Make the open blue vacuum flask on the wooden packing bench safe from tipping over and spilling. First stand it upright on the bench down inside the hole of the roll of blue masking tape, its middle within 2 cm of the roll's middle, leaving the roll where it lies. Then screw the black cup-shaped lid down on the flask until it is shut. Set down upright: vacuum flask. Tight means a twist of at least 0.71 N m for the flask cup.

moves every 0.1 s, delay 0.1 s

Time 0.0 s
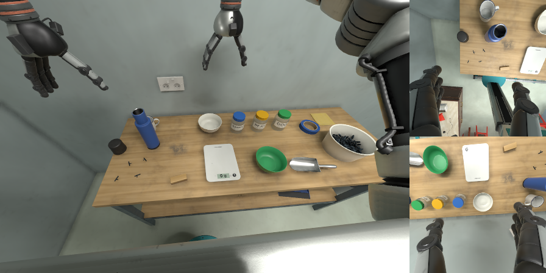C549 R519551389500600500400500490126t500425645i523574647m500574647r477574647e574508329 L408550344500600500599500510126t500576645i523426647m500426647r477426647e369497270

hold
R500497500 L500497500
R500490500e500491500 L500490500e500491500
R500482500e500482500 L500482500e500482500
R500477500e499477500 L500477500e500478500
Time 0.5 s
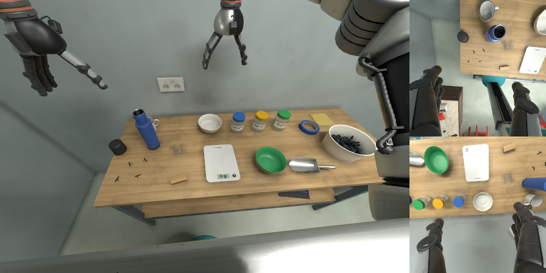C549 R519551389500600500400500490126t500425645i523574647m500574647r477574647e574509328 L408550344500600500599500510126t500576645i523426647m500426647r477426647e370498270

R500475499e499478499 L500475499e501478500
R500477500e499479500 L500478500e501479500
R500483500e501481500 L500483500e500480500
R500490500e502485501 L500490501e499485501
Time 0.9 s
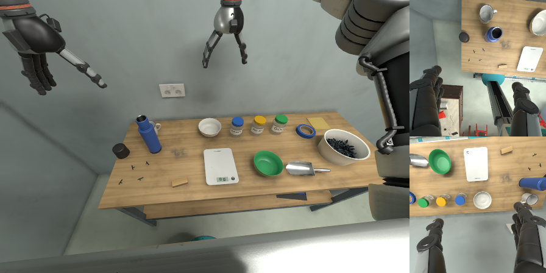C549 R519550389500600500400500490126t500425645i523574647m500574647r477574647e574508329 L408549344500600500599500510126t500576645i523426647m500426647r477426647e370497270

hold
L500500500
hold
hold
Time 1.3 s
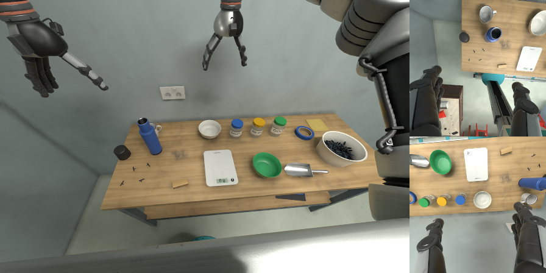C549 R519551389500600500400500490126t500425645i523574647m500574647r477574647e574508329 L408550344500600500600500510126t500576645i523426647m500426647r477426647e369497270

hold
R494507499497504503500t500505500i500495500m500495500r500495500 L493509492500495500500t500494500i500506500m500506500r500506500
R487517498494508506500t500511500i500489500m500489500r500489500 L485520484500488500500t500489500i500511500m500511500r500511500
R480525497491512509500t500505502i500498501m500498501r500498501 L476530477500482500500t500489500i500511500m500511500r500511500
R476530496489515511500t500499499i500501499m500501499r500501499 L471536472500478500500t500496501i500501500m500501500r500501500
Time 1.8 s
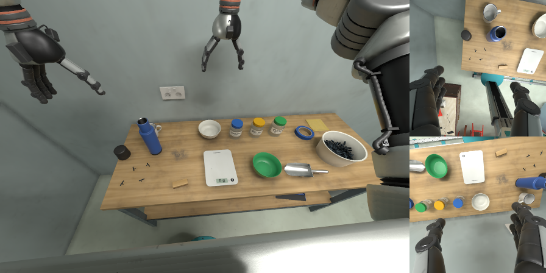C549 R516555389495600496400495496120t500430646i523568647m500568647r477568647e573511330 L404555341500600500598500519119t500570645i523433647m500433647r477433647e366499267

R475533496488516512500t500501499i500497499m500497499r500497499 L469539468500477500500t500503500i500501500m500501500r500501500
R475533495488516512500i500497499m500497499r500497499 L470539467500477500500t500500499i500502500m500502500r500502500
R476533495488516513500t500503500i500496500m500496500r500496500 L471539468499477500500t500497499e474537468
R476533495488516513500t500502500 L470539469499477500500t500495500
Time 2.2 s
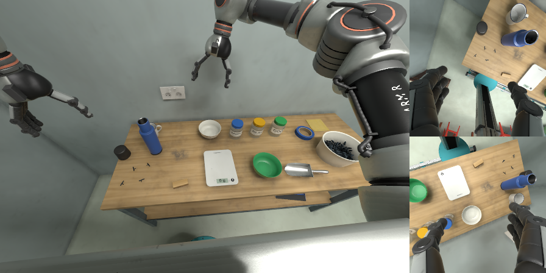C549 R505568386476595482404481522115t500432645i523565647m500565647r477565647e574523335 L392571327500600501586499551112t500567646i523437647m500437647r477437647e355510252

R475533495488516513500t500511502i500493501m500493501r500493501 L469540469499477501500t500493501i500503500m500503500r500503500
R475534495488516513500t500502500i500499500m500499500r500499500 L469541470499476501500t500485502i500508501m500508501r500508501
R475534495488516513500t500505501i500497501m500497501r500497501 L470543473499476500500t500501500i500499500m500499500r500499500
R476534495488516513500t500497498i500502499m500502499r500502499 L471546478499477501500t500503499i500498500m500498500r500498500
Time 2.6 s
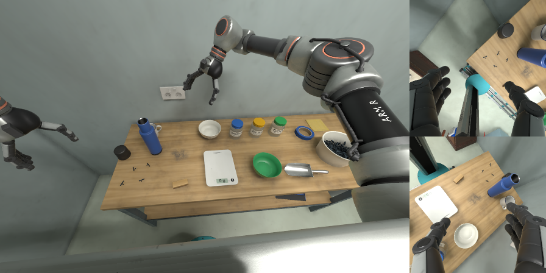C549 R494583384454585473418470549104t500438646i523561647m500561647r477561647e577537338 L379589313500600501563499578100t500559646i523441647m500441647r477441647e345533237

R476534495488516513500 L473550489499477501500e501576484
R476533495488516512500 L477551500499477501500i500499499m500499499r500499499e503536490
R479529496490515511500t500499500i500501500m500501500r500501500 L486542512499480502500t500501499e498472506
R483525496492513510500 L494531522500483502500e498420527
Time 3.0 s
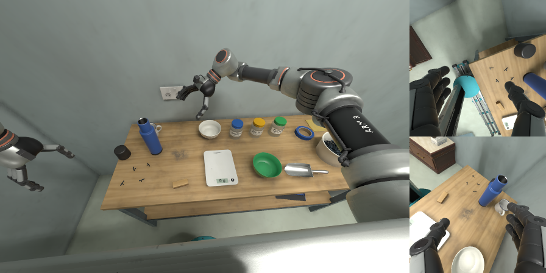C549 R482597381433569472438469572108t500436645i523562646m500562646r477562646e581553339 L368611308501600500532499595104t500562645i523440647m500440647r477440647e344563229

R484524496492511509500 L497524528500483501500e506412545
R481528495491513510500 L502522540500481500500e516435564
R476532495489516512500 L507521552501478500500
R474535494488516513500 L512520558502477500500
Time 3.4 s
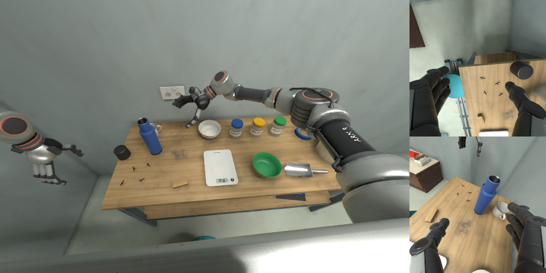C549 R473608380420556478458473586109t500436645i523563647m500563647r477563647e582566337 L366623320500600499504501600105t500562645i523439646m500439646r477439646e346531248

R474535493489516513500 L515517559502477500500
R474534492489517513500 L516515558502477500500
R475533493489517512500e493545482 L516514556501478500500
R478530494490515511500e491540481 L515512551501480500500
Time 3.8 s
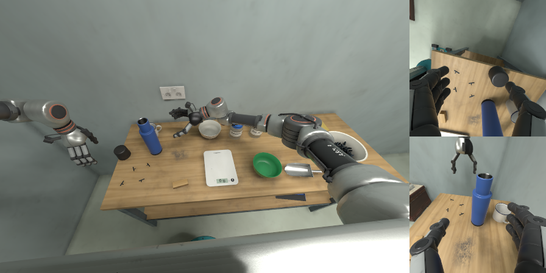C549 R462623377407536491484485598109t500436645i523563647m500563647r477563647e581587331 L371631344500600499469501595105t500562645i523439646m500439646r477439646e358527277

R480526494492513509500 L513511544502483500500e530505541
R485519495494510507500 L510509533502487500500e533495536
R490513496496507505500 L508505524501491500500e531492529
R495507498498504503500 L505501514e519494516
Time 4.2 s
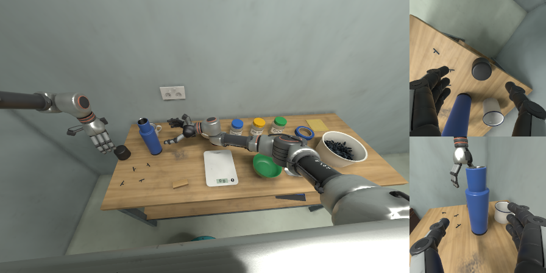C549 R453634375403523504504498600109t500436645i523563647m500563647r477563647e576602323 L376637362500600499445501583105t500562645i523439646m500439646r477439646e371529296

L502500506502499500500
hold
hold
hold
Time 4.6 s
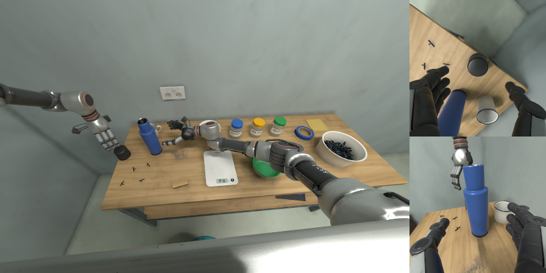C549 R452636374402521507507500600109t500436645i523563647m500563647r477563647e575606321 L377637366500600500441500581105t500562645i523439646m500439646r477439646e375528300

hold
hold
L501500500
hold
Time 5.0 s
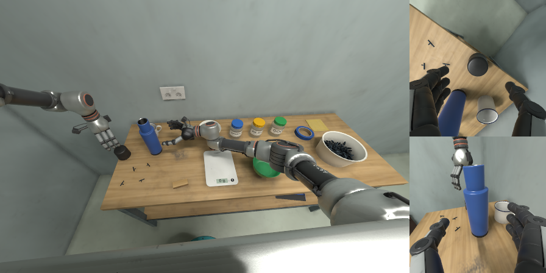C549 R452636374402521507507500600109t500436645i523563647m500563647r477563647e575606321 L377637366500600500441500581105t500562645i523439646m500439646r477439646e375528300

hold
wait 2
Re503493505
Re505486510
R500500500e505483511
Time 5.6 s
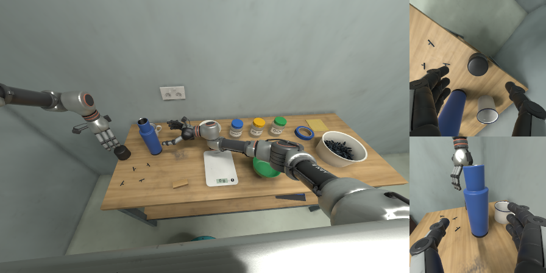C549 R452636374402520507507500600109t500436645i523563647m500563647r477563647e575604322 L377637366500600500441500581105t500562645i523439646m500439646r477439646e375528300

Re504483510
Re503482510
Re501482510
Re500481510
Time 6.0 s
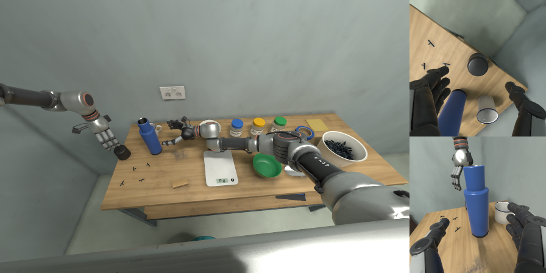C549 R452635374402520507507500600109t500436645i523563647m500563647r477563647e577597327 L377637366500600500441500581105t500562645i523439646m500439646r477439646e375527300

Re499480510
Re498479510
Re496477511
Re494475511
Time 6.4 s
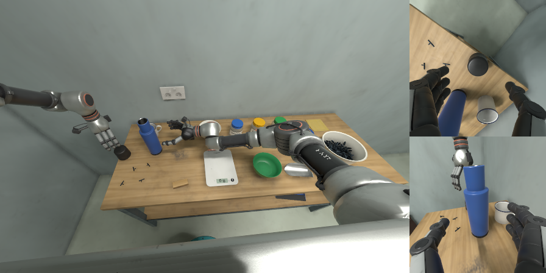C549 R452636374402520507507500600109t500436645i523563647m500563647r477563647e576589331 L377637366500600500441500581105t500562645i523439646m500439646r477439646e375528300

Re491472511
Re486469511
R499500500e480466511
Re477464509
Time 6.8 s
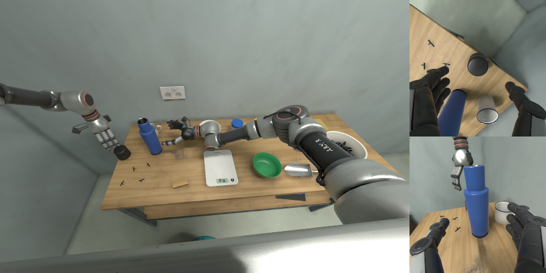C549 R452636374402520507507500600109t500436645i523563647m500563647r477563647e572577336 L377637366500600500441500581105t500562645i523439646m500439646r477439646e375528300

Re472465507
R500500501e476475504
Re488487501
hold
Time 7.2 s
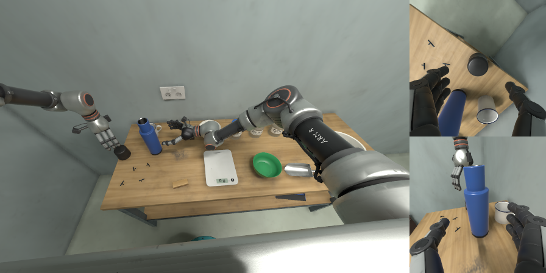C549 R452636374402520507507500600109t500436645i523563647m500563647r477563647e562564339 L377637366500600500441500581105t500562645i523439646m500439646r477439646e376528300

hold
hold
hold
L497499498
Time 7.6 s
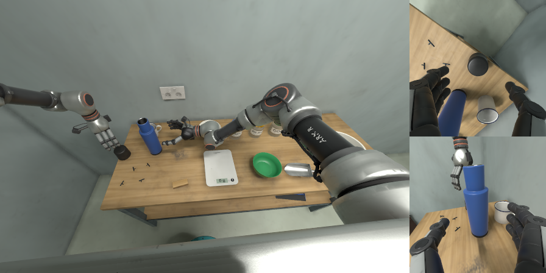C549 R452636374402521507507500600109t500436645i523563647m500563647r477563647e560562339 L377637366500600500441500581105t500562645i523439646m500439646r477439646e375527300

L492494494499500500500
L485489487498499500500
L478484478497498500500e482492479
L473480470497498500500e475492470
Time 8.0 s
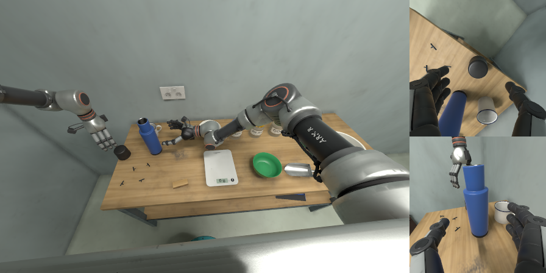C549 R452636374402521507507500600109t500436645i523563647m500563647r477563647e561562338 L374634363500600499441501581105t500562645i523439646m500439646r477439646e373525297

L470478464496498500500e473491463
L469477458496498499500e471493457
L470478453495498499500e469498450
L473481449495498499500e469505445
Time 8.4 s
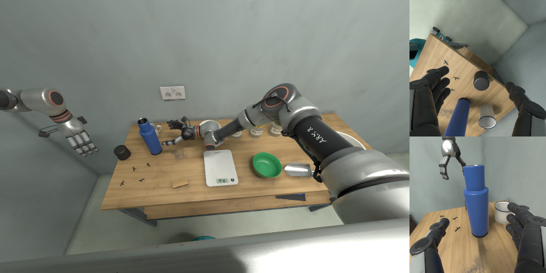C549 R452636374402521507507500600109t500436645i523563647m500563647r477563647e561563339 L361625348501600495439505579105t500562645i523439646m500439646r477439646e361522281

L477485447496499498500e471512442
L483491448496500498500e475520442
L489496452497501498500e479529445
L494501459e483537449
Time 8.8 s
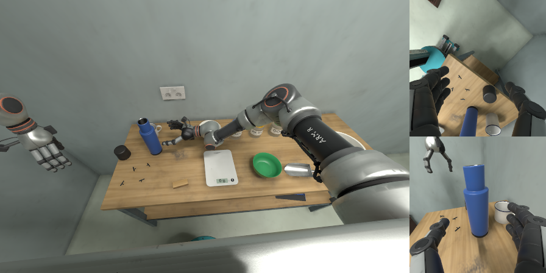C549 R452636374402521507507500600109t500436645i523563647m500563647r477563647e561563339 L352619325504599490438510578105t500562645i523439646m500439646r477439646e349527255

L500504466499502500500e488543457
L504507474500502500500
L508509482502502500500
L511509489502502501500
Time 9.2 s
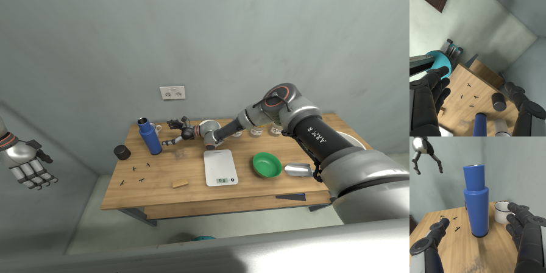C549 R452635374402521507507500600109t500436645i523563647m500563647r477563647e561562339 L351620311505599490440510579105t500562645i523439646m500439646r477439646e343546235

L512508495503501502500e504542488
L513506500503501502500e506543494
L513504503503501502500e507538499
L511503504503501502500e507531502
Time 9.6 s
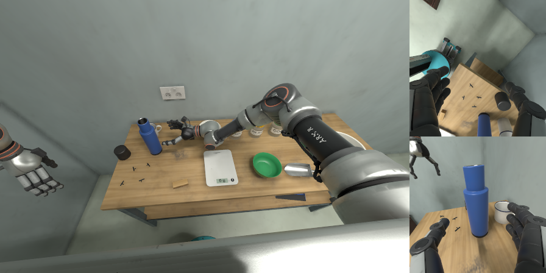C549 R452636374402521507507500600109t500436645i523563647m500563647r477563647e561563339 L356623308502600496442505581105t500562645i523439646m500439646r477439646e345568228

L509502505503500501500e507526502
L506501504502500501500e505516503
L503500502e502507502
hold
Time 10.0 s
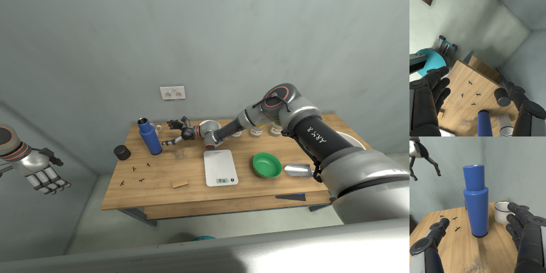C549 R452636374402521507507500600109t500436645i523563647m500563647r477563647e561563339 L360624310500600500442500581105t500562645i523439646m500439646r477439646e348579229

hold
hold
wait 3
L499500500
hold
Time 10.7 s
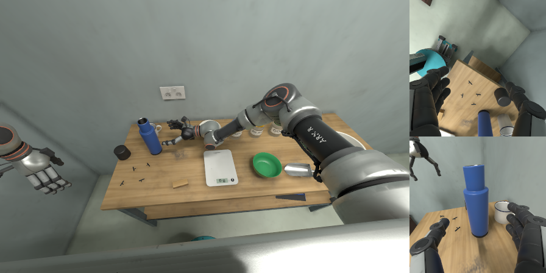C549 R452636374402521507507500600109t500436645i523563647m500563647r477563647e561562339 L360624310500600500442500582105t500562645i523439646m500439646r477439646e348579229

hold
L504503510e497491509
L507507522e497491521
L510509534500499500500e505512533
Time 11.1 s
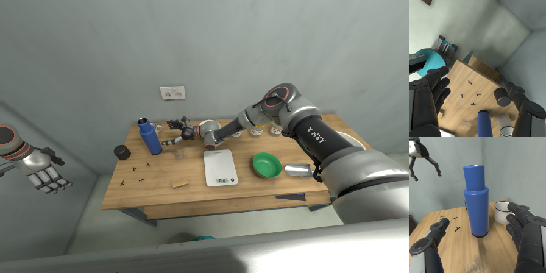C549 R452635374402521507507500600109t500436645i523563647m500563647r477563647e561563339 L361625312500600500442500582105t500562645i523439646m500439646r477439646e347578231

L513511542e513529542
L515513546e515524546
L515513546e516518545
L515512545e519518544
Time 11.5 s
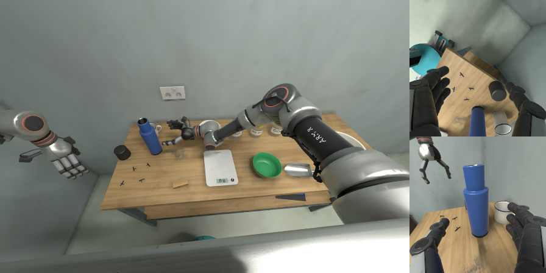C549 R452636374402521507507500600109t500436645i523563647m500563647r477563647e561563339 L366629329500600499442501581105t500562645i523439646m500439646r477439646e351586249

L516513545
L515514545
L514514544
L513513538
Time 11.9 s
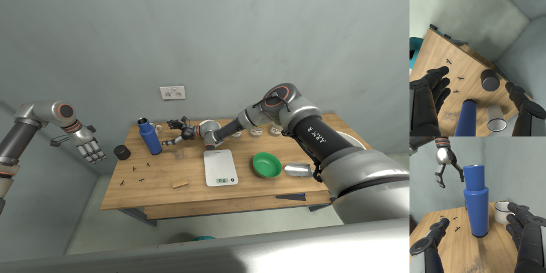C549 R452635374402521507507500600109t500436645i523563647m500563647r477563647e561562339 L372635349500600499442501581105t500562645i523439646m500439646r477439646e360592268

L511511532
L508509524
L505507517
L502505508
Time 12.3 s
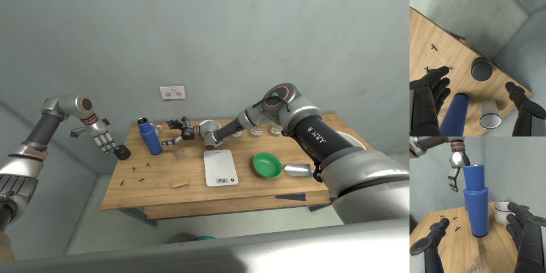C549 R452635374402521507507500600109t500436645i523563647m500563647r477563647e561562339 L377639364500600499442501581105t500562645i523439646m500439646r477439646e369593282

L500502502
hold
hold
R493504500t500503500i500497500m500497500r500497500e499508498 L500508500t500497500i500503500m500503500r500504500
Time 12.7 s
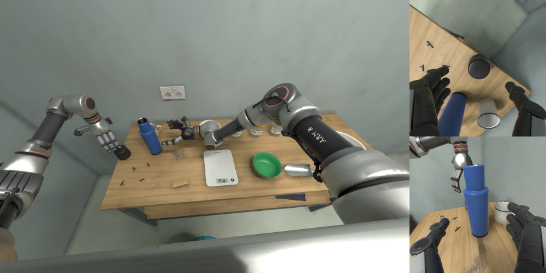C549 R452635374402521507507500600109t500436645i523563647m500563647r477563647e561562339 L378640366500600500442500581105t500562645i523439646m500439646r477439646e370593284

R484509501t500506500i500495500m500495500r500495500e495520496 L501517501t500494500i500506500m500506500r500506500
R476513501t500505500i500495500m500495500r500495500e489528494 L501526502t500495500r500506500
R471515502i500495500m500495500r500495500e483533491 L500531502i500506500m500506500r500506500
R468515503i500495500m500495500r500495500e478532488 L499533501t500498500i500506500m500506500r500506500
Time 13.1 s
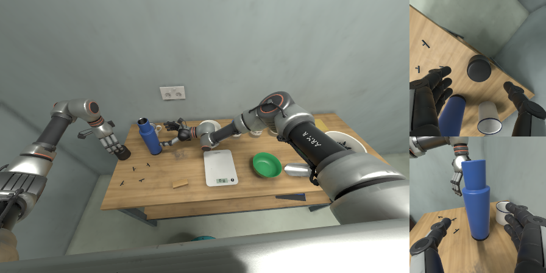C549 R446639374402521507507500600101t500440645i523558647m500558647r477558647e558570337 L378647366500600500442500581096t500558645i523444646m500444646r477445646e371595284

R468513503501501500500t500502500i500495500m500495500r500495500e474530487 L500533500t500498500i500506500m500506500r500506500
R470509502t500503500i500495500m500495500r500495500e475525487 L500529500t500497500i500506500m500506500r500506500
R474506502t500503500i500495500m500495500r500495500e476520487 L500523500t500496500i500506500m500506500r500506500
R481505502t500504500i500495500m500495500r500495500e480514489 L501518500t500495500i500506500m500506500r500506500
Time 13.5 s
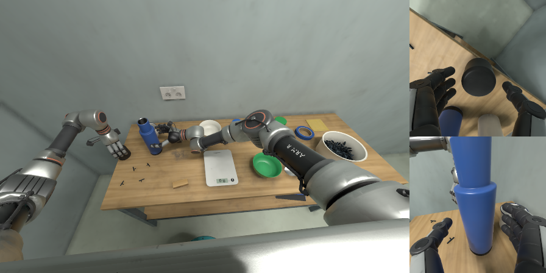C549 R432644375402521507507500600093t500442645i523553647m500553647r477553646e547583332 L378661367500600500442500581087t500556645i523451646m500451646r477452646e375600284

R487503501t500504500i500495500m500495500r500495500e485510492 L500513500t500495500i500506500m500506500r500506500
R493501501t500504500i500495500m500495500r500495500e493506496 L500507500t500495500i500506500m500506500r500506500
Rt500505500i500495500m500495500r500495500 Lt500495500i500505500m500505500r500505500
Rt500505500i500495500m500495500r500495500 Lt500495500i500505500m500505500r500505500
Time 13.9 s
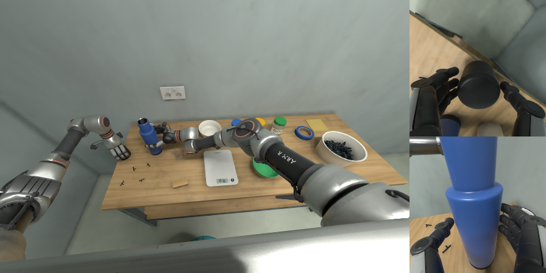C549 R426646376402521507507500600083t500446645i523547646m500547646r477547646e540587328 L378667367500600500442500581075t500551645i523458646m500458646r477459646e376602284

R500500500t500505500i500495500m500495500r500495500 Lt500495500i500505500m500505500r500505500
Rt500505500i500495500m500495500r500495500 Lt500499500i500505500m500500501r500505500
Rt500505500i500495500m500495500r500499500 Li500505500r500505500
Rt500505500i500499500m500501500r500501500 Li500505500r500505500
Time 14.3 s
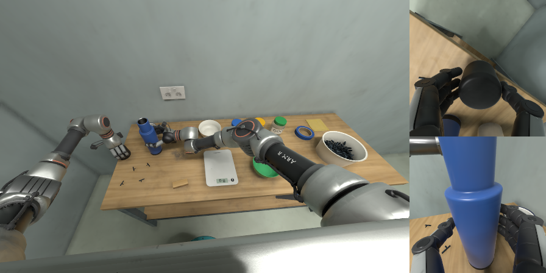C549 R426646376402521508508499600073t500451645i523541646m500542646r477542646e540587328 L378667367500600500442500581070t500548645i523464646m500460647r477464646e376602284

Rt500504500i500501500m500501500r500501500 Li500505500r500505500
Rt500507500i500495500m500495500r500494500 Li500505500m500500499r500499500
Rt500516498i500489499m500488499r500488499 Lt500494500i500501500m500502499r500501500
Rt500524496i500484498m500484498r500484498 Lt500483499i500505499m500507499r500506499
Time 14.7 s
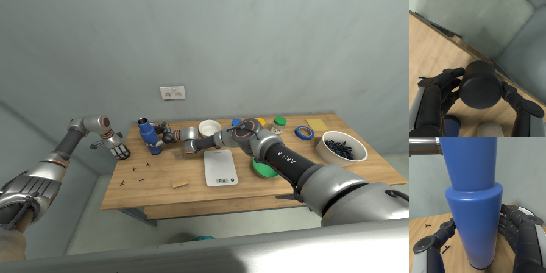C549 R425646376402521508508499600070t500455645i523541647m500542647r477543647e540587328 L378667367500600500442500581071t500549645i523468646m500460647r477467646e376602284

Lt500474497i500510498m500511499r500511498
Rt500525496i500484498m500484498r500484498 Lt500474496i500512497m500513498r500513497
Lt500474496i500514497m500515498r500515497
Li500515497
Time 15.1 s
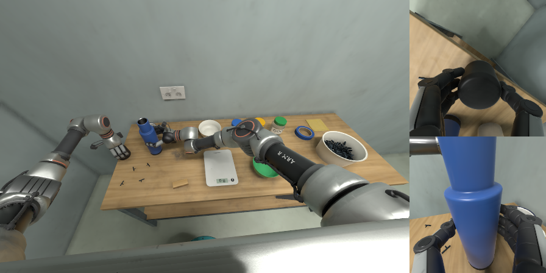C549 R426646376402521508508499600067t500456645i523539646m500540646r477541646e540587328 L378667367500600500442500581066t500545645i523467646m500461646r477467646e376602284

hold
Li500514497
hold
R500499500 L500498500
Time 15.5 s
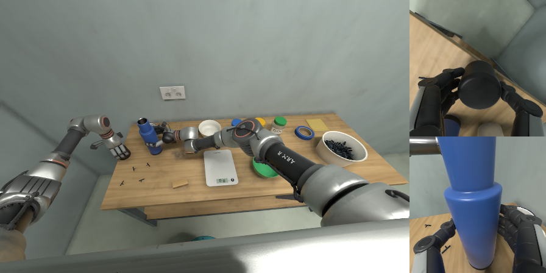C549 R425646376402521508508499600067t500456645i523539646m500540646r477541646e540587328 L378667367500600500442500581066t500545645i523468646m500461646r477468646e376602284

R500491500 L500489500
R500481499 L499477500
R500469500 L500464499
R501462500 L501456499
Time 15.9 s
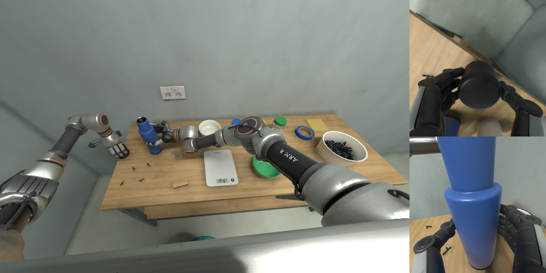C549 R426642376403521508508500600067t500455645i523539646m500540646r477541646e543585329 L378662367500600500442500581066t500545645i523468646m500461646r477468646e375600283

R501459500 L501453499e493488502
R501460499 L501453500
R501461499 L500453500
R500462500e511477507 L499453500e490476505
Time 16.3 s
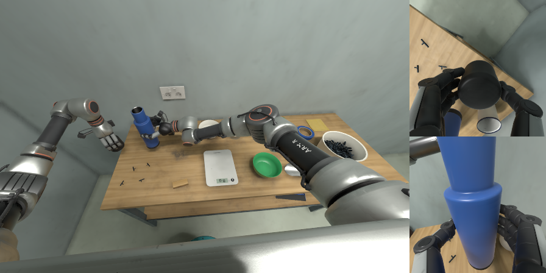C549 R426626376403521508508499600067t500455645i523539646m500540646r477541646e550576334 L378642367500600500442499581066t500545645i523468646m500461646r477468646e371594284

R500465500 L500459499e490475505
R500470499 L500465499e491476504
R500478499 L501474500e492478503
R501484500 L500481500e493482500
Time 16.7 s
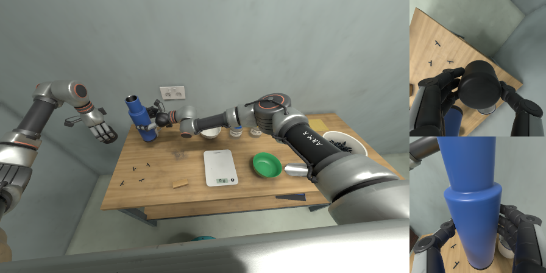C549 R425612376403521508508499600067t500455645i523539646m500540646r477541646e555569337 L378624367500600500442500581066t500545645i523468646m500461646r477468646e367584286

L500490500
R500496499
hold
hold
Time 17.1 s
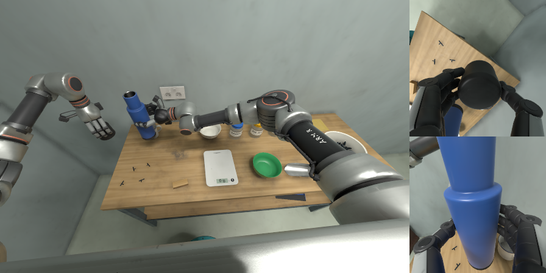C549 R426608376403521508508500600067t500455645i523539646m500540646r477541646e556567337 L378620367500600500442500581066t500545645i523468646m500461646r477468646e365580286

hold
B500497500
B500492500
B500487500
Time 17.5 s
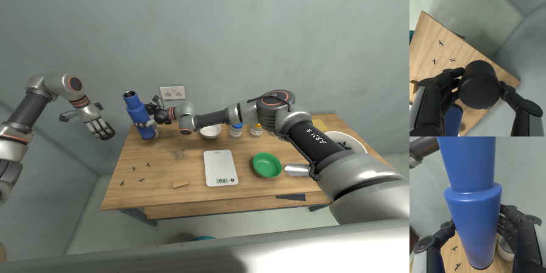C549 R426608376403521508508499600067t500455645i523539646m500540646r477541646e556567337 L378620367500600500442500581066t500545645i523468646m500461646r477468646e366580286

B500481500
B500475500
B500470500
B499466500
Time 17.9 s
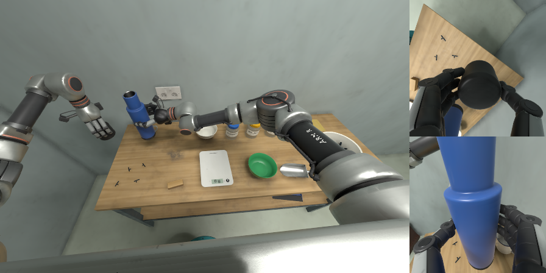C549 R426608376403521508508499600067t500455645i523539646m500540646r477541646e556567337 L378620367500600500442500581066t500545645i523468646m500461646r477468646e366580286

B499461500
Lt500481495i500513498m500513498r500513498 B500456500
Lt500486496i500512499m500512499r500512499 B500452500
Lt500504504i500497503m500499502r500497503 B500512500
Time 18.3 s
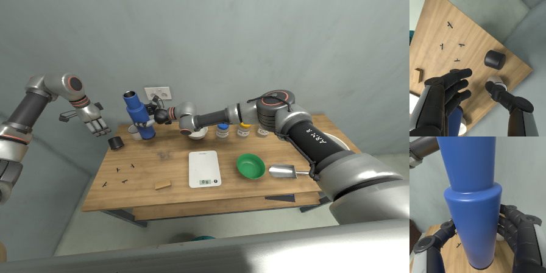C549 R426608376403521508508499600067t500455645i523539646m500540646r477541646e556567338 L378620367500600500442500581026t500520641i523483643m500477644r477483643e366580287

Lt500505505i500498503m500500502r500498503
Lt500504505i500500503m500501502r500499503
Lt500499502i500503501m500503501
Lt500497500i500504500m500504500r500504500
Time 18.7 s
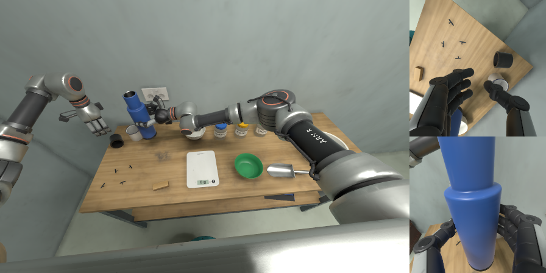C549 R426609376403521508508499600067t500455645i523539646m500540646r477540646e558566338 L378620367500600500441500581022t500520644i523485646m500480646r477485646e367580287

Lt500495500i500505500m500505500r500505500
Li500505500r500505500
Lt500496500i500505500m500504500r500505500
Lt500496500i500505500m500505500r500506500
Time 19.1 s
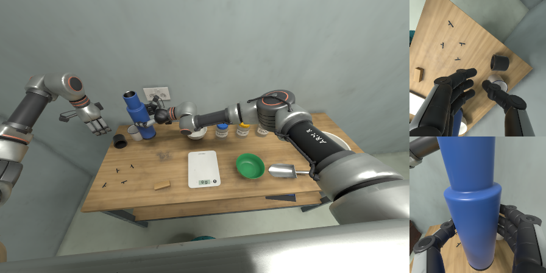C549 R424608376402520508508500600067t500455645i523539646m500540646r477540646e552567337 L376618367499600500442499581013t500516645i523490647m500485646r477490647e361580286

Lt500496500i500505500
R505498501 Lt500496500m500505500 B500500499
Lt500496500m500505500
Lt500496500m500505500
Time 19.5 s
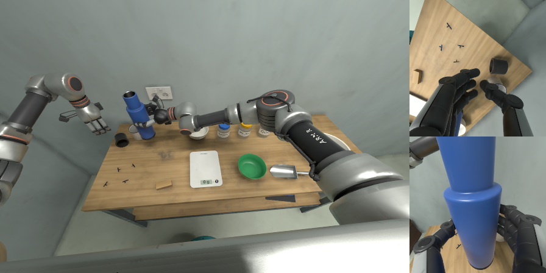C549 R426609376403521508508500600067t500455645i523539646m500540646r477540646e557567337 L378620367500600500442500581004t500512645i523495647m500490647r477495647e366580286

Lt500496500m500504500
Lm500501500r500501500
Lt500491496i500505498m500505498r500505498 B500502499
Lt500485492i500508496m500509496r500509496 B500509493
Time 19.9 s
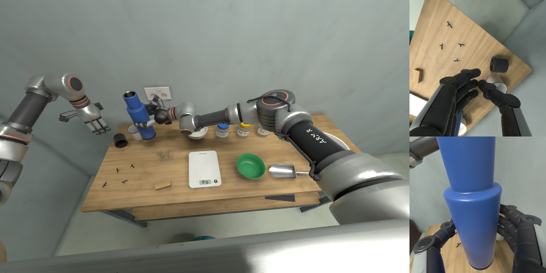C549 R426609376403521508508499600067t500455645i523539646m500540646r477540646e556566337 L378620367500600500442500581000t500509645i523496647m500493647r477496647e366580286

Lt500492496i500504498m500506497r500504498 B500521484
Lt500499500i500498501m500503499r500498501 B500534473
Lt500501500i500496502 B500546465
Lt500501500 B498554458
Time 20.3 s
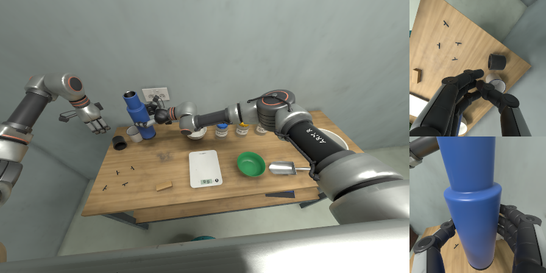C549 R425608376402520508508500600067t500455645i523539646m500540646r477540646e554567338 L377619367499600500442500581000t500506644i523501644m500492647r477501645e364580286

B495559454
Lm500503499 B494561452
B492559453
B490554457
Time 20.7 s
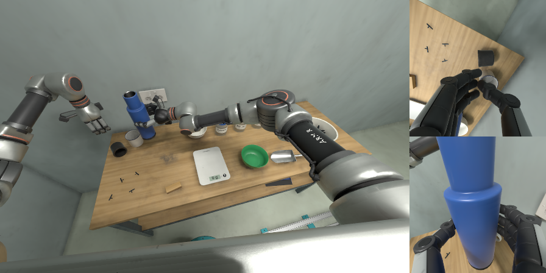C549 R426608376402521508508499600067t500455645i523539646m500540646r477540646e556567338 L378619367500600500442500581000t500508644i523498646m500493647r477498646e365580287

Lt500498499m500503499 B490547463
B491537470
B493525479
B496512489
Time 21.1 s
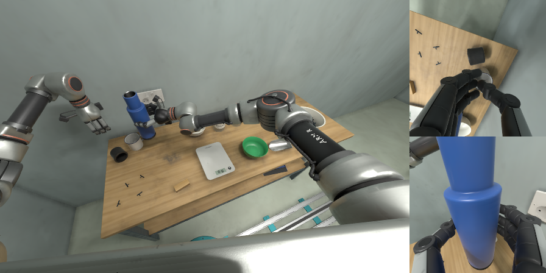C549 R426608376403521508508499600067t500455645i523539646m500540646r477540646e557567338 L378620367500600500442500581000t500508644i523498646m500493647r477498646e366580287

hold
R503498500
hold
hold
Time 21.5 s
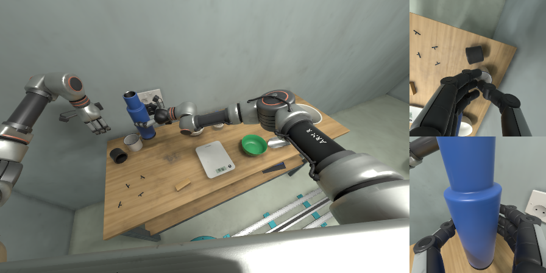C549 R426608376402521508508499600067t500455645i523539646m500540646r477540646e556567337 L378619367500600500442500581000t500508644i523498646m500493647r477498646e365580286

hold
hold
hold
hold
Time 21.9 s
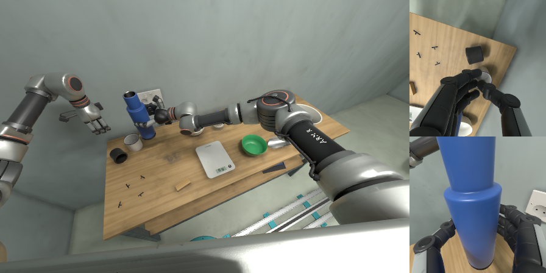C549 R426608376403521508508499600067t500455645i523539646m500540646r477540646e556567338 L378620367500600500442500581000t500508644i523498646m500493647r477498646e366580286

L499502499501504499500t500499500i500498500m500502499r500498500
L497505497503508498500t500513503i500484503m500488502r500484503
L495508496505511497500t500534504i500464504m500466502r500466504
L494510496505513496500t500546501i500452501m500460501r500453501
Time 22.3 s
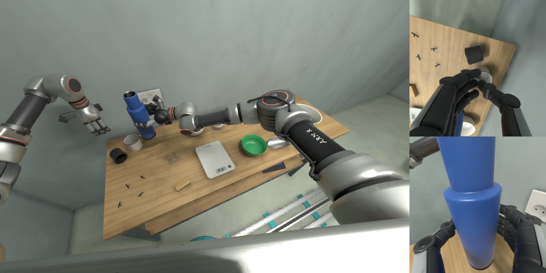C549 R426608376402521508508500600067t500455645i523539646m500540646r477540646e556567337 L377621366501600502446499584001t500510645i523494647m500491648r477494647e364580284

L494510496505515496500m500463498r500464499
L494510496506515496500t500525497i500477497m500478497
L494511496506515496500r500488497
L494511495506515495500t500506498
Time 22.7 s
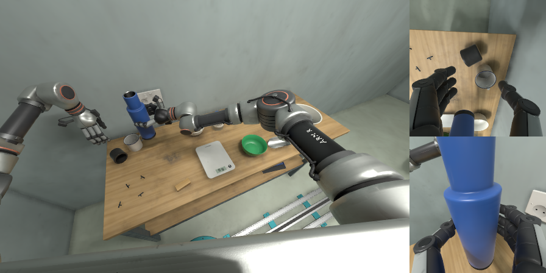C549 R426608376402521508508500600067t500455645i523539646m500540646r477540646e556567337 L375625365508599509466495594086t500552647i523449648m500448648r477450648e361582278

L493510495506515495500i500498499r500496499
L493510496506515496500
L494511496506515496500
L494511496506515496500
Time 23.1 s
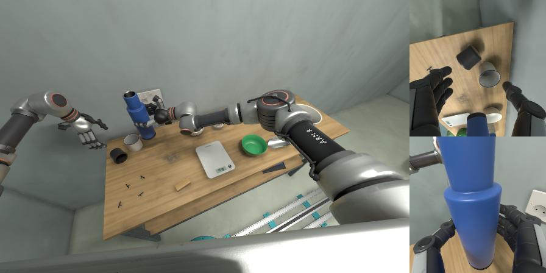C549 R426608376402521508508499600067t500455645i523539646m500540646r477540646e556567338 L372630363517597514488488599095t500557645i523444647m500444647r477444647e359584273

L494511496506515496500
L494511496506514496500
L494511496506514496500
L494511496505515496500
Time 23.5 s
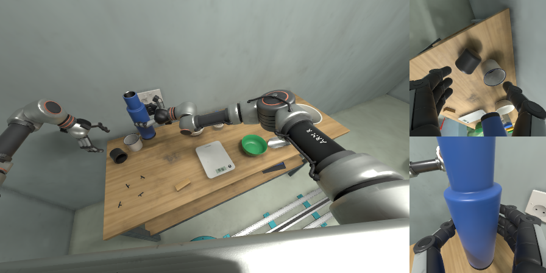C549 R426608376402521508508500600067t500455645i523539646m500540646r477540646e556567337 L369635362527595518509479597095t500557645i523444647m500444647r477444647e358586269

L494510497505515496500
L494511497506515496500
L494511496506515496500
L494511496506515496500
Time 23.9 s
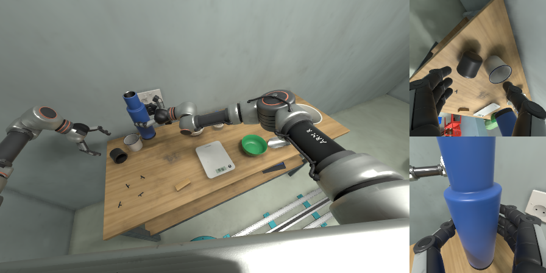C549 R426608376402521508508500600067t500455645i523539646m500540646r477540646e556567337 L367640361537591518530470591095t500557645i523444647m500444647r477444647e359589268

L494510496506515496500
L494510497505514496500
L495509497504513496500
L495509497504511497500
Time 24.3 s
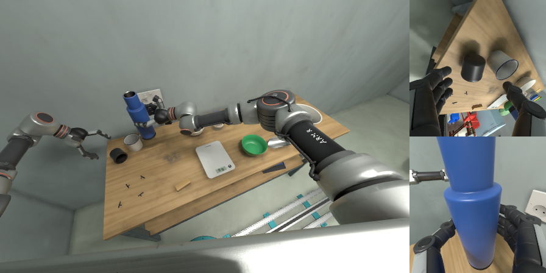C549 R426608376403521508508499600067t500455645i523539646m500540646r477540646e556567337 L364645359546587516547460579095t500557645i523444647m500444647r477444647e361591270

L495511497503506499500
L494511496501502500500
L496507497
hold
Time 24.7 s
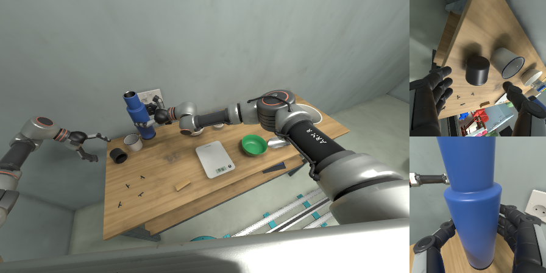C549 R426608376403521508508500600067t500455645i523539646m500540646r477540646e556567337 L362650358551585514554456572095t500557645i523444647m500444647r477444647e362592272

hold
L500499499
hold
hold
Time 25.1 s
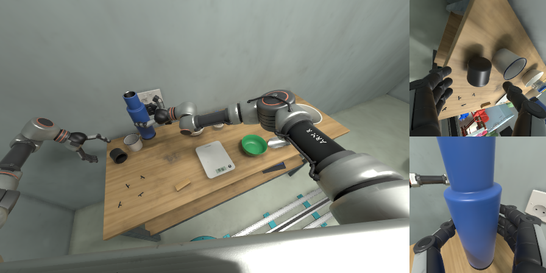C549 R426608376402521508508500600067t500455645i523539646m500540646r477540646e556567337 L361650358550585514554456572095t500557645i523444647m500444647r477444647e362592272

L500499499
hold
L500499499
hold
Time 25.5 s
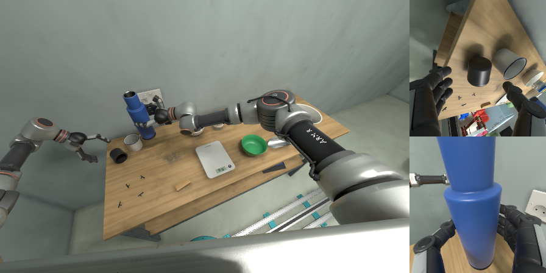C549 R426608376402521508508500600067t500455645i523539646m500540646r477540646e556567337 L361650358550585514554456572095t500557645i523444647m500444647r477444647e362592272

hold
L507505502498500502500t500495500i500503500m500502500r500503500
L514513505496500504500i500505500m500504500r500505500
L519521506496500505500i500505500
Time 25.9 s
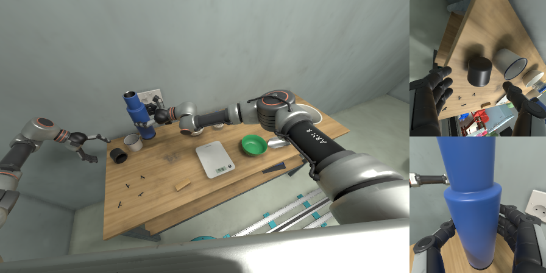C549 R426608376403521508508499600067t500455645i523539646m500540646r477540646e556567338 L362651358549586513554458572094t500556645i523444647m500445647r477444647e363592273

L521526507496500506500t500500501i500501500m500500499r500501500
L518526505t500493500i500503500m500503500r500503500
L514523503499500501500t500499500i500501500m500502500r500502500
L509519500t500496500i500504500m500504500r500504500
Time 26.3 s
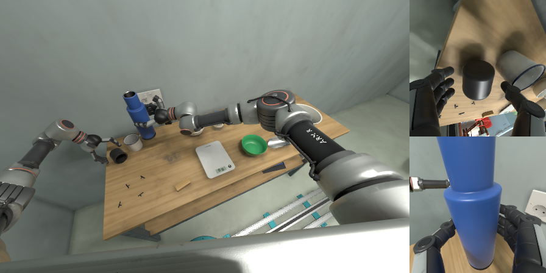C549 R426608376402521508508500600067t500455645i523539646m500540646r477540646e556567337 L370662361544590508557465574087t500553645i523448646m500448646r477448647e367595277

L506513500t500502500i500500501m500501500r500501500
L504506500i500499500r500499500
Li500499500r500499500
hold
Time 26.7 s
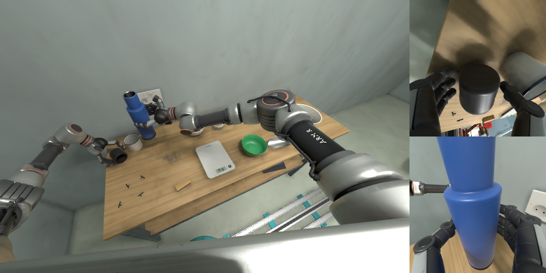C549 R426608376402521508508499600067t500455645i523539646m500540646r477540646e556567337 L373668361544590508557466575084t500552645i523450647m500450647r477450647e369598278

hold
hold
hold
Lt500494500i500505500m500505500r500505500
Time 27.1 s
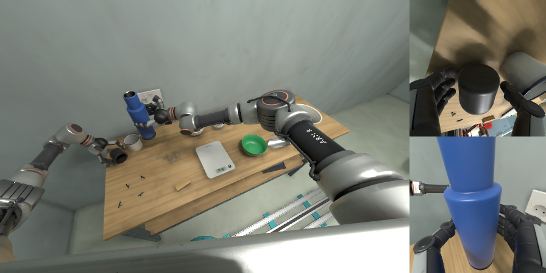C549 R426608376402521508508500600067t500455645i523539646m500540646r477540646e556567337 L373668361543590508557466575085t500552645i523450647m500450647r477450647e369598278

hold
Li500505500m500505500r500505500
Li500505500m500505500r500505500
Li500505500m500505500r500505500
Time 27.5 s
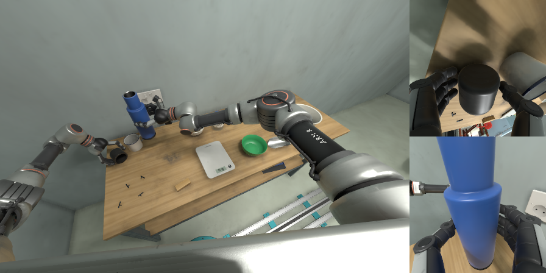C549 R426608376402521508508500600067t500455645i523539646m500540646r477540646e556567337 L373668361544590508557466575076t500548645i523454647m500454647r477454647e369598278

L500500499t500498500i500505500m500505500r500505500
Lt500497500i500505500m500505500r500505500
Lt500501500i500505500m500505500r500505500
Li500505500m500501500r500499500
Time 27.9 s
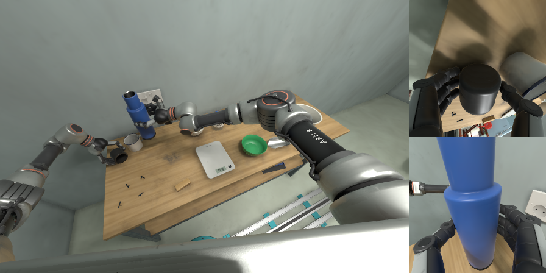C549 R426608376402521508508499600067t500455645i523539646m500540646r477540646e556567337 L373668361544590508557466575070t500547645i523460647m500459647r477459647e369598278

Lt500494500i500502500m500502500r500502500
Lt500483498i500505499m500506499r500507499
Lt500474496i500509498m500511498r500512498
Lt500474496i500512498m500513498r500513498
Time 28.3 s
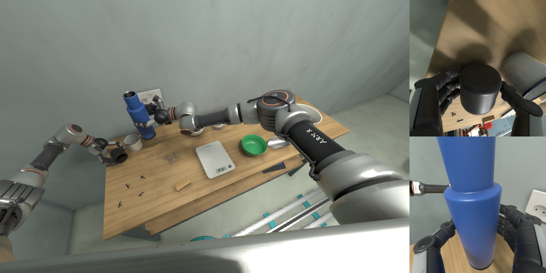C549 R426608376402521508508500600067t500455645i523539646m500540646r477540646e556567337 L373668361544590508557466575068t500546645i523461647m500461647r477460647e369598278

Lt500474496i500514498m500515498r500515498
hold
hold
L495488499
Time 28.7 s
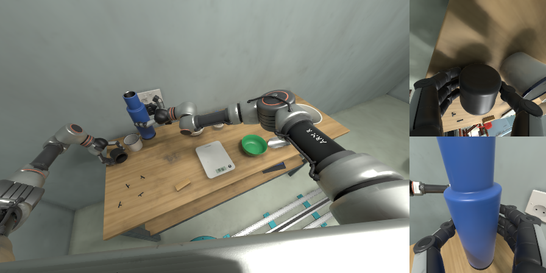C549 R426608376402521508508500600067t500455645i523539646m500540646r477540646e556567337 L373668361544590508557466575066t500545645i523462646m500461646r477461646e369598278

L490478498501501501500
L491478497506502505500
L495484496511503509500e483500471
L498489494513503511500
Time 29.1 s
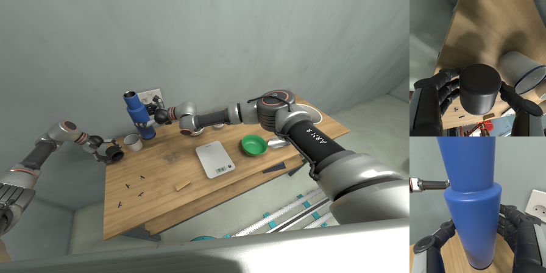C549 R426608376402521508508500600067t500455645i523539646m500540646r477540646e556567337 L370661360540591511559465572066t500545645i523462646m500461646r477461646e365595274

L500491493514504511500
L502492492514504511500
L504494491514504511500
L505495490514504511500
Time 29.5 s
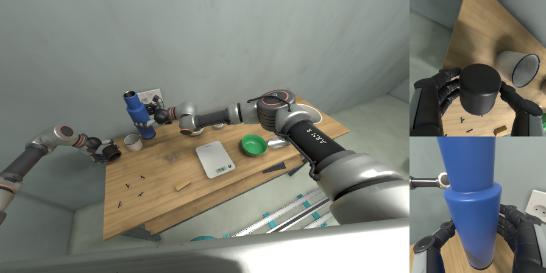C549 R426608376402521508508500600067t500455645i523539646m500540646r477540646e556567337 L370657358525593528570463562066t500545645i523462646m500461646r477461646e358594259

L506496490514503510500
L506497490514503510500
L506498490514504511500
L506498490514504511500
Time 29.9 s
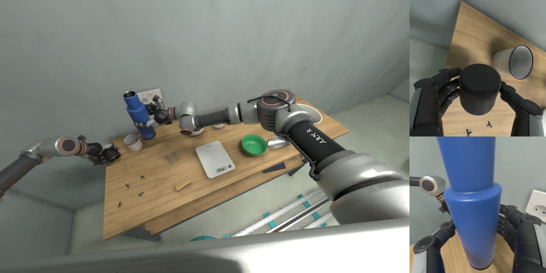C549 R426608376402521508508500600067t500455645i523539646m500540646r477540646e556567337 L372656355511588546579464550066t500545645i523462646m500461646r477461646e353590247

L506499490514504511500
L506500491514504511500
L507500491513504511500
L506500490513503511500
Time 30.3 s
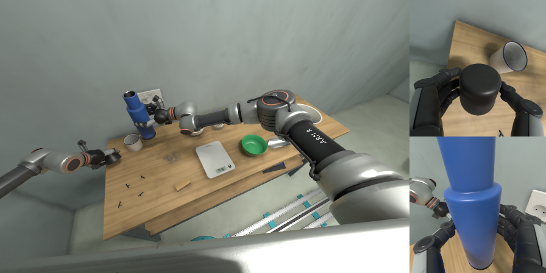C549 R426608376402521508508500600067t500455645i523539646m500540646r477540646e556567337 L374655351500577563588469537066t500545645i523462646m500461646r477461646e350585238

L506501490514503511500
L507503491514504512500e508518478
L508504493514504512500e518536470
L506506494514504511500e538561456
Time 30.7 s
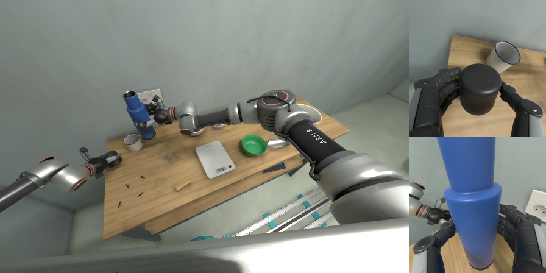C549 R426608376402521508508500600067t500455645i523539646m500540646r477540646e556567337 L377656347492562578594478526066t500545645i523462646m500461646r477461646e351588230

L503508493514503511500e555573451
L498511493514502512500e559563459
L499511495514503512500e552547472
L500511497513502511500e540532484
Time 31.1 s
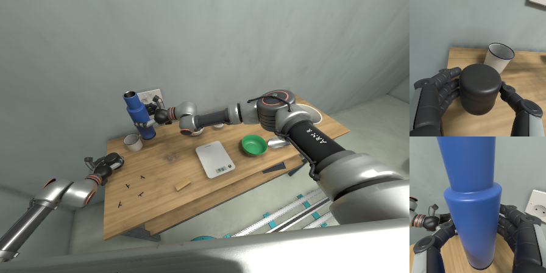C549 R426608376402521508508499600067t500455645i523539646m500540646r477540646e556567338 L379659345488543589598490518066t500545645i523462646m500461646r477461646e370613213

L500511499511502508500e529522492
L501514500506501504500e518514498
L500516500e511509502
L500510499501500500500
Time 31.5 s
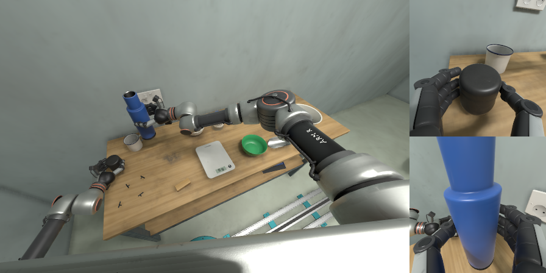C549 R426608376403521508508500600067t500455645i523539646m500540646r477540646e556567337 L378663345487528595599500514066t500545645i523462646m500461646r477461646e383623209

hold
hold
hold
L501501500
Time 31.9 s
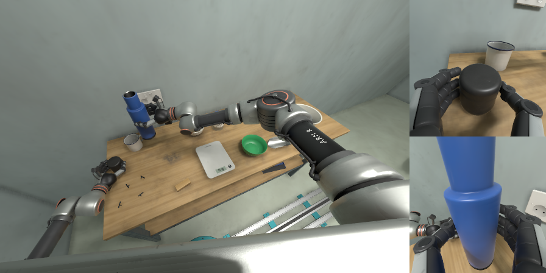C549 R426608376402521508508499600067t500455645i523539646m500540646r477540646e556567337 L378666345487527595599500514066t500545645i523462646m500461646r477461646e384624209

L501503501
L500504500
L500504499
L500504499
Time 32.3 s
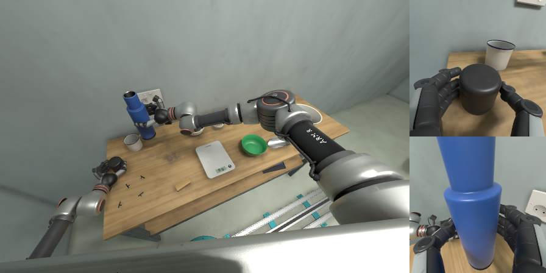C549 R426608376402521508508500600067t500455645i523539646m500540646r477540646e556567337 L378667345487527595599500514066t500545645i523462646m500461646r477461646e384624210

L501504500
L501505499
L500499499
hold
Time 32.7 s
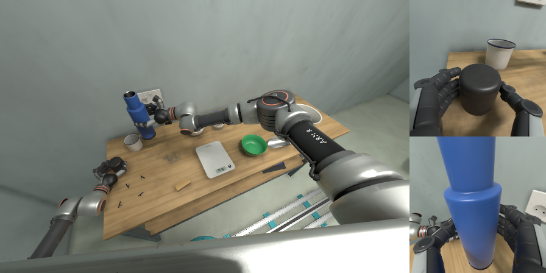C549 R426608376402521508508499600067t500455645i523539646m500540646r477540646e556567338 L378668345487527595599500514066t500545645i523461646m500461646r477461646e384625210

hold
hold
hold
hold
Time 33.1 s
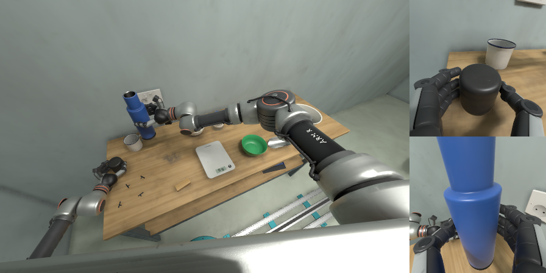C549 R426608376402521508508500600067t500455645i523539646m500540646r477540646e556567337 L378668345487528595599500514066t500545645i523462646m500461646r477461646e384624210

Lt500484498i500508499m500509499r500509499
L501499499t500497500i500501500m500502500r500502500
Lt500501500i500499500m500499500r500499500
Lt500501500i500498500m500498500r500498500
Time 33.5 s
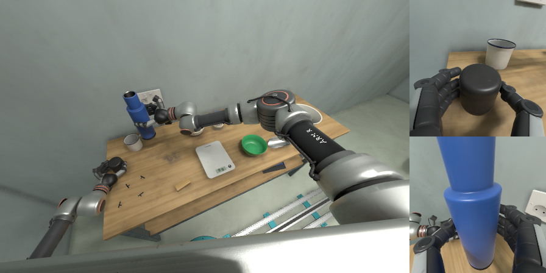C549 R426608376402521508508500600067t500455645i523539646m500540646r477540646e556567337 L379668345487528595599500514067t500546645i523461646m500461646r477461646e384624210

L500499500t500501500i500498500m500498500r500498500
L500498498t500502500i500497500m500497500r500498500
L502493488500499500500t500507500i500491500m500491500r500492500e507500487
L503487477498499500500t500512500i500486500m500486500r500486500e512499476
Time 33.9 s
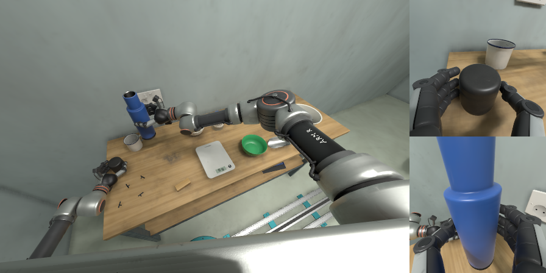C549 R426608376402521508508500600067t500455645i523539646m500540646r477540646e556567337 L379668345487527595599500514072t500548645i523459647m500458646r477458646e384624209

L503483475491498498500t500515500i500483500m500483500r500483500
L503481480483496495500t500511500
L503479486479495493500t500506500
L502478492477495493500e515514513
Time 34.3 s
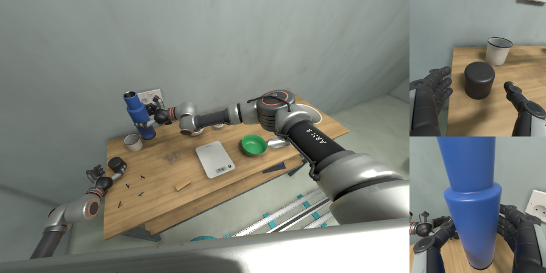C549 R426608376402521508508499600067t500455645i523539646m500540646r477540646e556567338 L380661336485541590598498517102t500561645i523442647m500441647r477442647e392626200

L501477497476494493500t500501500e496509529
L499476501476494493500t500500499e477501542
L497475505476494493500t500499500
L498476509476494493500t500500501
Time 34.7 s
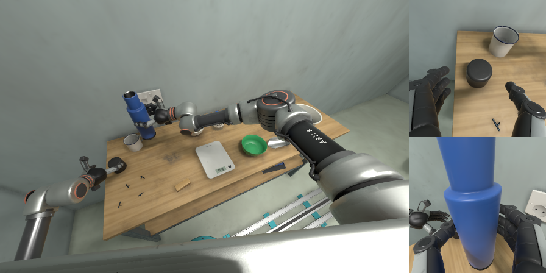C549 R426608376402521508508500600067t500455645i523539646m500540646r477540646e556567337 L380652333485570570596495527105t500563645i523440647m500439647r477440647e391629210

L498476512475494492500t500500501
L498477513475494492500e464474568
L497481516475494493500e464464566
L495485518476494493500t500500499e473463564
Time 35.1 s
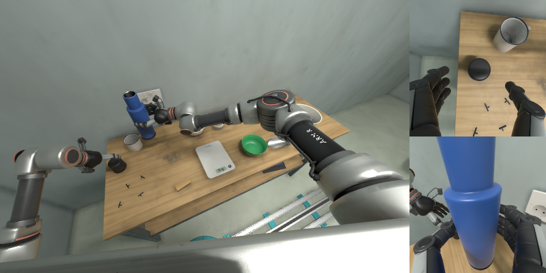C549 R426608376402521508508500600067t500455645i523539646m500540646r477540646e556567337 L380643337490591540593495537105t500562645i523440647m500439647r477440647e377623237

L495491518479495494500e485469555
L496497517482496495500e494475545
L498500513487497496500e499482533
L498500509491498497500e500488522
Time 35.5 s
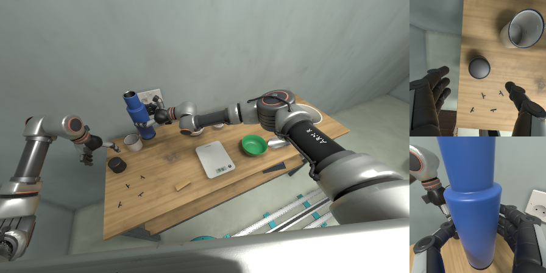C549 R426608376403521508508500600067t500455645i523539646m500540646r477540646e556567337 L378640344497600508589499545105t500562645i523440647m500439647r477440647e369609261

L499500504e500494512
L500500501499500500500
hold
hold
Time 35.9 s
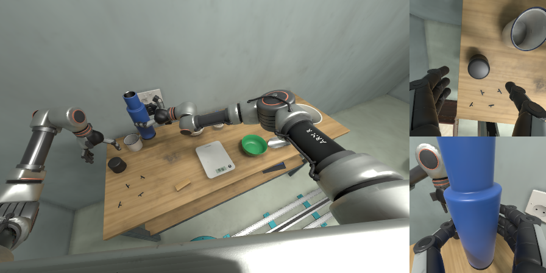C549 R426608376403521508508500600067t500455645i523539646m500540646r477540646e556567337 L378640346499600499589501546105t500562645i523440647m500439647r477440647e369606267

hold
hold
L501510499t500495500i500505500m500505500r500505500e497499496
L501522498e494497493
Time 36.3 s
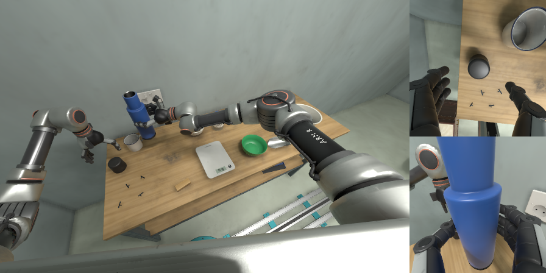C549 R426608376402521508508500600067t500455645i523539646m500540646r477540646e556567337 L378640346499600500589501546105t500562645i523440647m500439647r477440647e369606267

L500534497500499499500t500495500i500505500m500505500r500505500e493497490
L501540497i500505500m500505500r500505500e498503491
L500539498t500498500i500505500m500505500r500505500
L501533499t500497500i500505500m500505500r500505500
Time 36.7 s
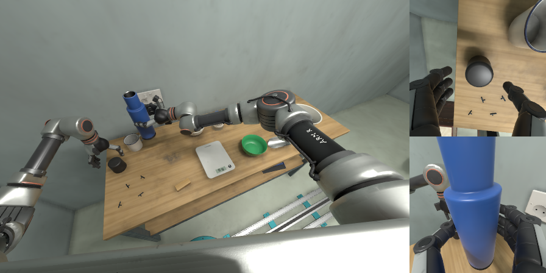C549 R426608376403521508508499600067t500455645i523539646m500540646r477540646e556567337 L378654346500600499588500547094t500558645i523446647m500445647r477446646e368606264

L501525499t500496500i500505500m500505500r500505500
L500517499t500496500i500505500m500505500r500505500
L500509499t500496500i500505500m500505500r500505500
Lt500496500i500505500m500505500r500505500
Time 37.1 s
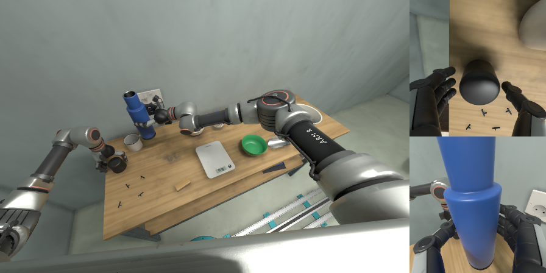C549 R426608376402521508508500600067t500455645i523539646m500540646r477540646e556567337 L378666346500600499588500547085t500554645i523452647m500451647r477452646e370609263

Lt500495500i500505500m500505500r500505500
Lt500495500i500505500m500505500r500505500
Lt500495500i500505500m500505500r500505500
Lt500495500i500505500m500505500r500505500
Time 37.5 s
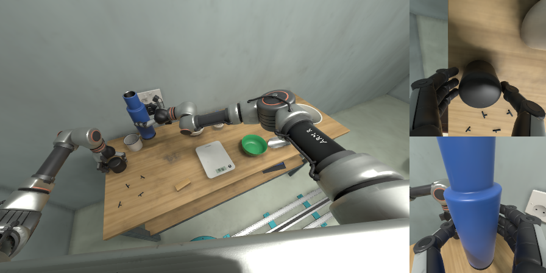C549 R426608376402521508508500600067t500455645i523539646m500540646r477540646e556567337 L378667345500600500588500547075t500550645i523457647m500457646r477457646e370609262

Lt500495500i500505500m500505500r500505500
Lt500500501i500505500m500501500r500505500
Li500505500r500505500
Lt500501500i500505500r500505500
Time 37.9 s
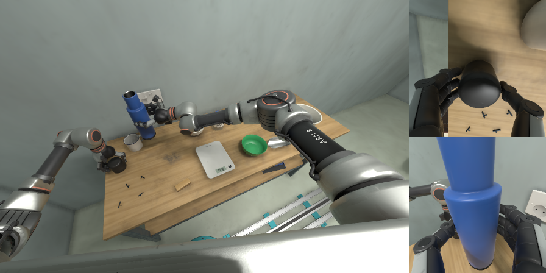C549 R426608376402521508508500600067t500455645i523539646m500540646r477540646e556567337 L378667345500600500588500547070t500547645i523463647m500460647r477463646e370609262

Li500505500r500505500
Li500501500r500505500
Li500499500r500505500
Lt500498500i500501500r500499500
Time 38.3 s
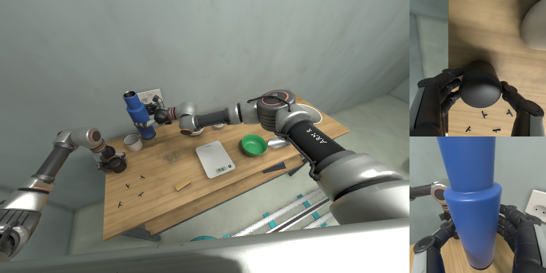C549 R426608376402521508508500600067t500455645i523539646m500540646r477540646e556567337 L378666345500600500588500547071t500549645i523467647m500460647r477468647e370609262

Lt500488500i500506499m500505500r500504499
Lt500478498i500511498m500510499r500509498
Lt500473496i500513497m500513498r500513497
Li500514497r500513497
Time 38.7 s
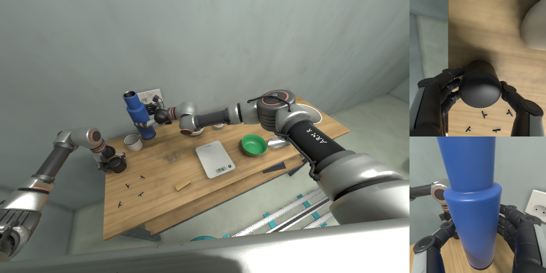C549 R426608376402521508508500600067t500455645i523539646m500540646r477540646e556567337 L378667345500600500588500547067t500546645i523467647m500461647r477469646e370609262

Lt500474496i500515497m500514498r500515497
hold
L500498500
L500488500
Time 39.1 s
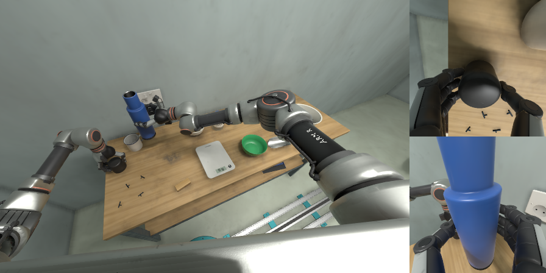C549 R426608376402521508508500600067t500455645i523539646m500540646r477540646e556567337 L378667345500600500588500547066t500546645i523467646m500462646r477469646e370609262

L500477500500498500500
L501468499500486500500
L501463499500472500500e493490503
L500461500500464500500e488482505
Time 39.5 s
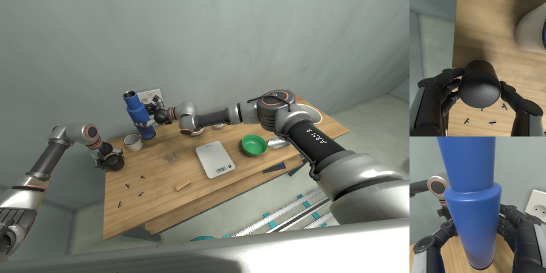C549 R426608376402521508508500600067t500455645i523539646m500540646r477540646e556567337 L378658345500600500584500555066t500546645i523467646m500462646r477469646e368607263

L500462500500462500500e485475505
L500462500500461500500e485472506
L500462500500461500500e484469506
L500462499499461500500e485469506
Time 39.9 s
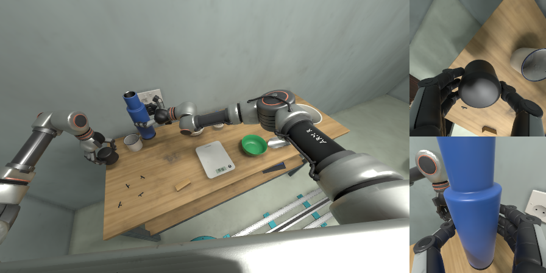C549 R426609376402521508508500600067t500455645i523539646m500540646r477540646e556567337 L378642346500600501541500591066t500546645i523467646m500462646r477469646e362597265

L500463499499461499500e487470506
L500467500500465499500e489473504
L500472500500471500500e492477504
L500479500500478500500e495482504
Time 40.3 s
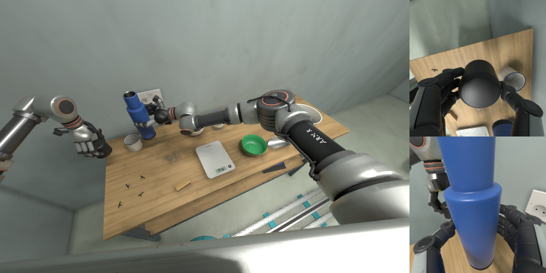C549 R426608376402521508508500600067t500455645i523539646m500540646r477540646e556567337 L378626346500600500485500599066t500546645i523467646m500462646r477469646e356584267

L500485499500485500500e497490502
L500492499500492499500e499496501
hold
hold
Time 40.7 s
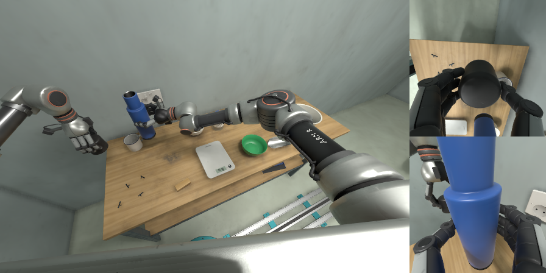C549 R426608376402521508508500600067t500455645i523539646m500540646r477540646e556567337 L378619346500600500461500592066t500546645i523467646m500462646r477469646e354579268

hold
hold
B501498500
B502494501
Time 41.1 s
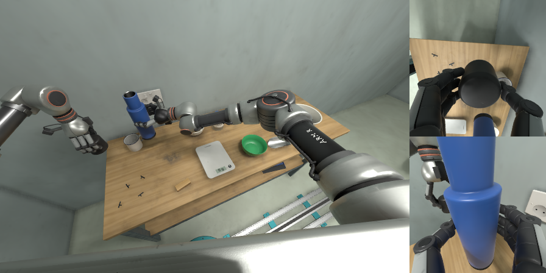C549 R426608376402521508508500600067t500455645i523539646m500540646r477540646e556567337 L378619346500600500461500592066t500546645i523467646m500462646r477469646e354579268

B503489502
B505484503
B507480504
B508476505
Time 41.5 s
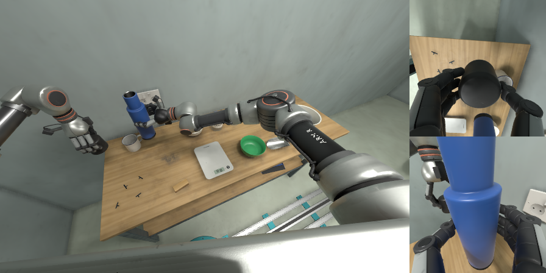C549 R426608376403521508508499600067t500455645i523539646m500540646r477540646e556567338 L378619346501600500461500592066t500546645i523467646m500462646r477469646e355579268

B509472506
B510468507
B511463507
B512459508
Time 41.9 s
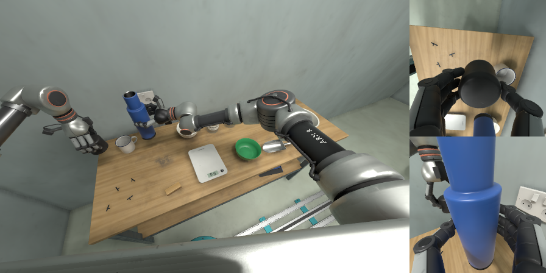C549 R426608376403521508508500600067t500455645i523539646m500540646r477540646e556567337 L378619346501600500461500592066t500546645i523467646m500462646r477469646e355579268

B513456509
B513453509
B514449510
B515446511
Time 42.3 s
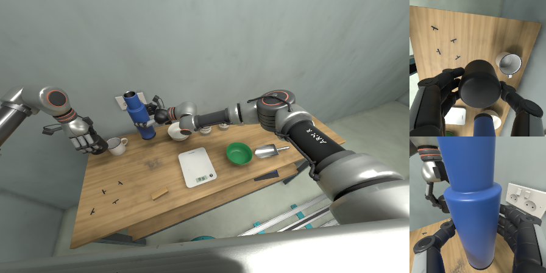C549 R426608376403521508508500600067t500455645i523539646m500540646r477540646e556567337 L378619346501600500461500592066t500546645i523467646m500462646r477469646e355579267

B515443511
B515440511
B515437512
B515435513
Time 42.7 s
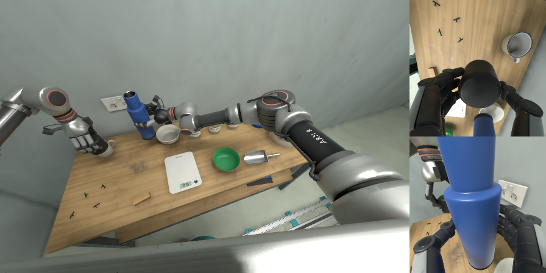C549 R426608376403521508508500600067t500455645i523539646m500540646r477540646e556567337 L378619346501600500461500592066t500546645i523467646m500462646r477469646e355579267

B515433513
B515431513
B515430513
B514429514
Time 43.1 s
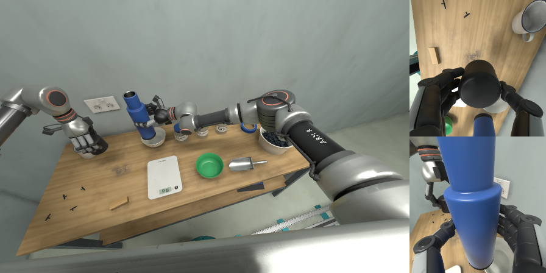C549 R426608376403521508508499600067t500455645i523539646m500540646r477540646e556567338 L378619346501600500461500592066t500546645i523467646m500462646r477469646e355579268

B513428514
B512427514
B511427514
B511427514
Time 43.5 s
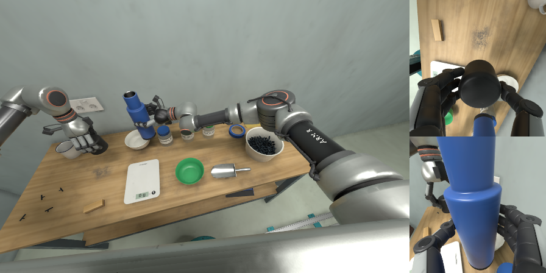C549 R426608376403521508508500600067t500455645i523539646m500540646r477540646e556567337 L378619346501600500461500592066t500546645i523467646m500462646r477469646e355579267

B511427514
B510428513
B508429513
B507431513
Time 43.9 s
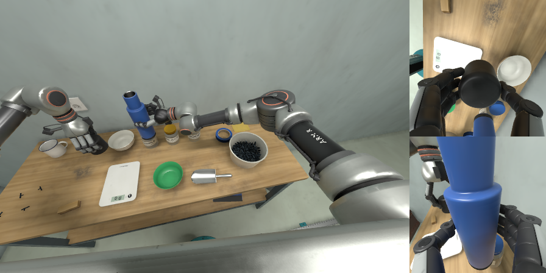C549 R426608376402521508508500600067t500455645i523539646m500540646r477540646e556567337 L378619346500600500461500592066t500546645i523467646m500462646r477469646e354579267

B506432513
B505434513
B505437512
B505439511
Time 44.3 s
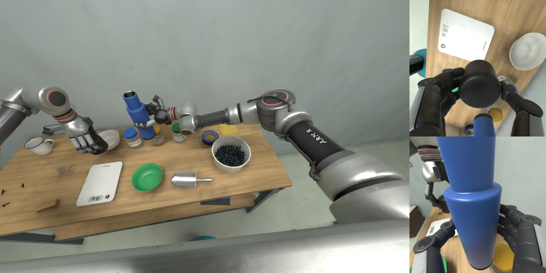C549 R426608376402521508508499600067t500455645i523539646m500540646r477540646e556567338 L378619346500600500461500592066t500546645i523467646m500462646r477469646e354579268

B503442511
B502445511
B503448510
B502452509
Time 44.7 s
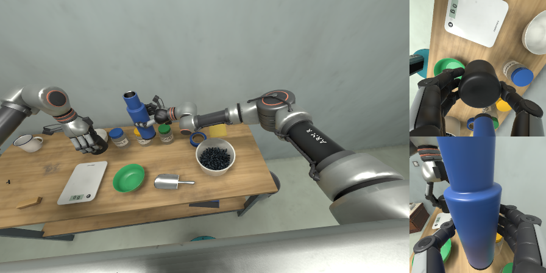C549 R426608376402521508508500600067t500455645i523539646m500540646r477540646e556567337 L378619346500600500461500592066t500546645i523467646m500462646r477469646e354579267

B500456508
B500459507
B501463507
B501467507
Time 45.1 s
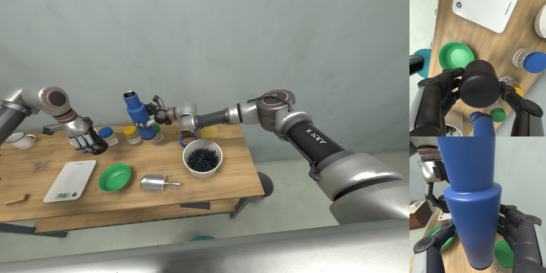C549 R426608376402521508508500600067t500455645i523539646m500540646r477540646e556567337 L378619346500600500461500592066t500546645i523467646m500462646r477469646e354579267

B500472506
B499477504
B500481503
L499499498500500500500 B500485503
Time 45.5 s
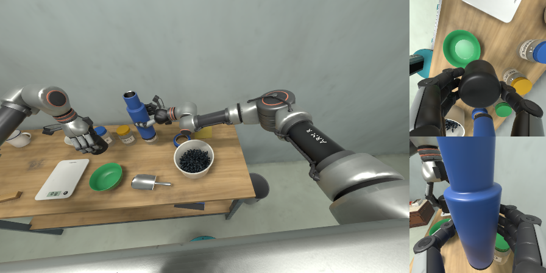C549 R426608376402521508508500600067t500455645i523539646m500540646r477540646e556567337 L378619345500600500461500592066t500546645i523467646m500462646r477469646e354579267

L500500500 B500490502
B500495501
hold
hold
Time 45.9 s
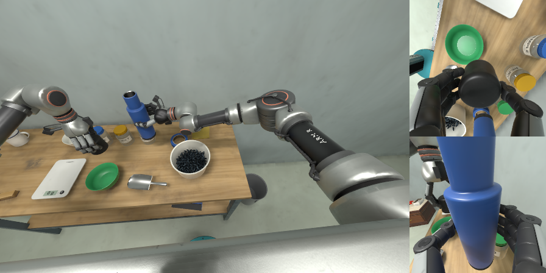C549 R426608376402521508508500600067t500455645i523539646m500540646r477540646e555567337 L378619345500600500461500592066t500546645i523467646m500462646r477469646e354579267

hold
hold
hold
hold
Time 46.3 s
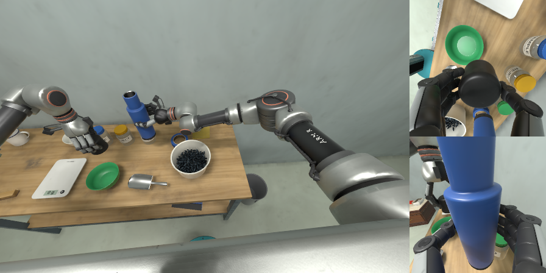C549 R426608376403521508508499600067t500455645i523539646m500540646r477540646e556567337 L378619346500600500461500592066t500546645i523467646m500462646r477469646e355579268

hold
hold
hold
hold
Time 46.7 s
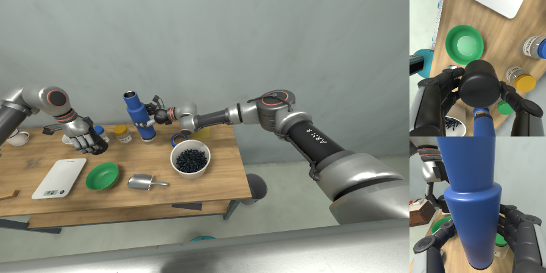C549 R426608376402521508508499600067t500455645i523539646m500540646r477540646e556567337 L378619346500600500461500592066t500546645i523467646m500462646r477469646e355579268

R507497503 L501481499500499500500e497488502
R514497507 L502463500500495500500e495475506
R522501510500502500500 L509451502500485500500e496467511
R527508512500504499500 L521449505500475500500e500466517
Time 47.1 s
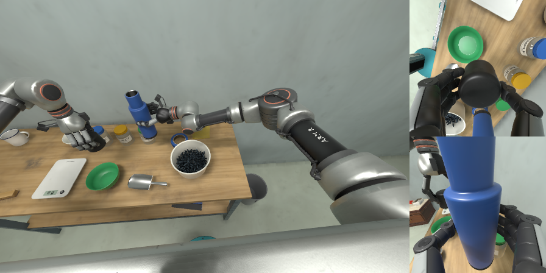C549 R429608377402521508508499600067t500455645i523539646m500540646r477540646e558565338 L379612346500600500458500591066t500546645i523467646m500462646r477469646e354574269

R528514514499505498500 L537461510500471500500e507469526
R526517513499505498500 L552477514499470500500e513475531
R524520512500506498500 L558487516499470500500e518476535
R523521511500506498500 L559491516500470500500e521477535
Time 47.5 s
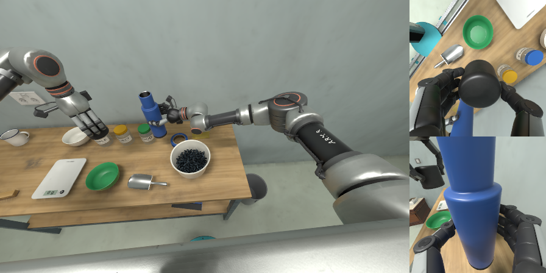C549 R440614383404523514515500599067t500455645i523539646m500540646r477540646e566569338 L393595350500600500425500566066t500546645i523467646m500462646r477469646e356561279

R523521511500506498500 L560492515500470500500e526482537
R523520511500506498500 L561492515500470499500e529484537
R524522511499505498500 L560492516500470499500e533487536
R522520511499505499500e505501499 L559491516501470500500e537490535
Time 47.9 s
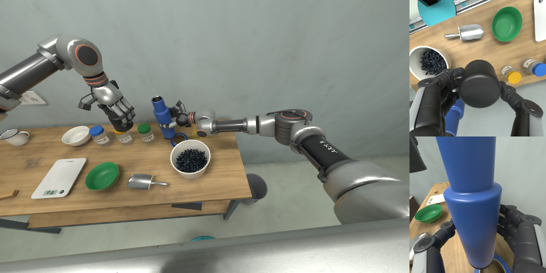C549 R450624389406527523524499597067t500455645i523539646m500540646r477540646e575582334 L420591357499600500404500526066t500546645i523467646m500462646r477469646e367551296

R517517509500505499500e509522490 L559493516501470500500e541494534
R512514505500504499500 L557493519501470499500e544495532
R509513504500504499500 L548493531500469499500
R505510503500503499500 L534494545500470499500
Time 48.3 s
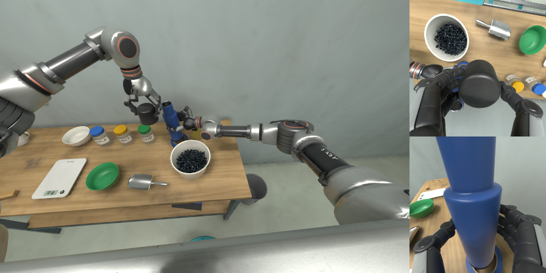C549 R457633393409528529530500595067t500455645i523539646m500540646r477540646e578590330 L445588365499600500402499480066t500546645i523467646m500462646r477469646e385548311

R503508501 L516497554501470500500
R500501500 L501499558501470500500
L495500552502474500500
L495500542502480500500
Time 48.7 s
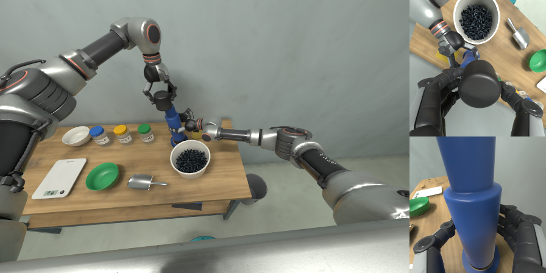C549 R459637394410529531532499595067t500455645i523539646m500540646r477540646e578595327 L454587388500600498421499439066t500546645i523467646m500462646r477469646e407544322

L497499524502489500500
L498499507502496501500
L498499500
R500498499
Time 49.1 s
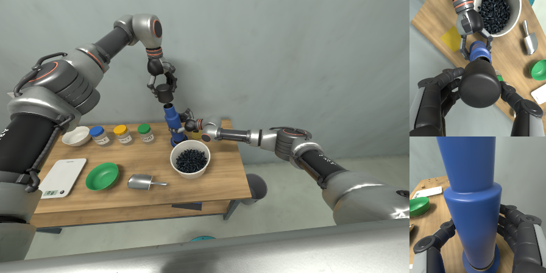C549 R458637394410529531532500595067t500455645i523539646m500540646r477540646e578595327 L453587400500600499435499424066t500546645i523467646m500462646r477469646e419542325

hold
hold
hold
hold
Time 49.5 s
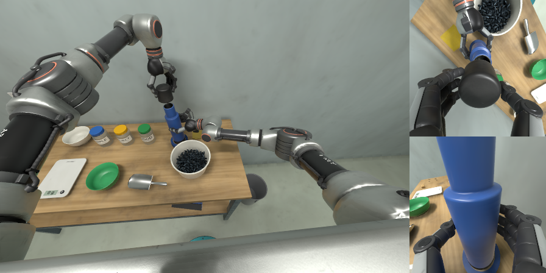C549 R459637394410529531532500595067t500455645i523539646m500540646r477540646e578595327 L453587400500600500435500424066t500546645i523467646m500462646r477469646e419542325

hold
hold
R500500500
R500502501
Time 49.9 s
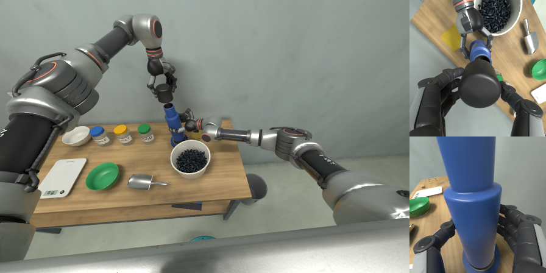C549 R459637394410529531532499595067t500455645i523539646m500540646r477540646e578595327 L453587400500600500435500424066t500546645i523467646m500462646r477469646e419542325

R499503501
R499504500
R500504500
R501503500500500499500
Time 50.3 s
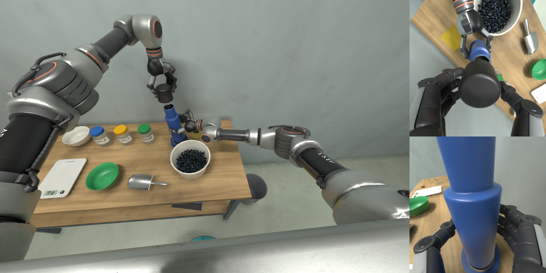C549 R458639394410529531532500595067t500455645i523539646m500540646r477540646e577594328 L453587400500600500435500424066t500546645i523467646m500462646r477469646e419542325

R501502499
R501503498
R501501499
R501500500
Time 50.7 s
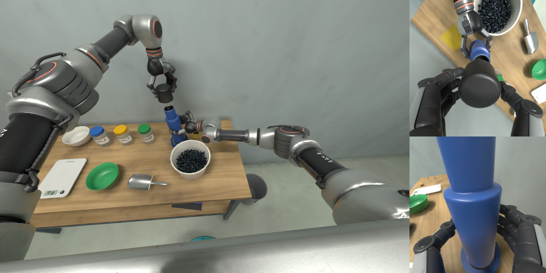C549 R458641394410530531532499595067t500455645i523539646m500540646r477540646e576593328 L453587400500600500435500424066t500546645i523467646m500462646r477469646e419542325

R500500500
R499499500e498500501
R499499500501500501500e498501500
Re499500501
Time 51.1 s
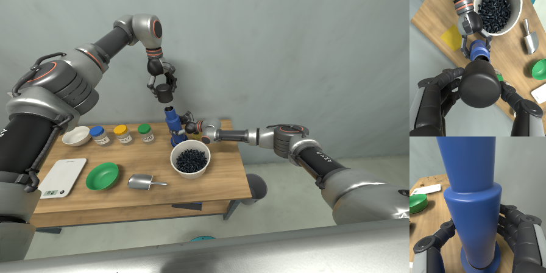C549 R458641394410530531532499595067t500455645i523539646m500540646r477540646e576593329 L453587400500600500435500424066t500546645i523467646m500462646r477469646e419542325

R501500499500500502500e500500500
R501499499501500502500
R501500499501500502500
R502500499501500502500
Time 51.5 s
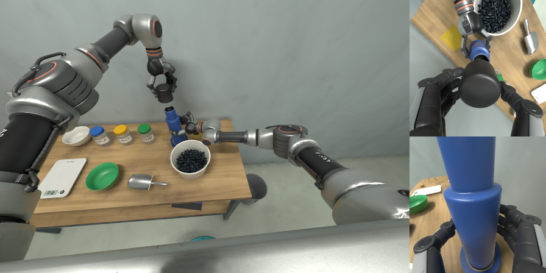C549 R458642394409528531532499595067t500455645i523539646m500540646r477540646e576593329 L453587400500600500435500424066t500546645i523467646m500462646r477469646e419542325

R502500499501500502500
R502501499501500503500
R502501499501500503500
R502502499501500502500
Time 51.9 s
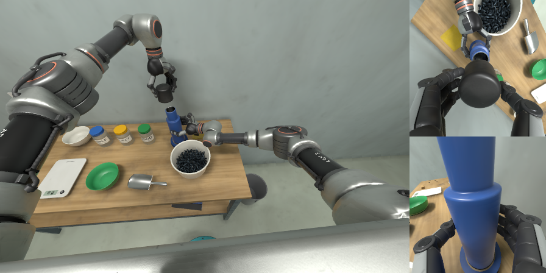C549 R459643394408524532532499595067t500455645i523539646m500540646r477540646e575594328 L453587400500600500435500424066t500546645i523467646m500462646r477469646e419542325

R503503498
R503503498500500501500
R503503499
R502503499
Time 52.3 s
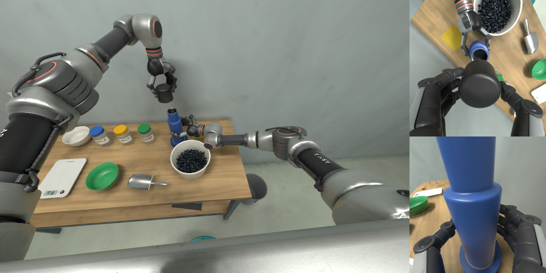C549 R460644393408522532532499595067t500455645i523539646m500540646r477540646e576594328 L453587400500600500435500424066t500546645i523467646m500462646r477469646e419542325

R502503499
R502503499
R501503499
R501504499
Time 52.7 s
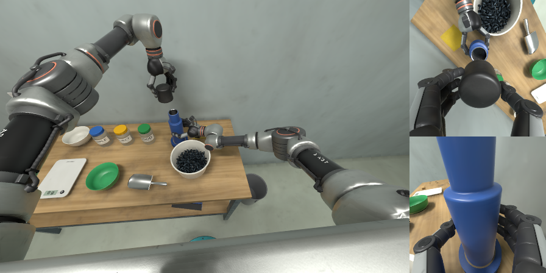C549 R461646393408521532532499595067t500455645i523539646m500540646r477540646e575595328 L453587400500600500435500424066t500546645i523467646m500462646r477469646e419542325

R500498499
hold
R500499500
hold
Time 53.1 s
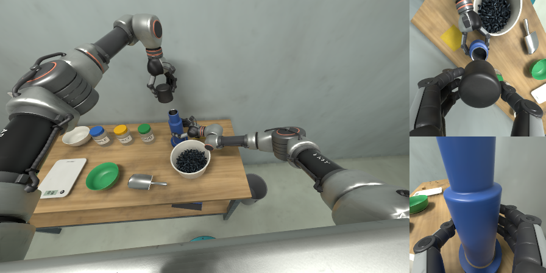C549 R460646393408522532532499595067t500455645i523539646m500540646r477540646e575595328 L453587400500600500435500424066t500546645i523467646m500462646r477469646e419542325

Rr500486499
hold
L501501499
L504505496500499500500
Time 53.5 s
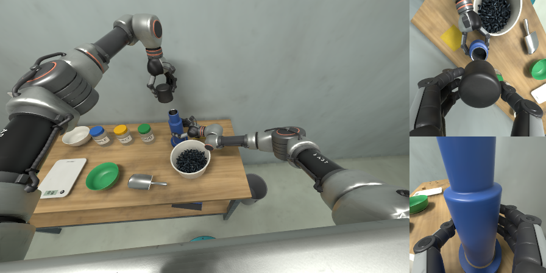C549 R461646393408522532532499595067t500455645i523539646m500540646r477540647e575595328 L453587400500600500435500424066t500546645i523467646m500462646r477469646e419542325

L508511493500498500500
L512517489500497500500
L514521488500497500500
L511525490500497500500
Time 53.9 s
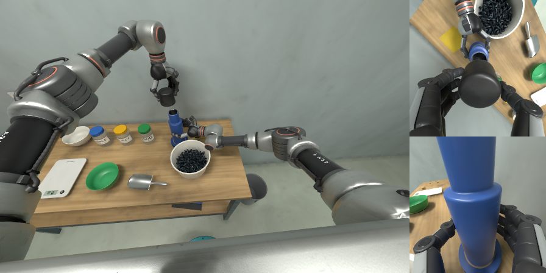C549 R461646393408522532532499595067t500455645i523539646m500540646r477540647e575595328 L456592397500600500437500423066t500546645i523467646m500462646r477469646e417545324

L507528493500497500500
L503530497
L501529499
L500526499
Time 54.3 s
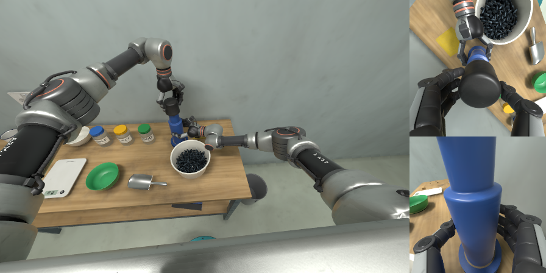C549 R461646393408522532532499595067t500455645i523539646m500540646r477540647e575595328 L459604394499600500440500420066t500546645i523467646m500462646r477469646e415552324

L500521499
L500516499
L501510500
L500505500
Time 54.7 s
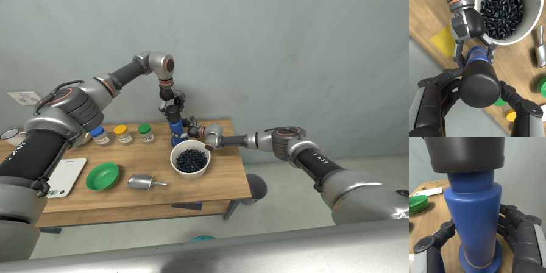C549 R461646393408522532532499595067t500455645i523539646m500540646r477540647e575595328 L459614394500600500440500420066t500546645i523467646m500462646r477469646e415557324

hold
L500500499
hold
hold
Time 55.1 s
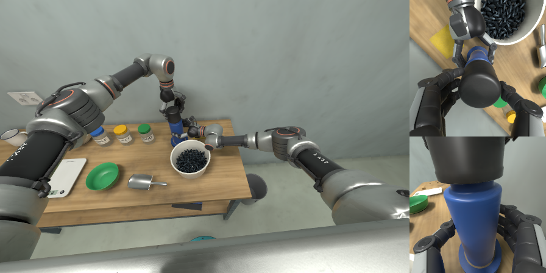C549 R461646393408522532532499595067t500455645i523539646m500540646r477540647e575595328 L459615394500600500440500420066t500546645i523467646m500462646r477469646e415558324

hold
L500500500
L500502500
hold
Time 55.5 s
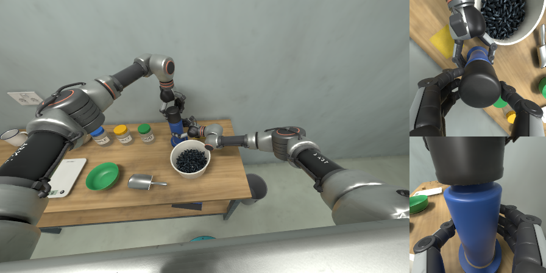C549 R461646393408522532532499595067t500455645i523539646m500540646r477540647e575595328 L459615394500600500440500420066t500546645i523467646m500462646r477469646e415558324

L500502499
hold
L500500499499502500500
L500500499499511500500
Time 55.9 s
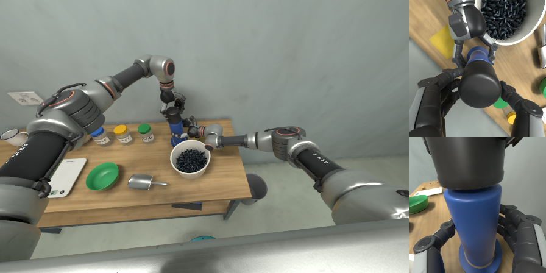C549 R460646393408522532532499595067t500455645i523539646m500540646r477540647e575595328 L459616394500600501439500421066t500546645i523467646m500462646r477469646e415559324

L501500499500523500500
R500499500500498500500 L501500499500537500500
R500499500500495500500 L501501498500547500500
R500499501501494500500 L501501498500551500500
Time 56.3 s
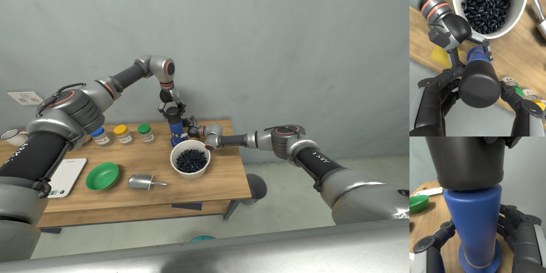C549 R460646393407521530531500595067t500455645i523539646m500539646r477540647e575594329 L460616394500600501412500453066t500546645i523467646m500462646r477469646e414559324

R501499501501494500500 L501501498499551500500
R501499501500494500500 L501501498499551500500
R501499501500494500500 L501501498500549500500
R501499501500496500500 L501501498500537500500
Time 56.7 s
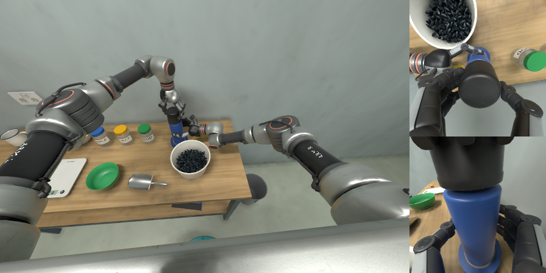C549 R460646393405521522522499598067t500455645i523538646m500539647r477540647e570587332 L460616393500600500404500528066t500546645i523467646m500462646r477469646e414558324

R501499501500497500500 L500500499500524500500
L500500499500519500500
R501499501501498500500 L500500499500517500500
R501499501500498500500 L500500499500517500500
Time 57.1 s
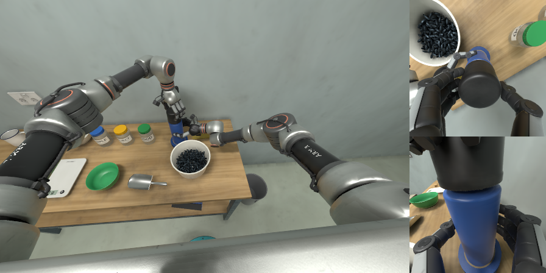C549 R461646393404521518518499598067t500455645i523538646m500539647r477540647e567585333 L460616393500600500422500562066t500546645i523467646m500462646r477469646e414558324

R500499501500497500500 L500500499500519500500
R500499501501496500500 L499501498500531500500
R501499501501495500500 L499501498500544500500
R501499502500495500500 L499501498500550500500
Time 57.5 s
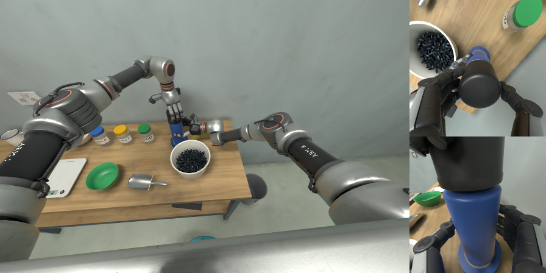C549 R460646394403521513513499599067t500454645i523538647m500539646r477539647e564585333 L460616392500600501453500588066t500546645i523467646m500462646r477469646e413558324

R500499502500494500500e488506497 L498501499500552500500
R501499502500494500500 L498501499500552500500
R501499501500494500500 L498501499500551500500
R501499501500495500500 L498501500500551500500
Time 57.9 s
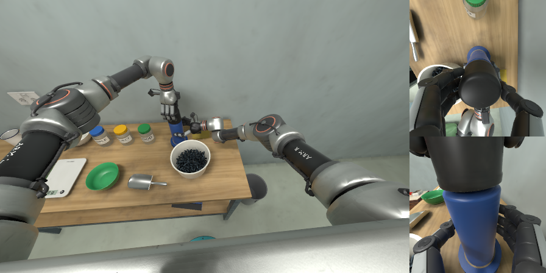C549 R460646394402521505505499600067t500454645i523538646m500539646r477539647e559586332 L459616392501600500529500596066t500546645i523467646m500462646r477469646e412558323

R501499501500495500500e485514492 L498501500500549500500
R502502502500496500500e484516490 L499500500500537500500
R504503502e486512493 L500500500500524500500
R504503502500499499500e489510494 L500500500500518500500
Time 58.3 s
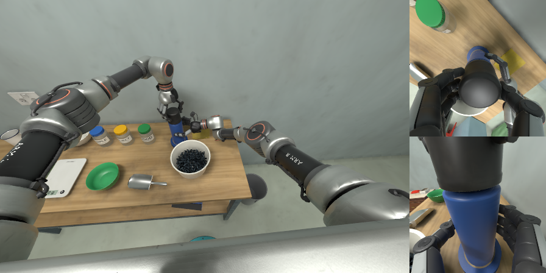C549 R460646394402521499498499600067t500454645i523538646m500538646r477539647e552591329 L459617392500600500580500560066t500546645i523467646m500462646r477470646e412557323

R504503502500498499500e487511492 L500501500500517500500
R502501501500498500500i500488498m500488498r500488498e487512493 L499501500500517500500
R501499500500498500500e489511494 L499500500500520500500
Re494506496 L499500501500532500500
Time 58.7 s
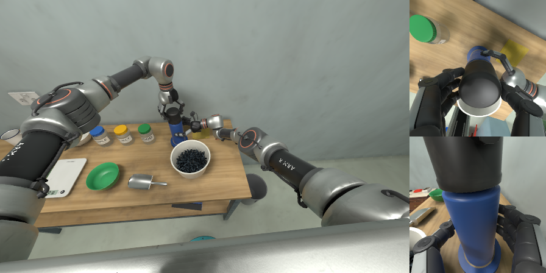C549 R460646394402521496496499600067t500454645i523537646m500538646r477539647e547595326 L458617393500600500593500537066t500546645i523468646m500462646r477470646e413557324

R502499500 L500501501500542500500
L500500500500535500500
L500500500500524499500
L500500501500518499500
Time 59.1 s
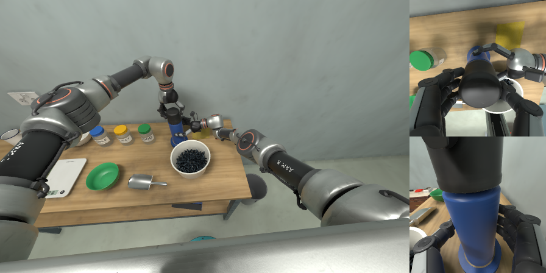C549 R460646394402522495495499600067t500454645i523538646m500538646r477539647e546597325 L458617393500600500599500486066t500546645i523468646m500462646r477470646e413557324

L500500501500517500500
L500500500500517500500
L500500500500519499500
L500500501500531499500
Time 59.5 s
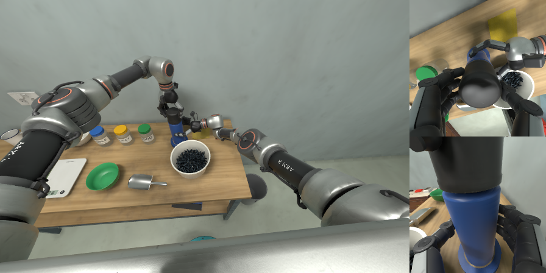C549 R460646394402522495495499600067t500454645i523538646m500538646r477539647e546596325 L458617393500600500592500460066t500546645i523468646m500462646r477470646e413557324

L500501501500544500500
L501501501500550500500
L501500501500550499500
L501500501500543499500
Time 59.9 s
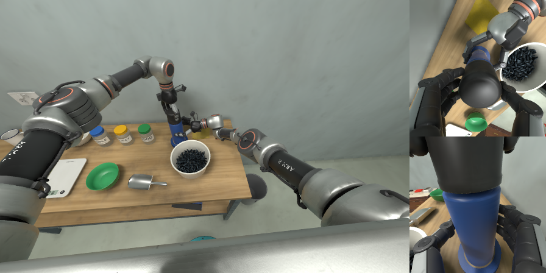C549 R460646394402522496495499600067t500454645i523538646m500538646r477539647e546596325 L458617394499600500548500412066t500546645i523468646m500462646r477470646e414557324

L501500500500534500500
L501500500500527500500
L501500500500522499500
R501499499 L501500500499519499500
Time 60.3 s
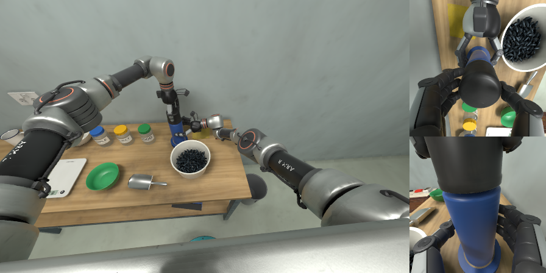C549 R460646394402522496496500600067t500454645i523537646m500538646r477539646e546596325 L459617394500600501501501400066t500546645i523467647m500462646r477470646e414557324

L500500500499517500500
L501500500500513500500
L501500499500509500500
Rr500491499 L500500499500508500500
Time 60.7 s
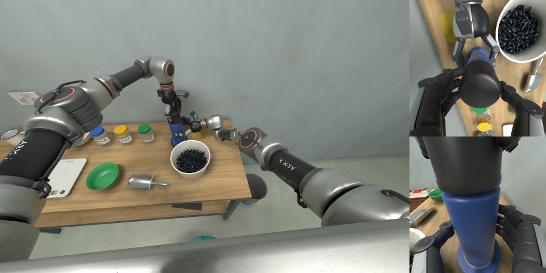C549 R460646395402521497497499600066t500453645i523537646m500537646r477537646e547595326 L459617394500600500482500402066t500546645i523467647m500462646r477470646e414557324

L500500500499508500500
L500500499499508500500
L500500499500508500500
hold
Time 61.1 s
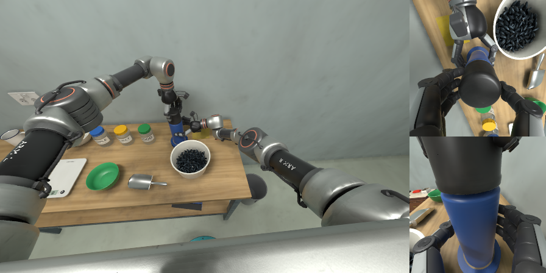C549 R460646395402521497497499600066t500453645i523537646m500537646r477537646e547595326 L459617394500600500474500403066t500546645i523467647m500462646r477470646e415557324

hold
R503498497500497500500 L500500500499504500500
Re497501500 L500500500499505500500
L499500499500505500500
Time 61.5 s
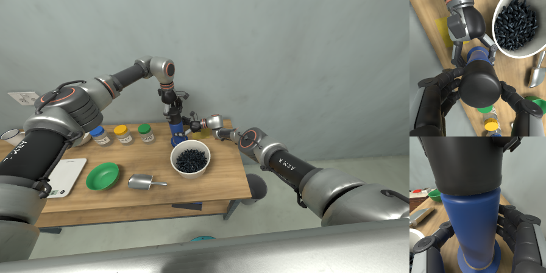C549 R460646395402522497497500600066t500453645i523537646m500537646r477537646e547595326 L459617394500600500471500404066t500546645i523467647m500462646r477470646e415557324

R503498496500497500500 L498500499500505500500
hold
hold
R501499500500500500500 Le499493501
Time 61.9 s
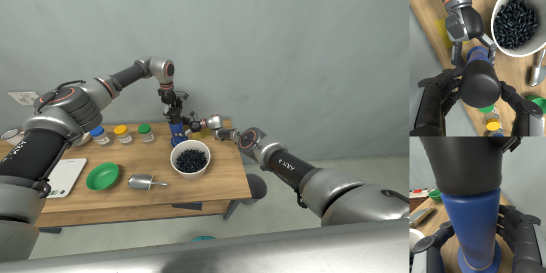C549 R460646394402522497497500600067t500454645i523537646m500538646r477538646e547595326 L459617394500600501469501405066t500546645i523467647m500462646r477470646e414557324

hold
hold
hold
hold
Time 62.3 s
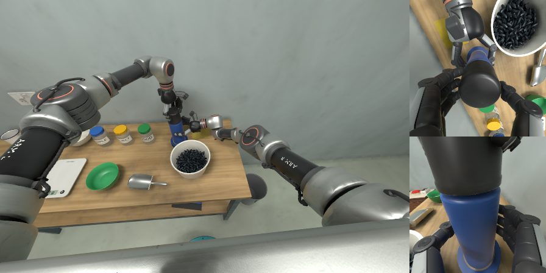C549 R459646395402521498498500600067t500453645i523536646m500538646r477537646e548594327 L459617394500600501469501405066t500546645i523467647m500462646r477469647e414555324

R503500497500497500500t500518498i500493499m500492500r500494500 Lt500483498i500510499m500509499r500509498
R505499496500496500500t500504500i500498500m500498500r500499500e489511492 L500499499t500496500i500502500m500502500r500502500
R504499496500496500500t500499500i500501500m500501500r500501500e493507494 Lt500501500i500499500m500499500r500499500e500504500
R503499496t500498500i500501500m500501500r500501500 Lt500502500m500499500r500499500
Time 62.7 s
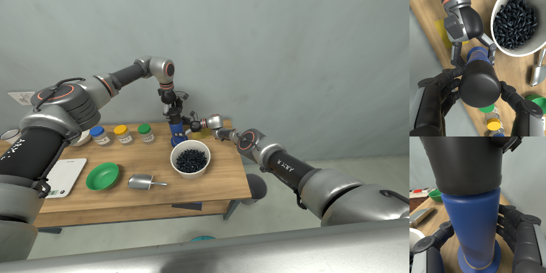C549 R460646394402522496496500600069t500452645i523538646m500539646r477539646e546596325 L459617394500600501468501405068t500546645i523466647m500461647r477468647e414555324

Rt500498500i500501500m500501500r500501500 Lt500502500i500498500m500498500r500498500
Rt500498500i500501500m500501500r500502500 Lt500502500i500498500m500498500r500498500
R501500498t500493500i500508500m500509500r500509500 Lt500506500i500490500m500493500r500491500
R502501499t500488500i500518500m500517500r500517500 L500497499t500512500i500483500m500488500r500481500
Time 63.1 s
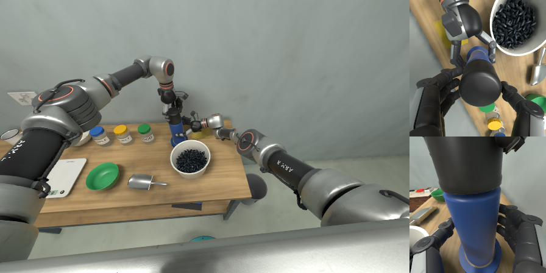C549 R461646394403522494494500600074t500450645i523541646m500542646r477542646e546596325 L459617394500600500467500406073t500549645i523464647m500459647r477466647e414556324

R510499500t500488499i500521499m500519500r500517500e519492508 L501490499t500515500i500479500m500484500r500477500
R519496500i500512500m500511500r500511500e536486514 L501482500t500513500i500483500m500486500r500481500
R532490501t500497499i500504500m500503500r500504500e549485514 L501470498t500507500i500490499r500489499
R544486501t500501500i500499500e557483511 L500457493t500501500
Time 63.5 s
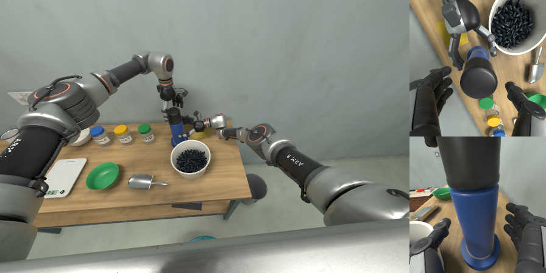C549 R467645394402521494494500600103t500439645i523560646m500560646r477559646e554593328 L459611394500600500467500406104t500564645i523442647m500442647r477442647e414553324

R546482500t500501500 L498458485t500498500
R540480500 L496468476r500499500
R530483500500499500500 L495479475e478485492
R521487501 L496487480e484489494
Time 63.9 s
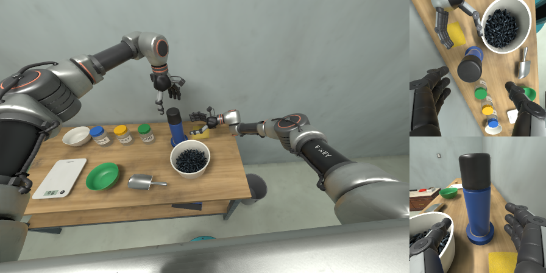C549 R484637395402522495495499600102t500440645i523559646m500559646r477559646e576585333 L458595386500600501467501406105t500562645i523439647m500440647r477439646e407545322

R513492501 L498493488e490498496
Le497501499
hold
hold
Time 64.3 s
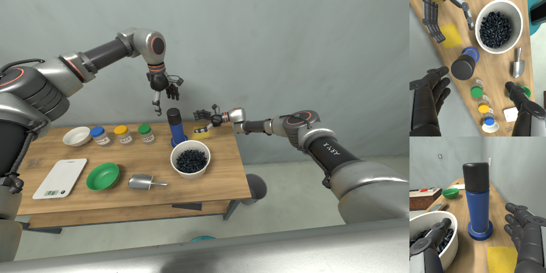C549 R489635395403522494494499600102t500440645i523559646m500559646r477559646e583582333 L457593382500600501467501406105t500562645i523439647m500440647r477439647e402543320

hold
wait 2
R500501500
L500501501
hold
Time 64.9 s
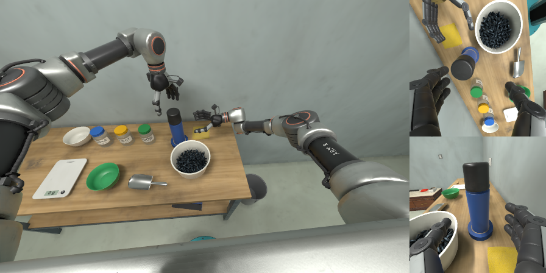C549 R489635395403521494494499600102t500440645i523559646m500559646r477559646e582582333 L457593382500600500467500406105t500562645i523439647m500440647r477439647e402543320

L500500500
hold
hold
hold
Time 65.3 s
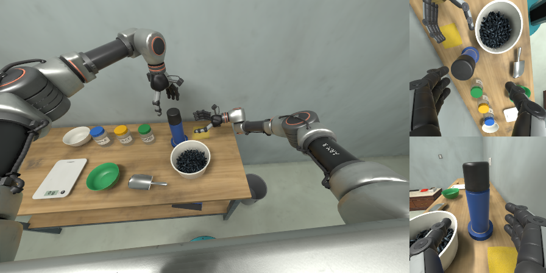C549 R489636394403521494494499600102t500440645i523559646m500559646r477559646e582582333 L457593382500600500467500406105t500562645i523439647m500440647r477439647e402543320

hold
hold
hold
hold
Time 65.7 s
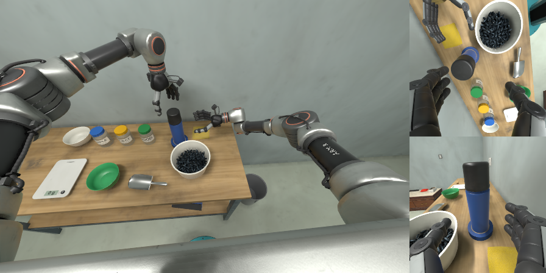C549 R489636394403521494494499600102t500440645i523559646m500559646r477559646e582582333 L457593382500600500467500406105t500562645i523439647m500440647r477439647e402543320

done
